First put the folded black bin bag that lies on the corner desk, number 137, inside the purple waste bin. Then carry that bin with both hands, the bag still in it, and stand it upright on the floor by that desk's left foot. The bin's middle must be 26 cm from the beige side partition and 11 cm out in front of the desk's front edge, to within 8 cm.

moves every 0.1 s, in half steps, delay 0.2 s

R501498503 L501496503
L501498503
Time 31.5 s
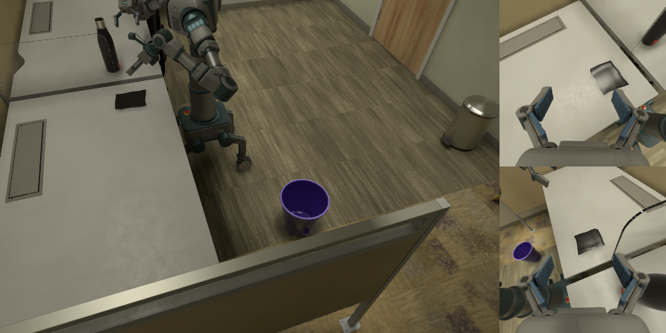C549 R351723679507554416401513500096e343750780 L380725587430571508520509598096e482731566

L499500502
L497506501503500499500e494506500
L494512498505498497500e489514501
L490518497505498497500e487518502
L485524500508498496500e483522501
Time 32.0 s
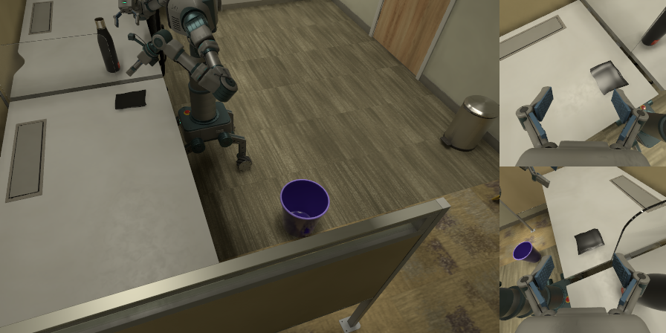C549 R351723679507554416401513500096e343750780 L380726587430571509520508598096e482731566

L482532503510498495500e479526502
L480536504509500492500e474530502
L474542509509500492500e467532504
L470546516509502492500e461534504
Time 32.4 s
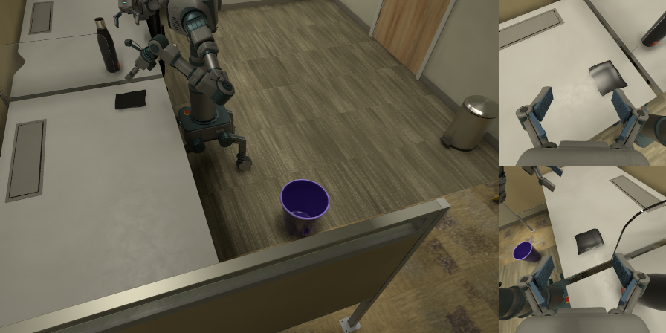C549 R351723679507554416401513500096e343750780 L376733586433573513519501598096e477738566

L466550523509504490500e453536504
L461552530510506488500e449534503
L461552538508508488500e444532505
L458552546504510489500e439530506
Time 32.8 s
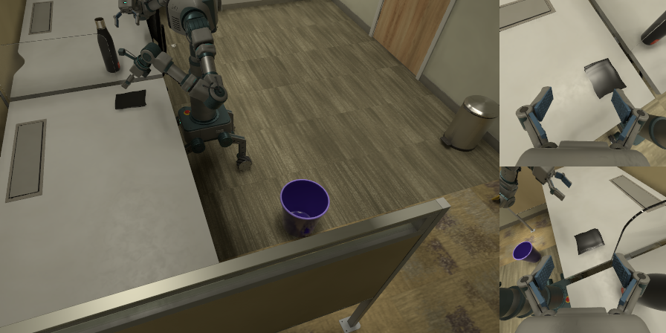C549 R351723679507554416401513500096e343750780 L368744590439577519521492597096e467745567

L458552552502510488500e435526507
L459550556498512487500e431522507
L461546557495514488500e431514507
L465542558493516489500e433508506
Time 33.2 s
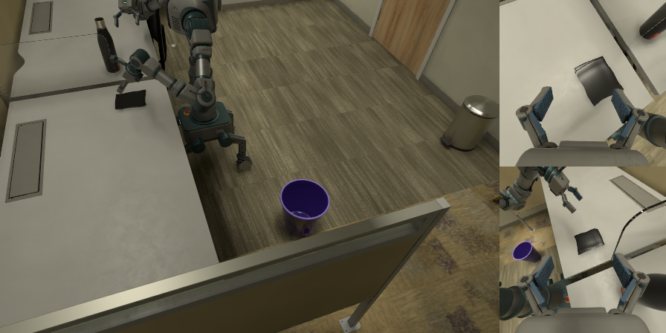C549 R351723679507554416401513500096e343750780 L359757599449582526527486595096e453751568

L469540559491516489500e431504507
L472536554488516490500e435500507
L477532547488516492500e441496507
L480528542488514492500e445492508
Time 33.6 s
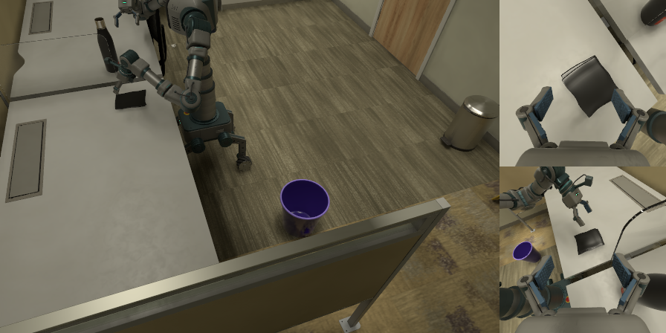C549 R351723679507554416401513500096e343750780 L350767611460588526537489592096e438752569

L485524535487512494500e450490507
L488520530487510496500e456490505
L491514522489508496500e465490506
L493510517490506497500e471490506
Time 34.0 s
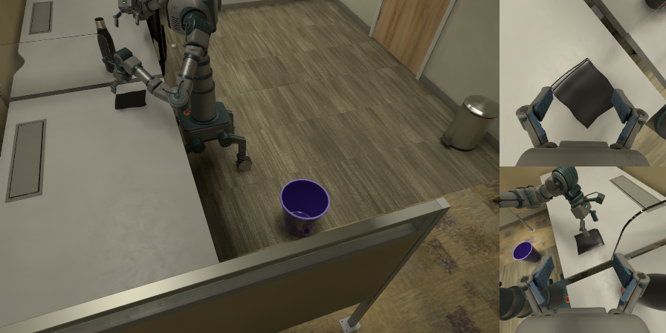C549 R351723679507554416401513500096e343750780 L346774619468592521546495589096e427750570

L496506511492506498500e480494504
L500502506e489498503
hold
hold
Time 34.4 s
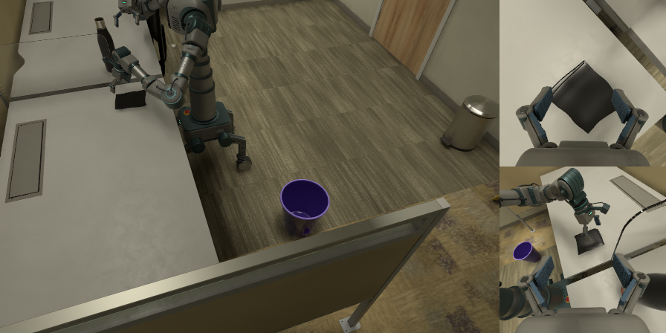C549 R351723680507554416401513500096e343750780 L344777622471594516550500587096e423748571

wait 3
L502496501
L504494501
hold
hold
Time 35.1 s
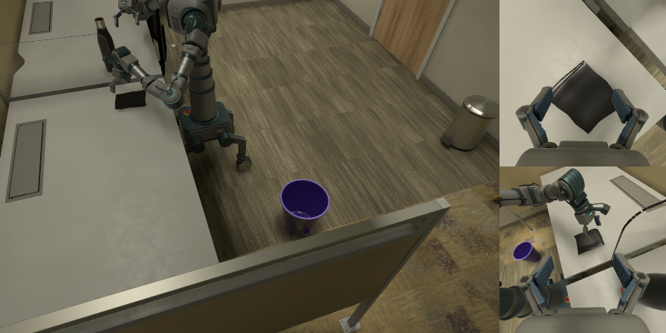C549 R351723680507554416401513500096e343750780 L344777622471594517550500587096e423748571

hold
L499510504500498500500
L496522505500496500500
L494538506500492500500
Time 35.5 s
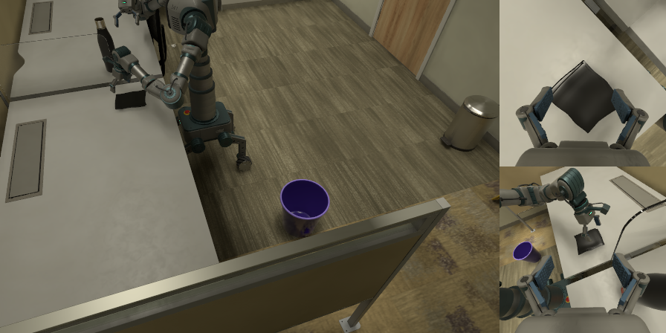C549 R351723680507554416401513500096e343750780 L344778623471594516549500587096e423749571

L491548508498490499500
L493548510
L491538508500498500500
L494526506
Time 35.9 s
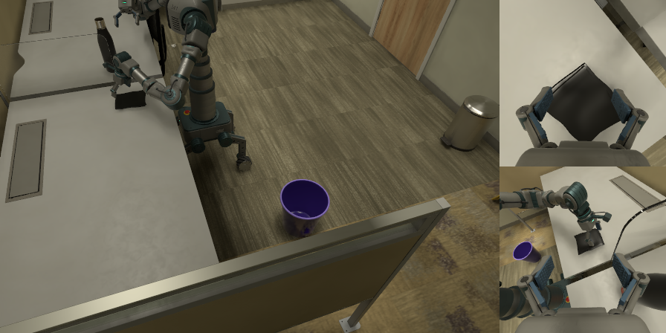C549 R351723680507554416401513500096e343750780 L342788624471595514545500589096e423753574

L497516503
L499506502
L499500502
hold
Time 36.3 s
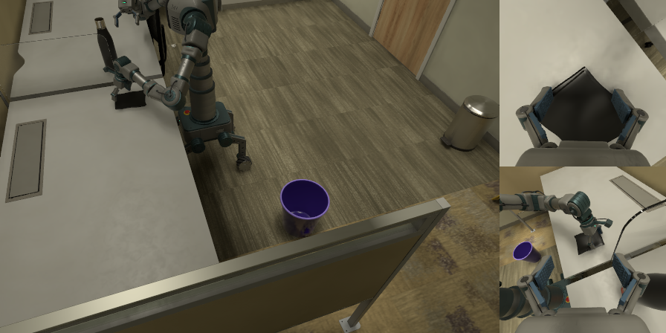C549 R351723680507554416401513500096e343750780 L341792625471595514545500590096e423755575

hold
L502498501
L502502501
L499506502
L497508501
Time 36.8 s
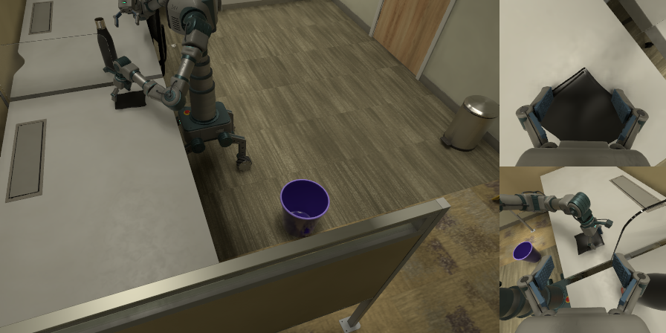C549 R351723680507554416401513500096e343750780 L341793625471595514545500590096e423755576

L499508504
L499508504
L499508504
L499508502
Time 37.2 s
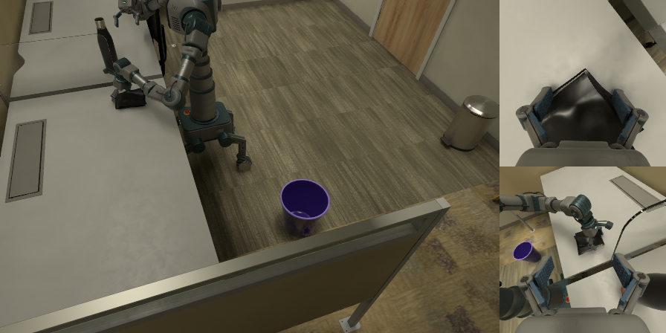C549 R351723680507554416401513500096e343750780 L340795625471595514544500590096e423756576

L503496499
hold
hold
hold
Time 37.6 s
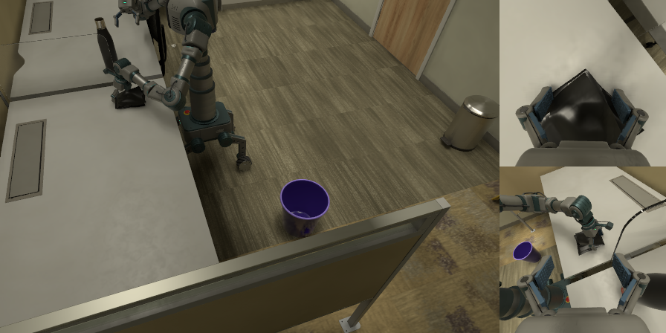C549 R351723680507554416401513500096e343750780 L340795625471595514544500590096e423756576

hold
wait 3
L502498501500500500490
L502500501500500500490
L501500503500500500490
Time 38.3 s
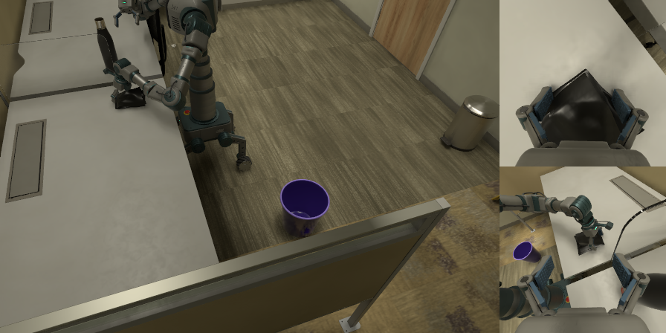C549 R351723680507554416401513500096e343750780 L340795625471595514545500590096e423756576

L501502503500500500490
L500504500500500500490
L503506499500500500490
L503506499500500500490
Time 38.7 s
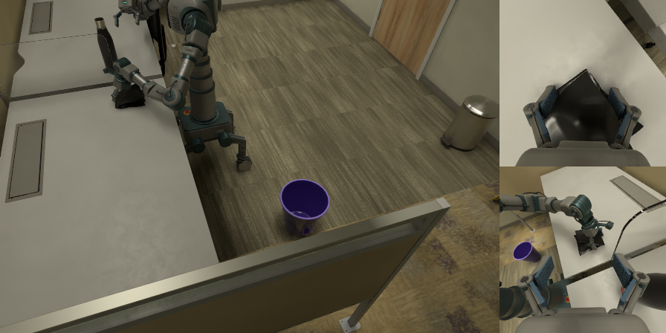C549 R351723680507554416401513500096e343750780 L340794625471594514545500590084e423756576

L504506499500500500490
L504508499501500498490
L503508499501500498490
L503506499500500500490
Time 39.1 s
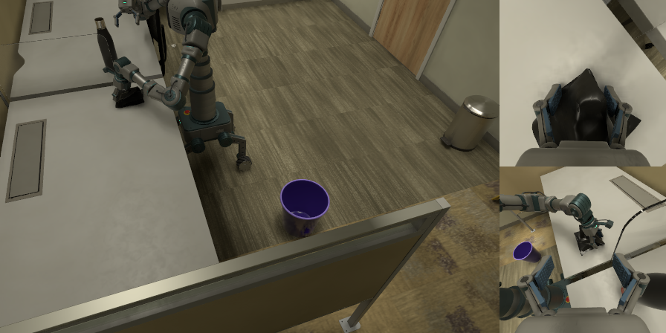C549 R351723680507554416401513500096e343750780 L340793625470594515545500590068e423755576

L504506499500500500490
L504506499498500499490
L504506499498500499490
L504506501501500498490
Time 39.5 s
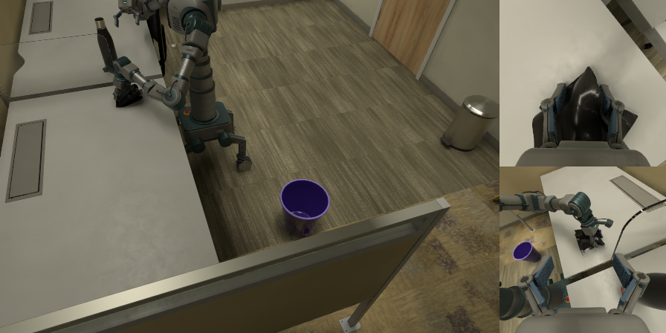C549 R351723680507554416401513500096e343750780 L340792625470594515545500590053e423755576

L504504501501500498490
L504504499501500498490
L504504501500500500490
L502504501500500500490
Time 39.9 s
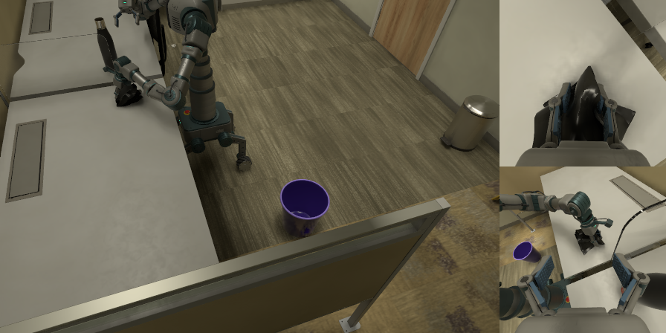C549 R351723680507554416401513500096e343750780 L341792625470594514545500589040e423755575

L502502501503500499490
L504502501503498499490
L503504499500498500490
L503502499500500500490
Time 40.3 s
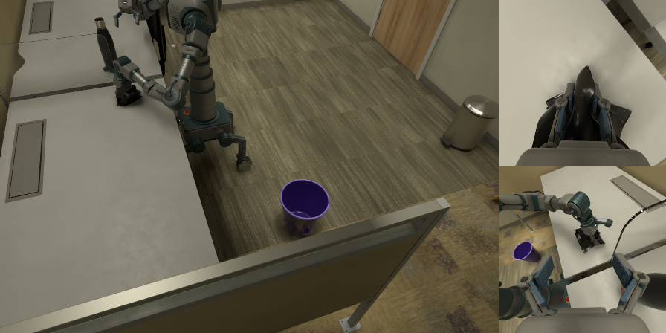C549 R351723680507554416401513500096e343750780 L341792625471594515545500590023e423755575

L502502501500500500490
L502502501500500500492
L504502501501500498493
L502502501501500498493
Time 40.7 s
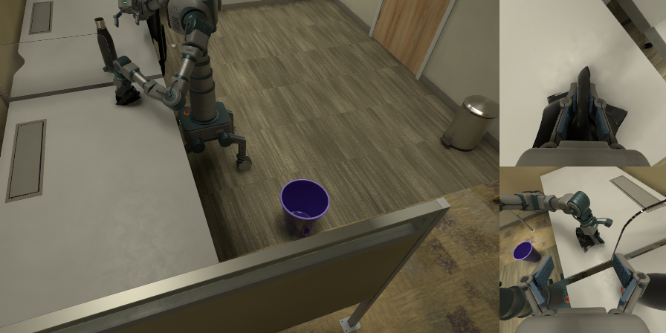C549 R351723680507554416401513500096e343750780 L341792625470594514544500590014e423755575

L502502501500500500494
L502502501500500500495
L502502501500500500495
L502502501500500500495
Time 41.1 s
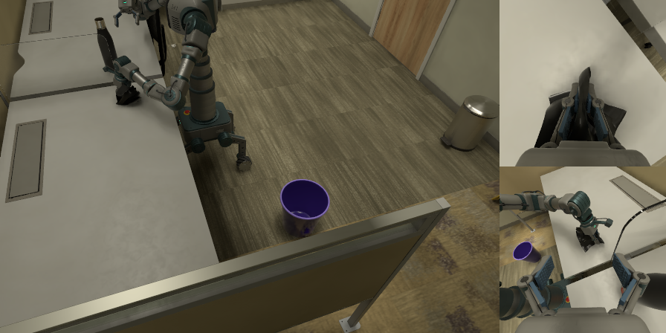C549 R351723680507554416401513500096e343750780 L341792625471595514544500590010e423755575

hold
hold
hold
L501484498500500500506
L499468496
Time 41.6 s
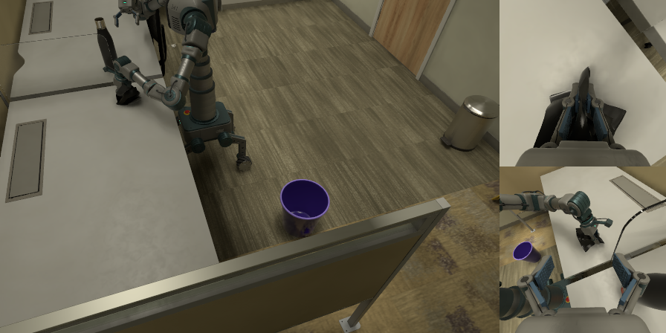C549 R351723680507554416401513500096e343750780 L341792625471595515544500590009e423755575

L498444493
L501426492
L499418491
L499420491
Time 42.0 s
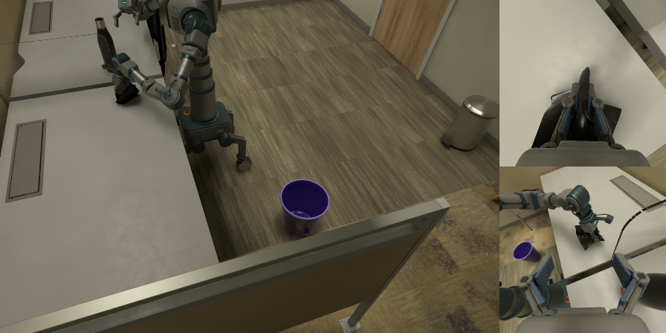C549 R351723680507554416401513500096e343750780 L341783624471594515544500590010e421751573

L500436494
L499456496
L501476498
hold
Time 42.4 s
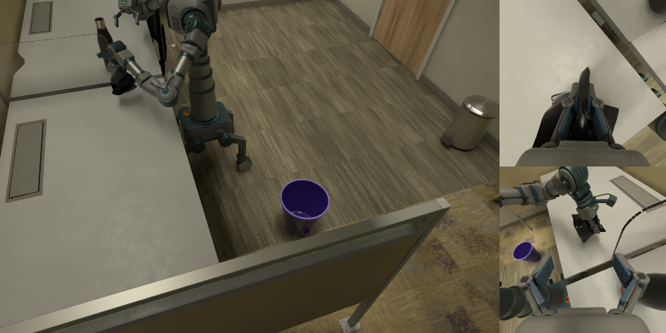C549 R351723680507554416401513500096e343750780 L340768622471594515544500590010e417745572

hold
hold
B499501502
B496505508
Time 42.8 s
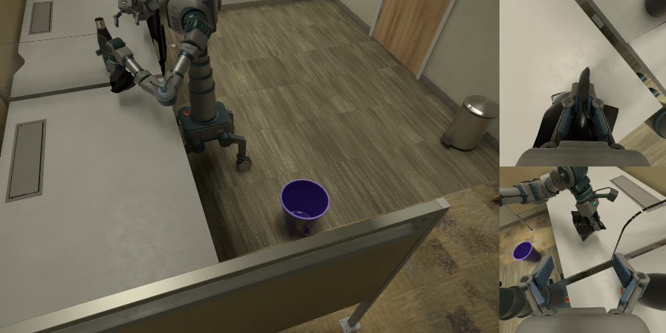C549 R351723680507554416401513500096e343750780 L340767622471595515544499590010e417745572

B492511517
L506496495499500502500 B488518526
B484524535
B479529544
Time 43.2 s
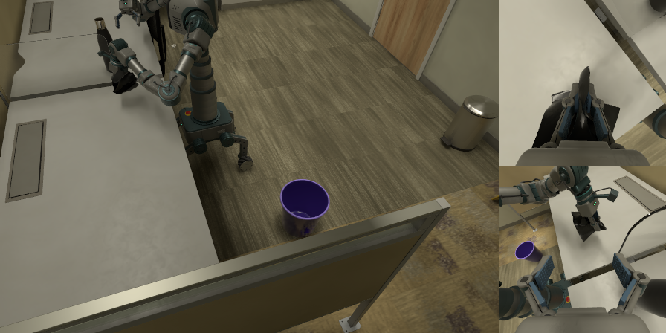C549 R355723674511553416401513495096e343750772 L347766617471595513540500592010e427745568

B475534552
B472537558
B469539564
B465543570
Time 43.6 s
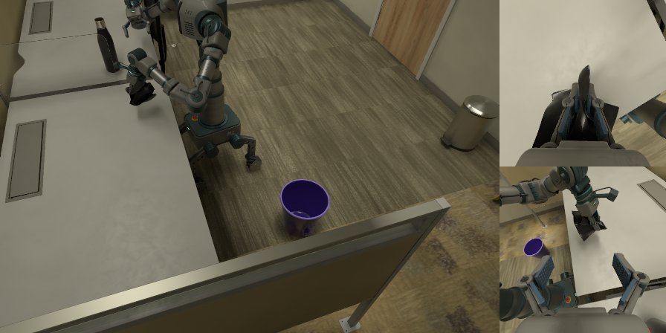C549 R376723650523554419403513480096e348750747 L377767592468594508525500597010e463745558

B464545573
B461548578
B461550580
B459552582
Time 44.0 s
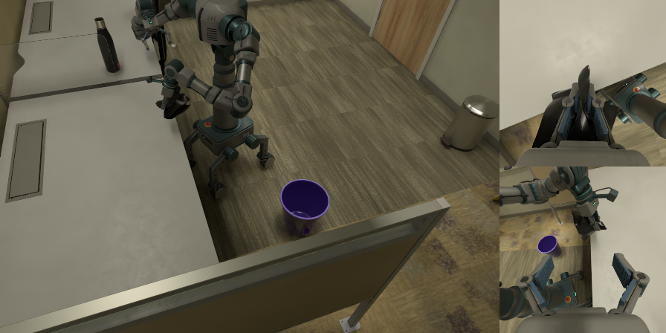C549 R405723629538554425408513462096e357750723 L417767572467594502507500600010e501745554

B460550581
B460550581
B461549579
B463547575
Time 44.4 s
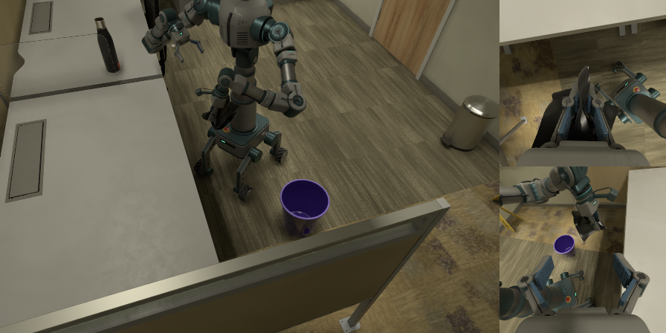C549 R448723609556554437420513441096e378750689 L474767556468594494482500598010e558745560

B465545571
B467542567
B471538560
B474535555
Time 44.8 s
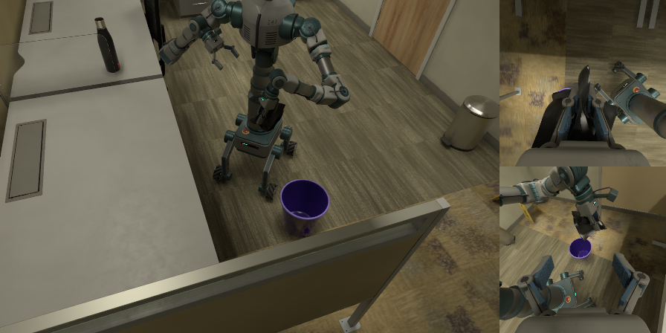C549 R495723600569554452437513423096e411750658 L533767556470594486458500591010e620745584

B478529547
B481524539
B486520531
B490514522
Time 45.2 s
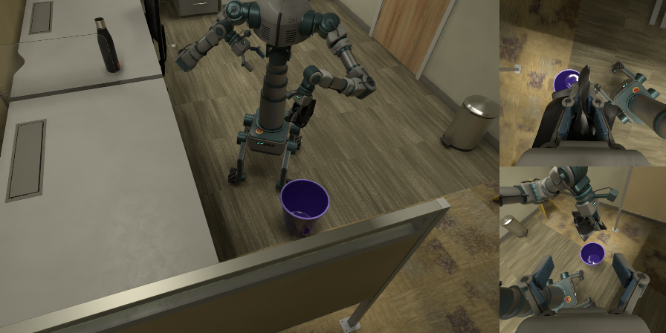C549 R523723601575554463449513415096e431750646 L567767562472594482445500584010e648745602

B494508512
B500505506
B508510510
B518520520
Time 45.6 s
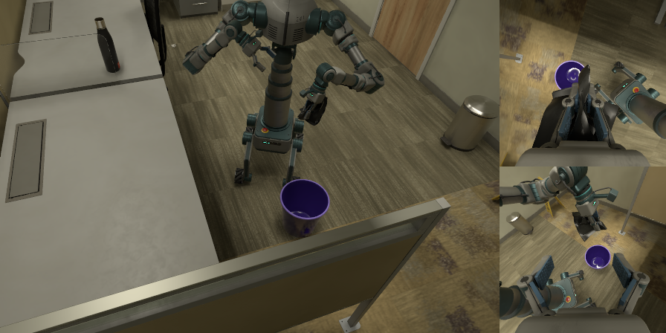C549 R532723602577554466453512412096e438750643 L577766566473594481441500581010e657745609

B527532531
B533541539
B535544543
R488490524 L493488517 B500498503
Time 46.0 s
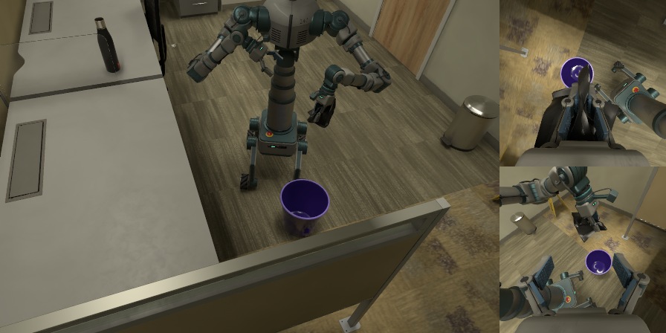C549 R544724590579555471458513410096e449750627 L591768557473594481438498578011e669745607

hold
hold
hold
hold
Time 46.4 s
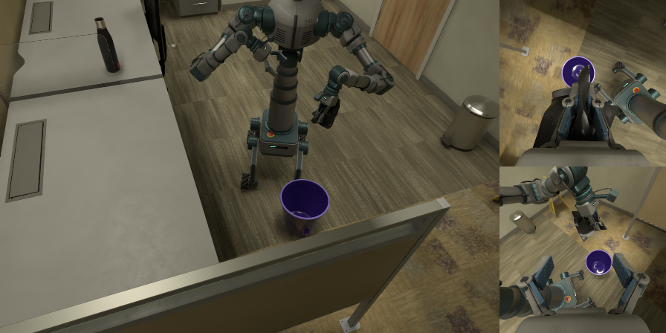C549 R542723592579554471458513410096e447750628 L590767559475595479437500577010e667745607

hold
hold
hold
hold
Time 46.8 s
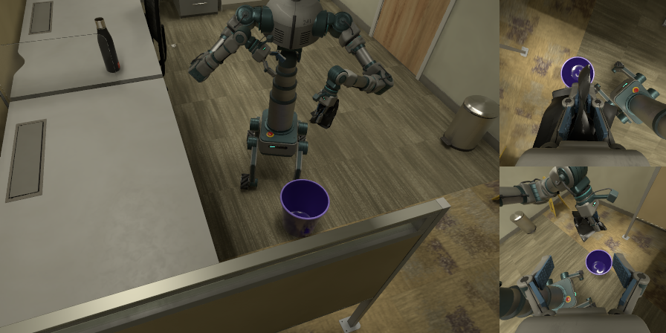C549 R543723593579554471458513410096e448750628 L590766559475594479437500578010e668745607

hold
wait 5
R499500502 L499500502
R499506502e498508499 L499506502e501508498
R499516502e495514496 L499516502e501516496
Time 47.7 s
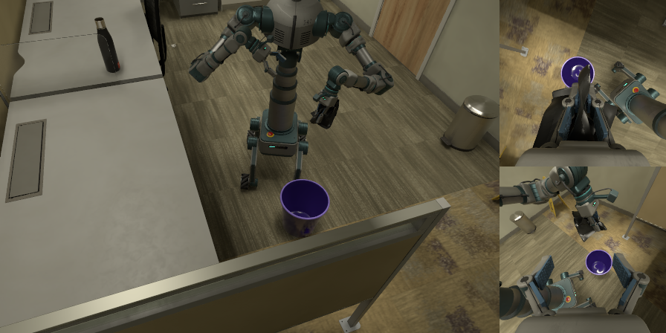C549 R543723593579554471458513410096e448750628 L590766559475594479437500577010e668745607

R499524502e495522496 L501526503e502526494
R500532500e495532494 L501534503e502534494
R500540500e494538494 L501540503502500501500e500542494
R501548498503500499500e490540497 L499548502e500548494
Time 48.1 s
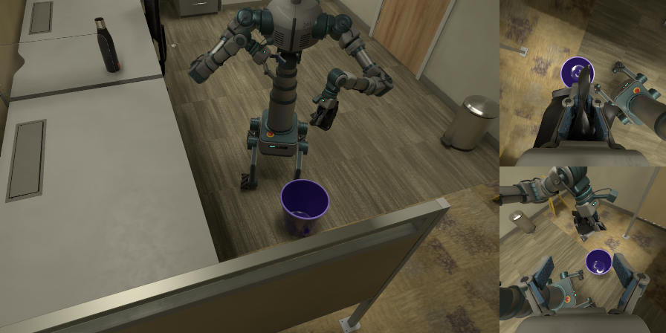C549 R543727593579554471458513410096e447753628 L590770559475594479437500578010e668748606

R499560496504500499500e490548505 L500554500e501548496
R499562496506500500500e494552505 L501550503e502546494
R499560496506500500500e499554502 L501544503e500546494
R500560494506500500500e502556501 L501544503e499548491
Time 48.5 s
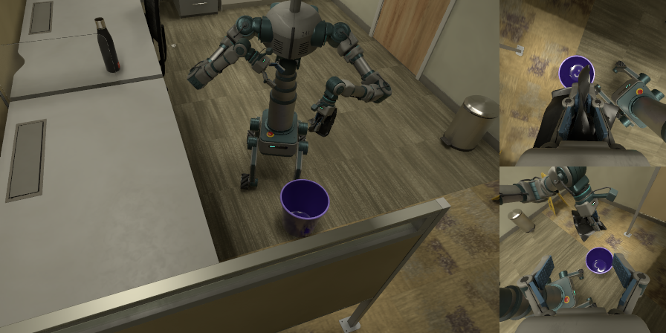C549 R543739592579554472458514410096e445762628 L590781559474595480437499578010e669758606

R500554494507500498500e501554496 L500542500e499546491
R499554496507500498500e501554496 L500542500501500498500e499546489
R499560496508500501500e501556498 L501542503e499548491
R501560496508500501500e503554499 L501542503e501548492
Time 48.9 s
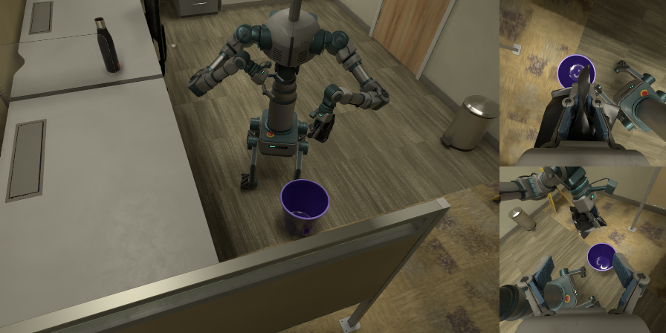C549 R542753590580555475459520411096e445777628 L590792560475595480437499578010e670771604

R502562494509500499500e502556501 L501540503e502546492
R501560496507500498500e500556500 L500540500e501546492
R499562496508500501500e500556500 L500542500e501550492
R499560496508500501500e503554499 L502538501e501548492
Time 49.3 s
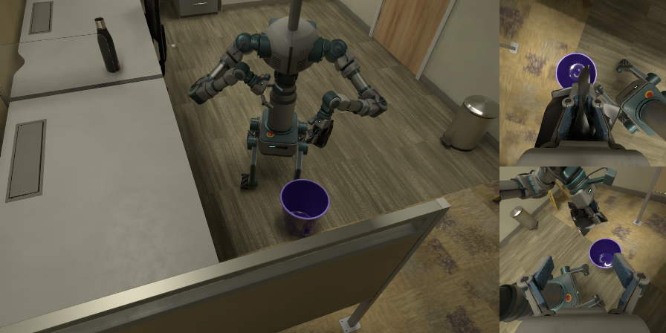C549 R542768589580556479459526413096e445789628 L590802560475595480437500578010e670781602

R501558496509500499500e503554499 L501536503e501546492
R501556498507500498500e501554498 L501536503502500501500e501546490
R499566497509500499500e501558503 L499544502e501550492
R499564496511500499500e502556501 L500542500e499550491
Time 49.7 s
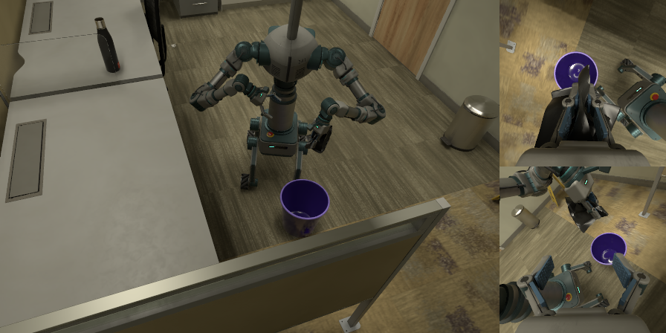C549 R542782588580557483459532415096e445801628 L590810560475595481437499578010e671791600

R501562498511500499500e503556499 L500540500e501548492
R501560498508500501500e503554499 L500536500e499548489
R500562500508500501500e502554501 L499536502e499548489
R500562500509500499500e501554503 L499538502e501548490
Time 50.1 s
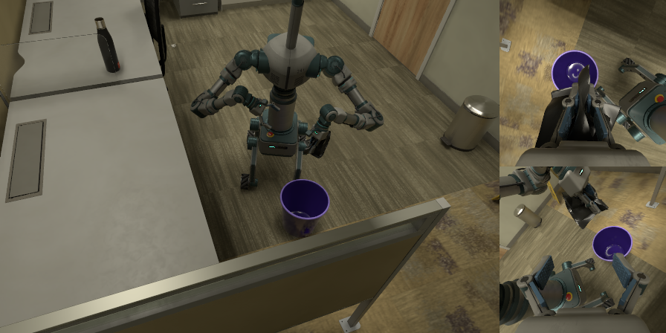C549 R542796587581558487459538417096e445813628 L590819560475595481437499578010e671801598

R500566500511500499500e501556504 L502540501e501550492
R500566500511500499500e503556505 L500540500e501550492
R500560500511500499500e503554503 L500536500497500501500e499546489
R501558503511500499500e502552501 L500534500e499548489
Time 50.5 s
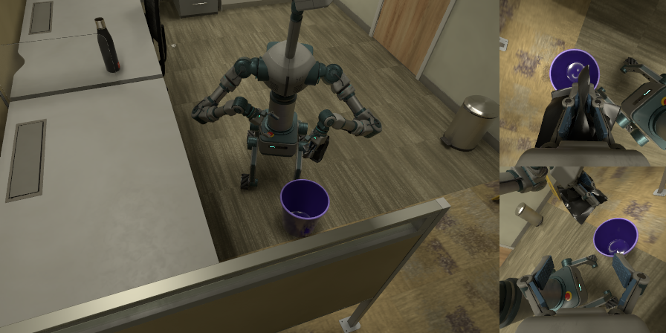C549 R542811586581558491459545420096e445825629 L590828560475595481437499578010e671811596

R501550503509500499500e501550496 L500530500e496546486
R501540504506500500500e502546492 L500522500498500499500e495540482
R499526502504500499500e502530494 L500512500e497526489
R499510502e501512498
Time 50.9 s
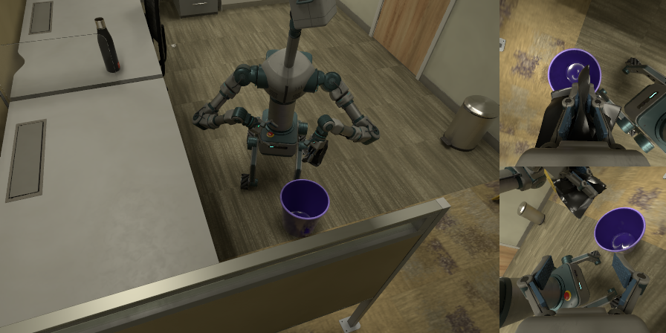C549 R542822587581558495460550424096e445834630 L590835560475595480437499578010e671819594

Re501502503
L499498502
hold
hold
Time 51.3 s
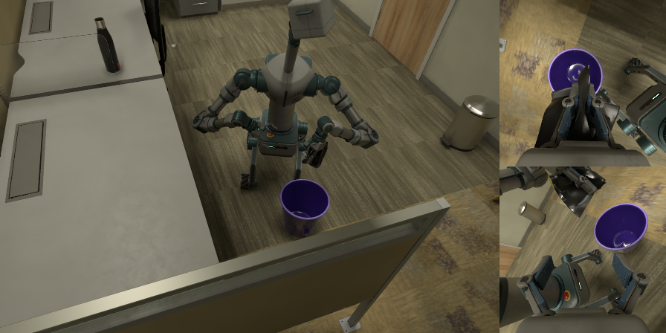C549 R542826587581558496460552424096e445838629 L590836559475595479437500578010e671822592

hold
R501506496501500503466 L499518497500496500500
R502516488501502504500 L499544491497494501500
R502528480502506507500 L501572484497490501500
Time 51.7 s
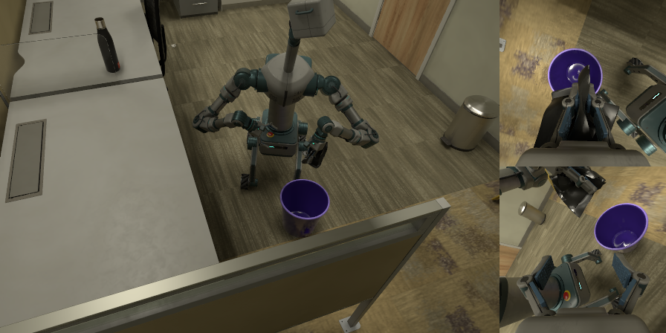C549 R542826587581558496460552425096e445838629 L590836559475595479437500577010e671822592

R502538475501508509500 L501590477499488502500
R501546469501510511500 L502598475499486502500
R501550465502512513500 L502600475497486501500
R501552463502512513500 L502602475496486501500
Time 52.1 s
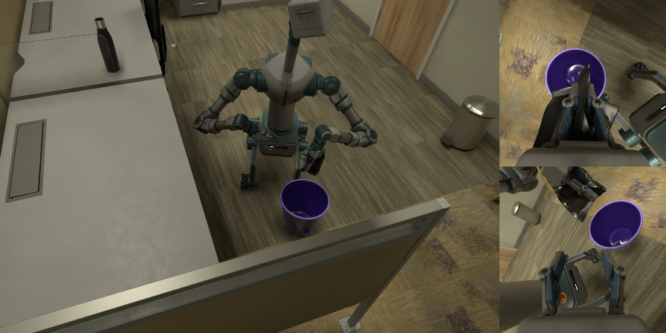C549 R543833582578563494454550427062e447839628 L590854555476594478431499573010e671829600

R501554463502512513500 L502604475497486503500
R501552463502512515500 L501604477497486503500
R501552463502512515500 L502602480497486501500
R501552463502512513500 L501602484497488501500
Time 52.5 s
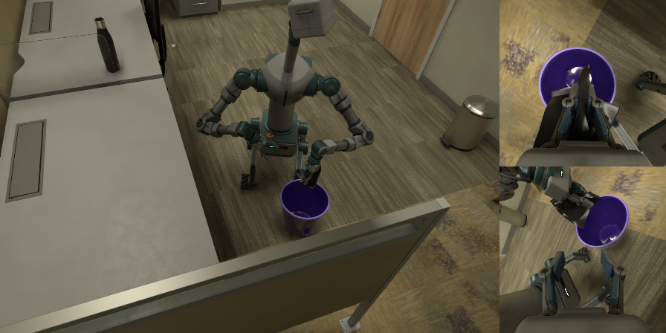C549 R543846573570570489443547432062e451842626 L590876550477594474424499565010e669836607

R503552465502512513500 L502600486497490501500
R501550465502512513500 L501600490
R501552465502512513500 L500598494
R501552463500512513500 L501598498
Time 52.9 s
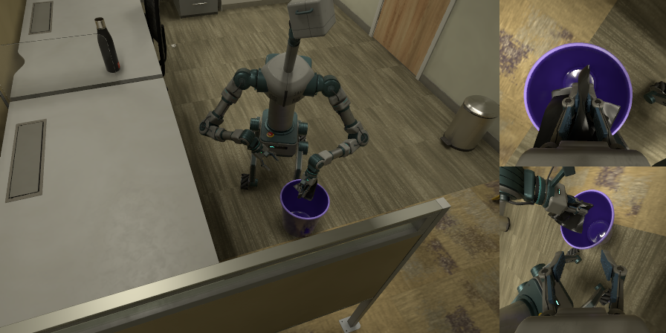C549 R543858565562577485433541438062e456844623 L590899546479594472420499559010e664842611

R503550463500512513500 L501598498
R501550465502512515500 L500600500e465522504
R501552465502512515500 L500598500e460522500
R501552465502512513500 L500596500e454522500
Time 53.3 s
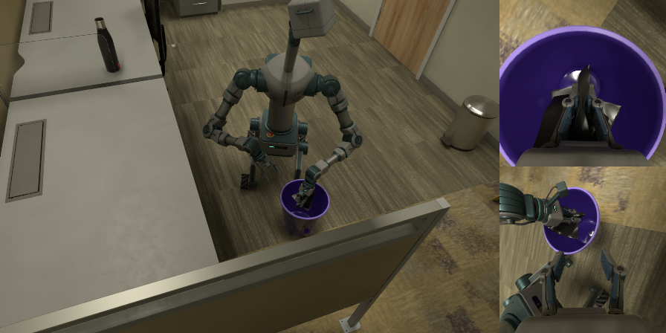C549 R544870557552583481424535445062e462846620 L590921546479594472420499559010e657847613

R501550463502512513500 L500594500498498499500e448522498
R503550465500512513500 L498586499
R501552465500512513500 L499580502
R502546467500510513500 L500568500
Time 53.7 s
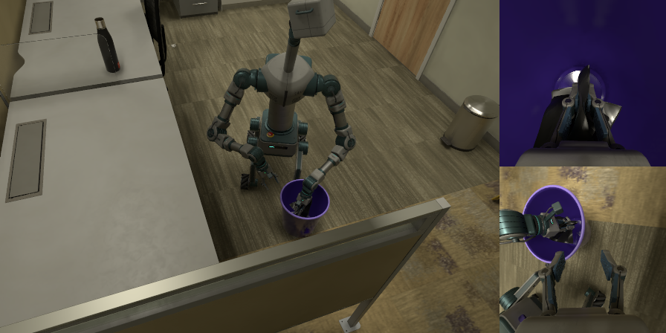C549 R544882549541588478417527452062e468848617 L590942546479593471419500559010e647852613

R501538471501510511500 L500560500
R500528479501508509500 L500546500
R500518487 L500532500
R500506494499502502500 L500514500
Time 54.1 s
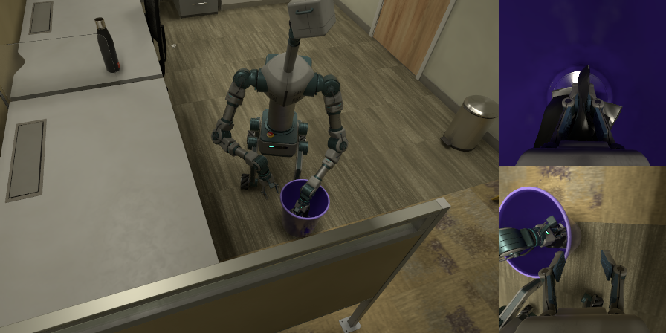C549 R544892542532592477411521459062e474848613 L590957546479593471419500559010e637854610

L500502500
hold
hold
hold
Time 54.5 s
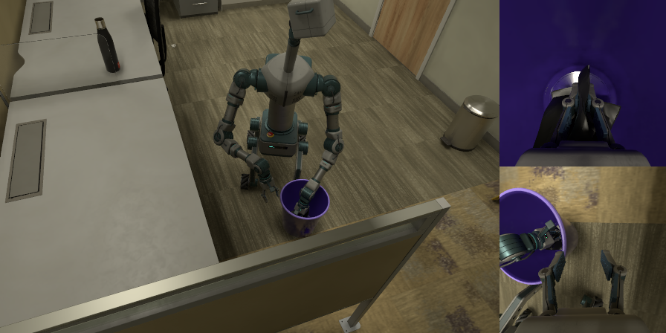C549 R544894540530592477410519460062e475848613 L591961546479593471419500559010e634854609

hold
hold
R499496502
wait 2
L499496502500500500540
L499496502500500500540
L499496502500500500540
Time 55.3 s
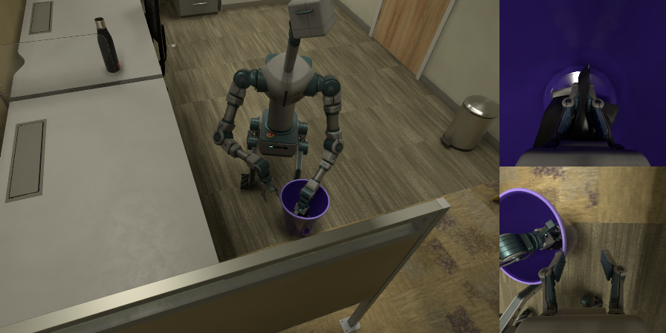C549 R544894541530592476410519460062e475848613 L591961546479593471419500559015e634854609

L499496502500500500534
hold
hold
hold
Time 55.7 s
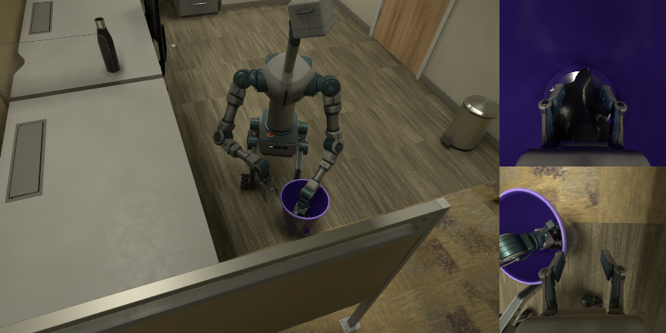C549 R544894541530592476410519460062e475848613 L590961546479593471419500559062e634854609

hold
L499492502
L499472502
L502448501
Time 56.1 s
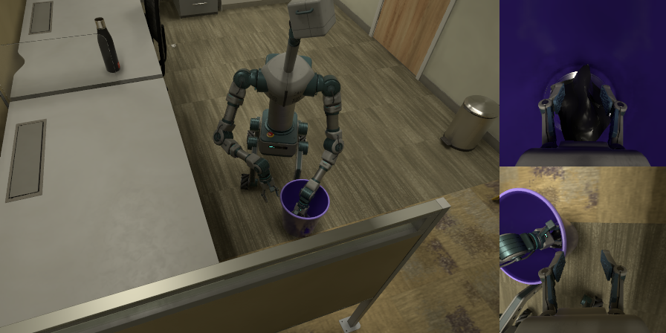C549 R544894541530592476410519460062e475848613 L590961546479593471419500559062e634854609

L502420501
L501398503
L501390503
L501388503
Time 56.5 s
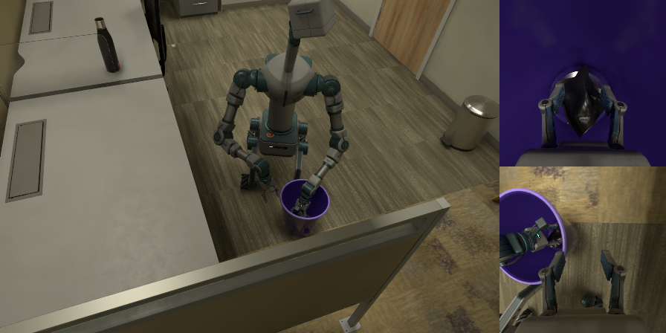C549 R544894541530592476410519460062e475848613 L591945546479593471419500559062e647852613

L501388503501496503500e550474495
L500388500503488505500
L500388500503480505500
R502496501 L505390504505472506500
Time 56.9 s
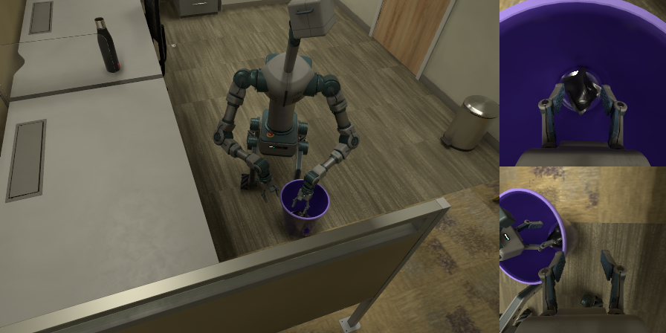C549 R544894541530592476410519460062e475848613 L591921546479593470417499555062e658847614

R508500502 L518402508506468508500
R513506504 L536420513505466510500
R522514505 L562454524503464509500
R532522506 L582482532504464508500
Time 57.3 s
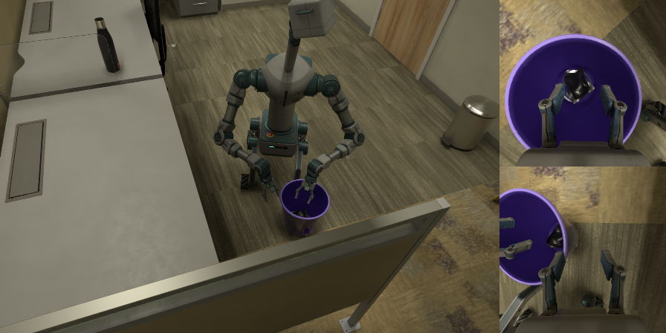C549 R546895541530592477410519460062e476849613 L595901547480593468407492535062e665844618

R541528509 L595502536506466508500
R541528509500502500500 L599512538504468508500e563454553
R539526508 L599516540504470508500
R536522507 L595516538504472508500
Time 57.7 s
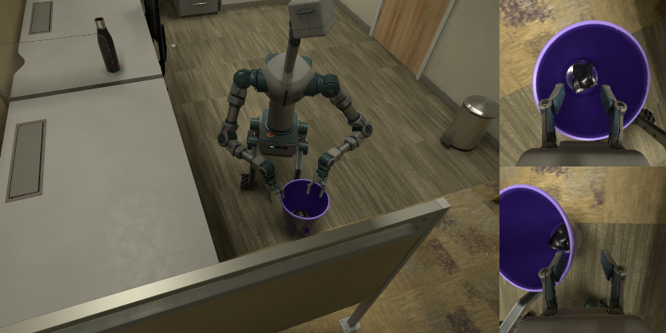C549 R554901542530592477410519460062e483851613 L614900555483592465402486510062e679836630

R525516506 L578514531503476505500
R518510504498500499500 L556508522501482503500
R508504502 L530502512501490503500
L509498505
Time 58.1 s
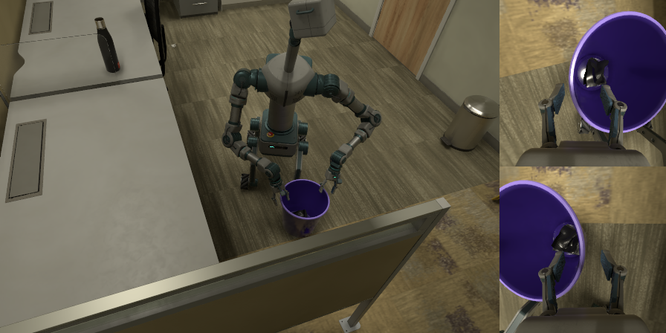C549 R560905543530592476410519461062e487852613 L630903561485592464402481493062e687827638

hold
hold
R502508501 L501512498499500497500
R504522499 L502528492
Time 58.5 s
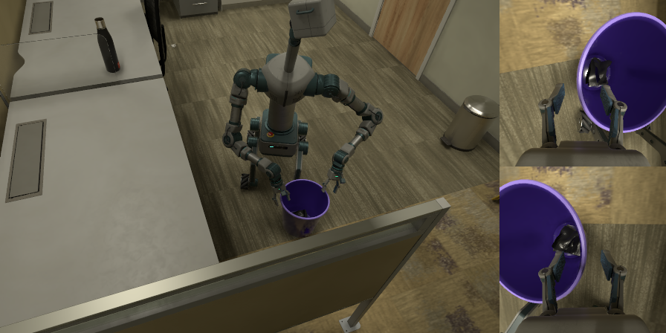C549 R560906543530592476410519460062e488852613 L633903562485592464403480490062e688825640

R509538497 L502542486
R513544492 L504550482501500498500
R516546490 L497554482
R516542490498502499500 L493550481
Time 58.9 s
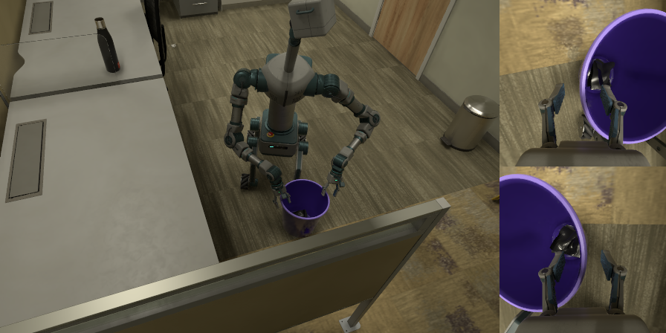C549 R562914542530592476410519460062e492852613 L633913560486592465402481490062e684831639

R511532491 L492538485498500499500e474526483
R506522494 L495524490
R503508497 L497508495
hold
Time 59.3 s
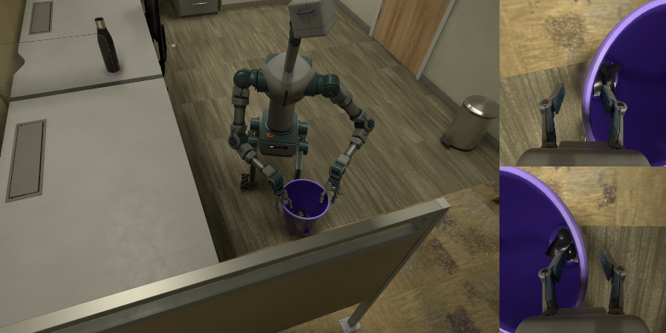C549 R565922540530592476410519461062e497852611 L632922556486592464402482490062e679837636

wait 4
L500496500
hold
hold
hold
R499496502500500500460 L500496500500500500460
R499496502500500500460 L500496500500500500460
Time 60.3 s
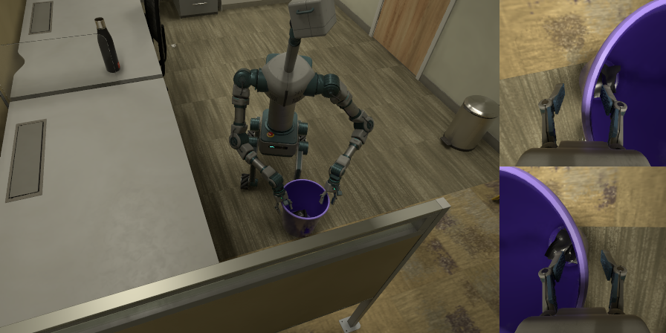C549 R565923540530592475410519461062e497852611 L632923556486592464402482490062e678837636

R499498502500500500460 L500496500500500500460
R500498500500500500460 L499496502500500500460
R500496500500500500469 L499496502498500499469
hold
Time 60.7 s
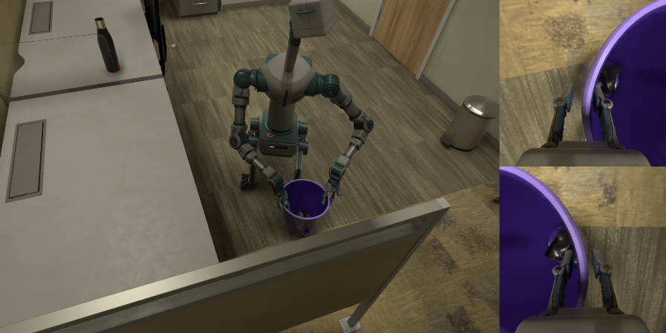C549 R565923540530592476410519461012e498852611 L632923556486592464402481490013e678837636

R494496500
hold
hold
hold
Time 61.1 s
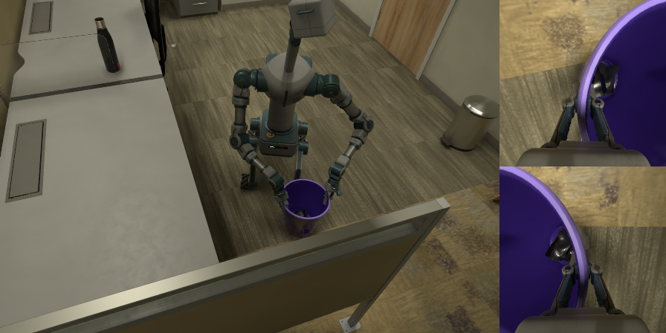C549 R566923540531592476410520461008e498852611 L632923556485592464402481491009e678837636

hold
hold
R493480502497502501500 L505482497501502496500
R487464507497506501500 L500466494501504496500
R473448512499510502500 L484448491501508498500
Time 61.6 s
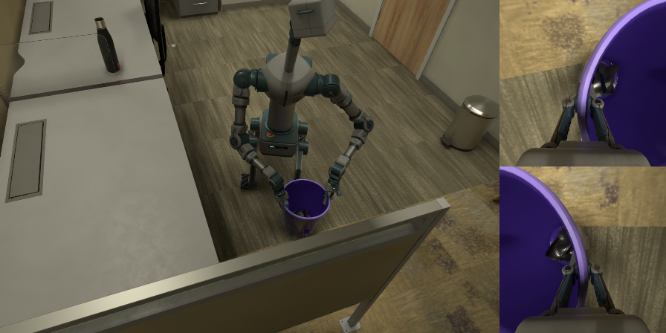C549 R566922541531592475410520462008e497852612 L632922556485592464402481492009e679836636

R456442520499512502500 L466442487501512498500
R434452523499514502500 L443452486501514498500
R419470523501512503500 L428468488501514498500
R411480522502512501500 L419480489499514497500
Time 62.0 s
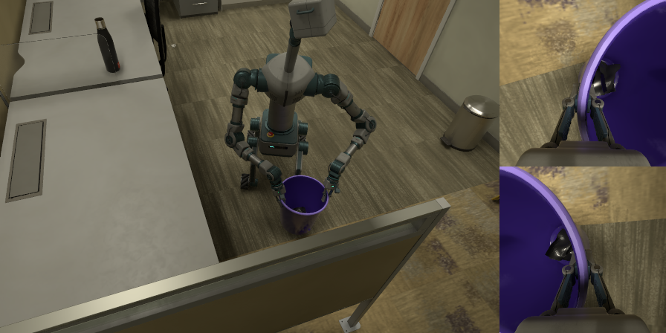C549 R560912544528592472407519470008e491854615 L626912553482592466402481499009e680834633

R409484522499512502500 L418484489499514497500
R411486522499512502500 L418486489498512499500
R416486522502512501500 L421486490498512499500e453528464
R429488518502510501500 L435488492499510497500
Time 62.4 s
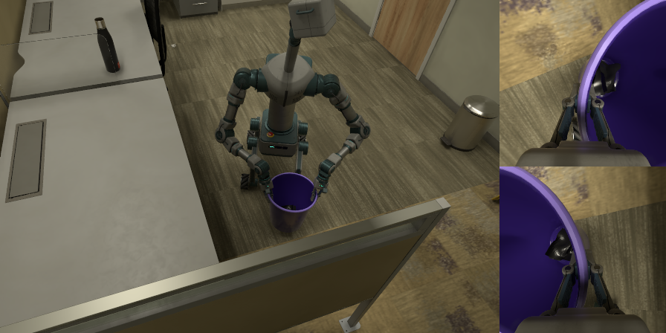C549 R539908549525592469404519481008e473853626 L606909550478592468402481511009e670843626

R450492512502506501500 L456490494499506497500
R475494507501502503500 L480494498
R491494503 L494494498498500499500
hold
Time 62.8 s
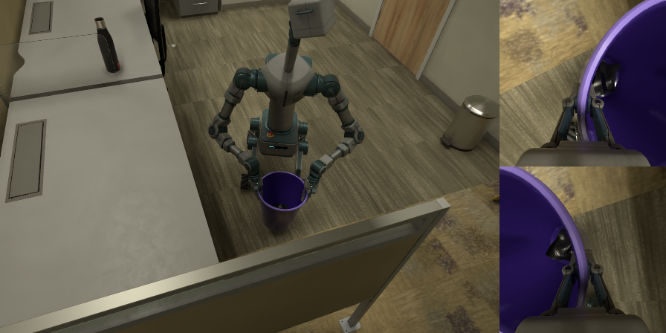C549 R528907551523592468403520486008e466852631 L595908549477592470403481517009e664846621

hold
hold
B504502498
B510504495
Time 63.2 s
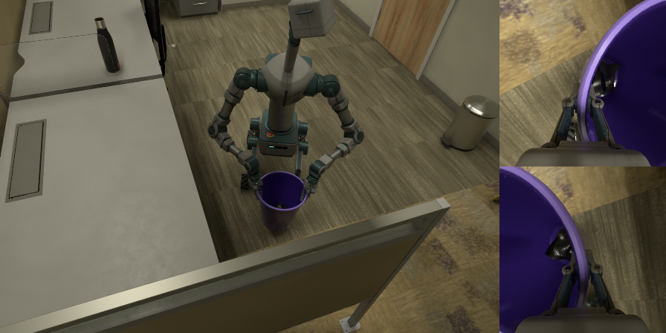C549 R528907551523592468403519487008e466852631 L594908549476592470403481517009e664846621

B517507491
B525510487
B531512484
B538514480
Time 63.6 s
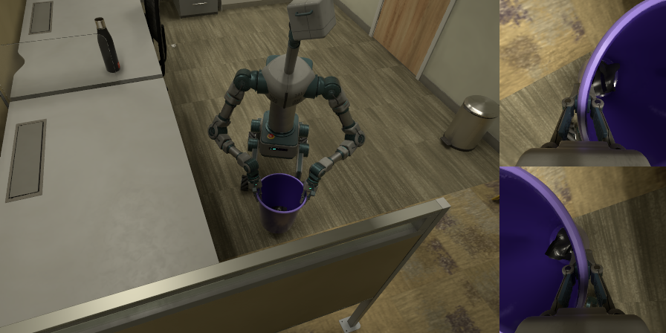C549 R526907545522592467403519489008e467852626 L593908541475592470404481520009e664846611

B544516477
B549518474
B555520471
B558522470
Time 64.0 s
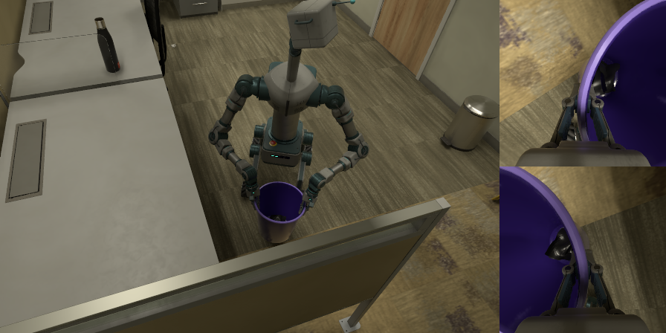C549 R522907528520592466402519496008e468852614 L589908520473592472405481526009e664846585

B561523468
R499496502 B564523467
B567524465
B566524465
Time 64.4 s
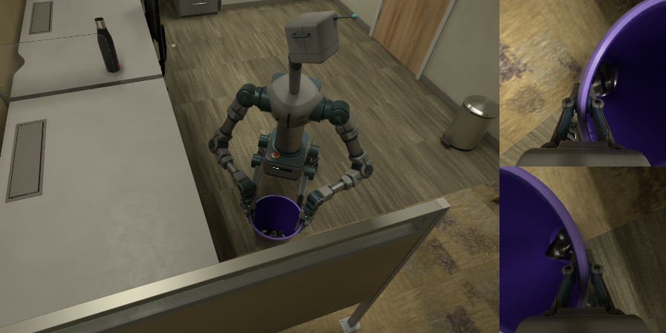C549 R515907506516592464402519505008e469852596 L580908491471592474408481535009e662846548

B566524465
B567524465
B565524466
B562523468
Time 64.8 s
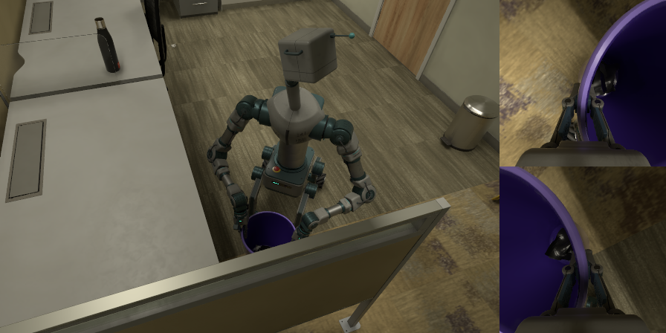C549 R505907485513592463403519515008e468852581 L569908464468592477412481544009e657846518

B559522469
B556521471
B551519473
B546517476
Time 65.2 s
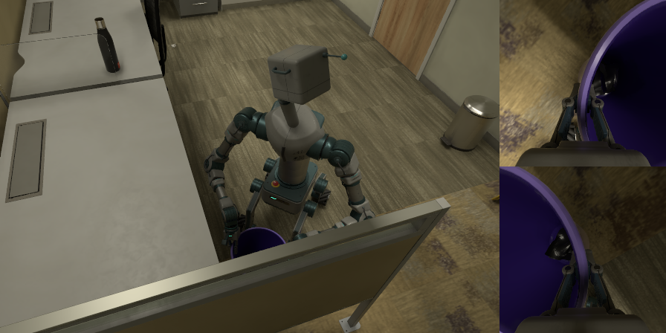C549 R492907461509592462405519525008e465852558 L553908433466592481417481553009e645846474

B540515479
B534513482
B527511485
B520508489
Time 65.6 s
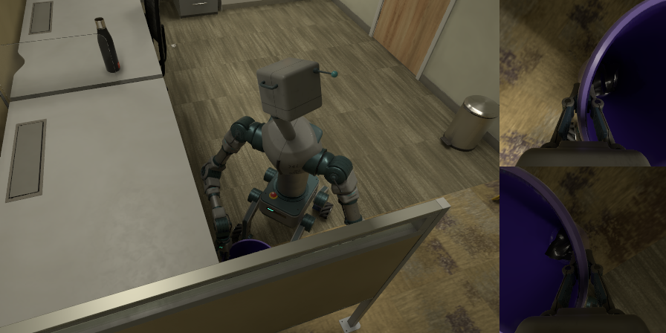C549 R483907447506592461407519531008e462852546 L541908416465592483421481558009e636846450

B513505493
B506502497
R499494502
hold
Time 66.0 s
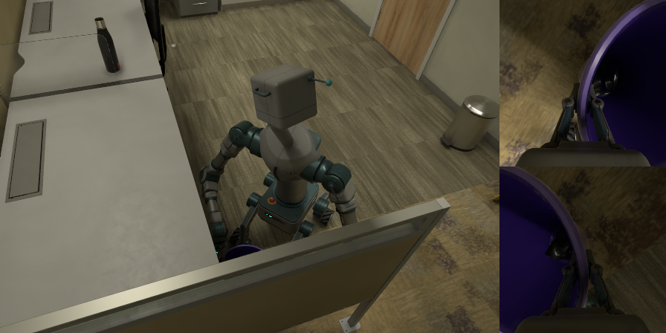C549 R479907443505592461408519534008e461852543 L537908410465592484423480560009e632846442

hold
hold
R492506498500500500500 L492504499500500500500
R482516496 L482514496
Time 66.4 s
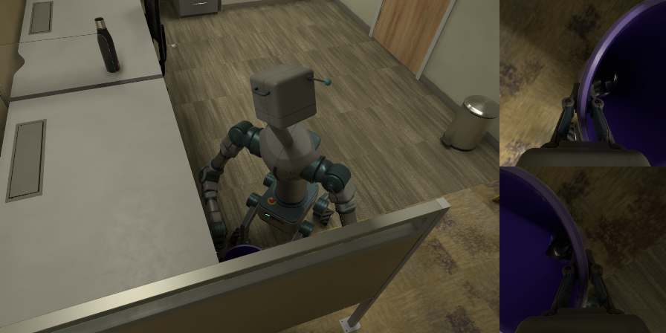C549 R479907443505592461408519533008e461852542 L537908410465592484423481560009e632846442

R471526493 L471526493
R464532489 L464534489
R464536489 L464538489
R471536491 L469536490
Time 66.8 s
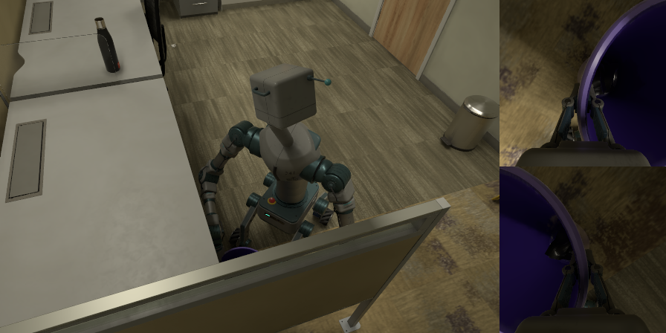C549 R474912442505592461408520533008e461852542 L532913409464592485423480560009e628848442

R483528495 L482528496
R494520498 L492520499
R500510500 L498512499
R502506501 L500506500
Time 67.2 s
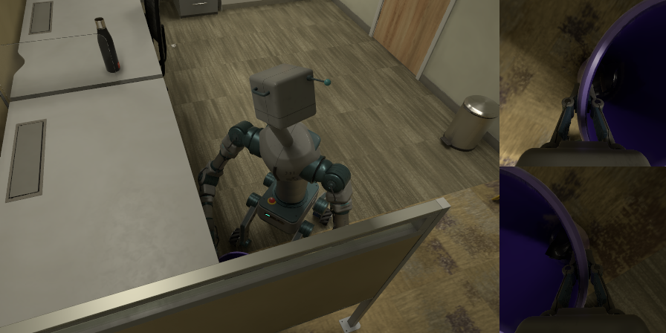C549 R468921440505592461408520533008e461852539 L527922407464592485423480560009e619851443

hold
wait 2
R500496500500500500500 L500496500500500500500
hold
hold
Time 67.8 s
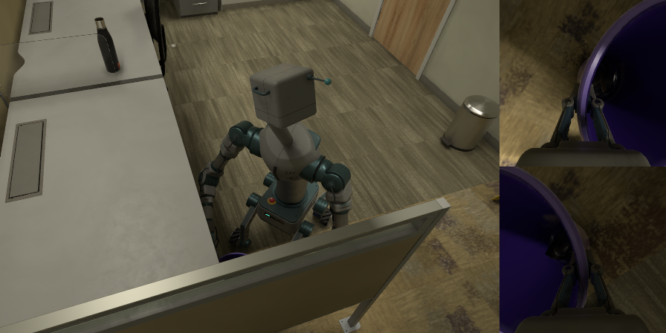C549 R468922440505592461408520534008e461852538 L527922407464592485423480560009e618851443

hold
R502496501500500500540 L502496501500500500540
R502496501500500500540 L502496501500500500540
R499496502500500500540 L499496502500500500540
R499496502499500502537 L499498502500500500532
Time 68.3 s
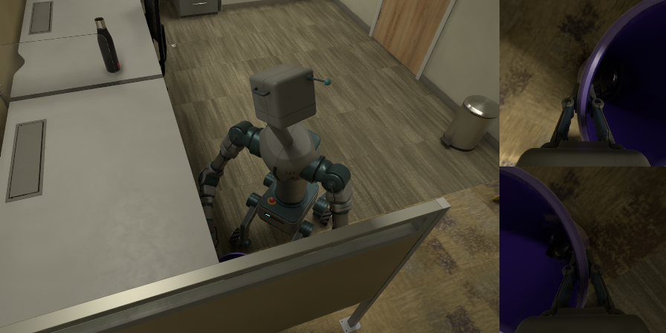C549 R468922440506592461408520534014e461852538 L527923407464592485423480560018e618851443

hold
hold
hold
hold
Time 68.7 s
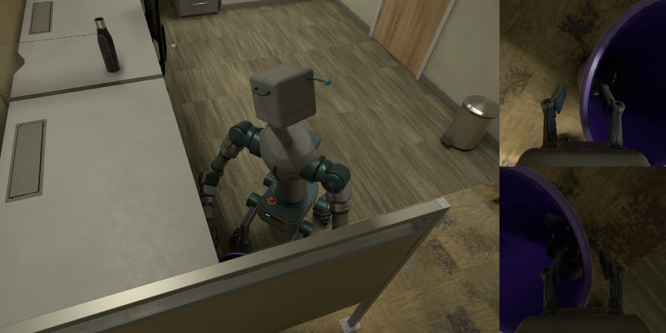C549 R468922440505592461408519534058e461852538 L527923407464592485423480560058e618851443

R501492503 L504490501498500499500
R501478509 L509476505
R498458518 L517458507498498499500
R497436529 L524438512
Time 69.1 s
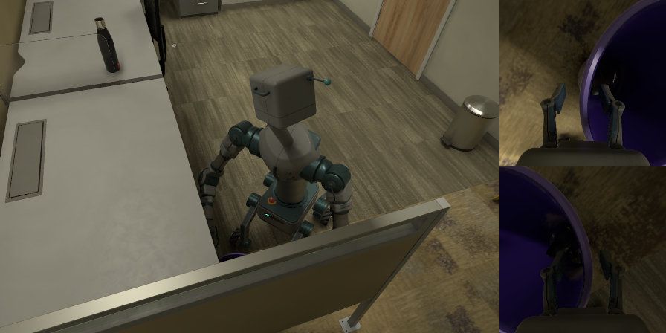C549 R469920441505592461408519534058e461852539 L528921407465592485423480560058e620851443

R497422535 L531422514500500500500
R497418537 L533416515
R495424534500498500500 L529422513
R496440526 L524442512
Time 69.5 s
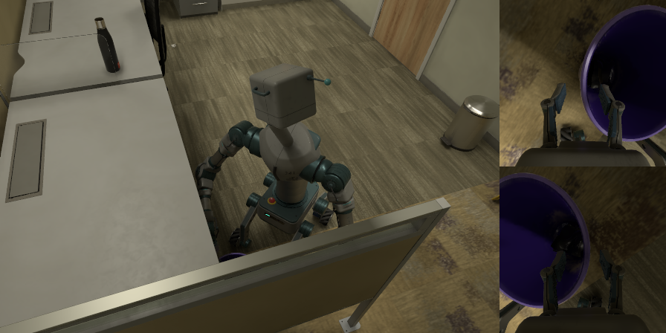C549 R468905447505592461408519534058e455848547 L534905410464592484422481560058e629847442

R496460518 L515462507
R499482508 L507480504
R501494503 L502492501
hold
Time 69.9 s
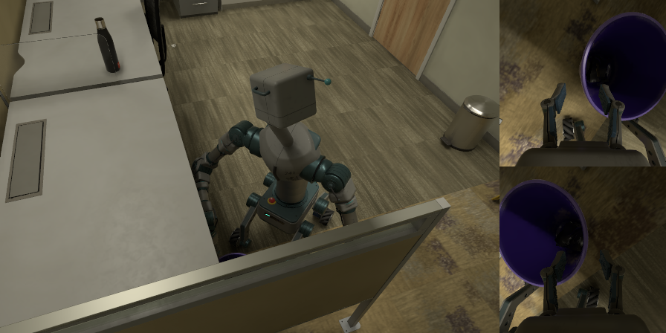C549 R467896451505592461408519533058e452845551 L537897412465592484422481560058e634845441

hold
hold
hold
hold
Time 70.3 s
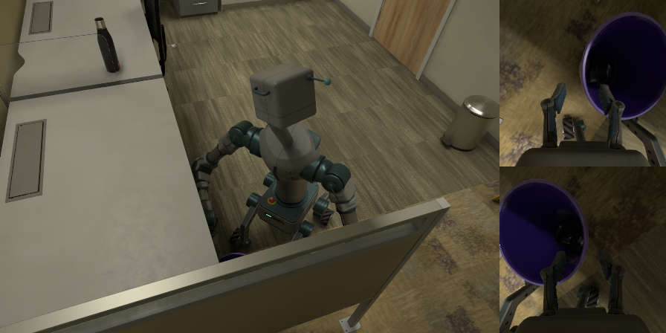C549 R467896451505592461408519533058e452846551 L537897412465592484422481560058e633845440

hold
hold
hold
hold
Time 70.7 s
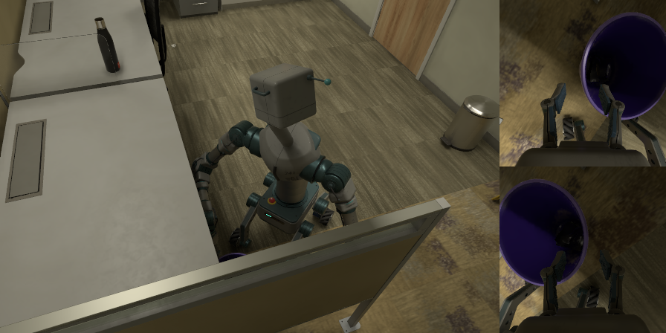C549 R467896451505592461408519533058e452846551 L537897412465592484422481560058e633845440

done
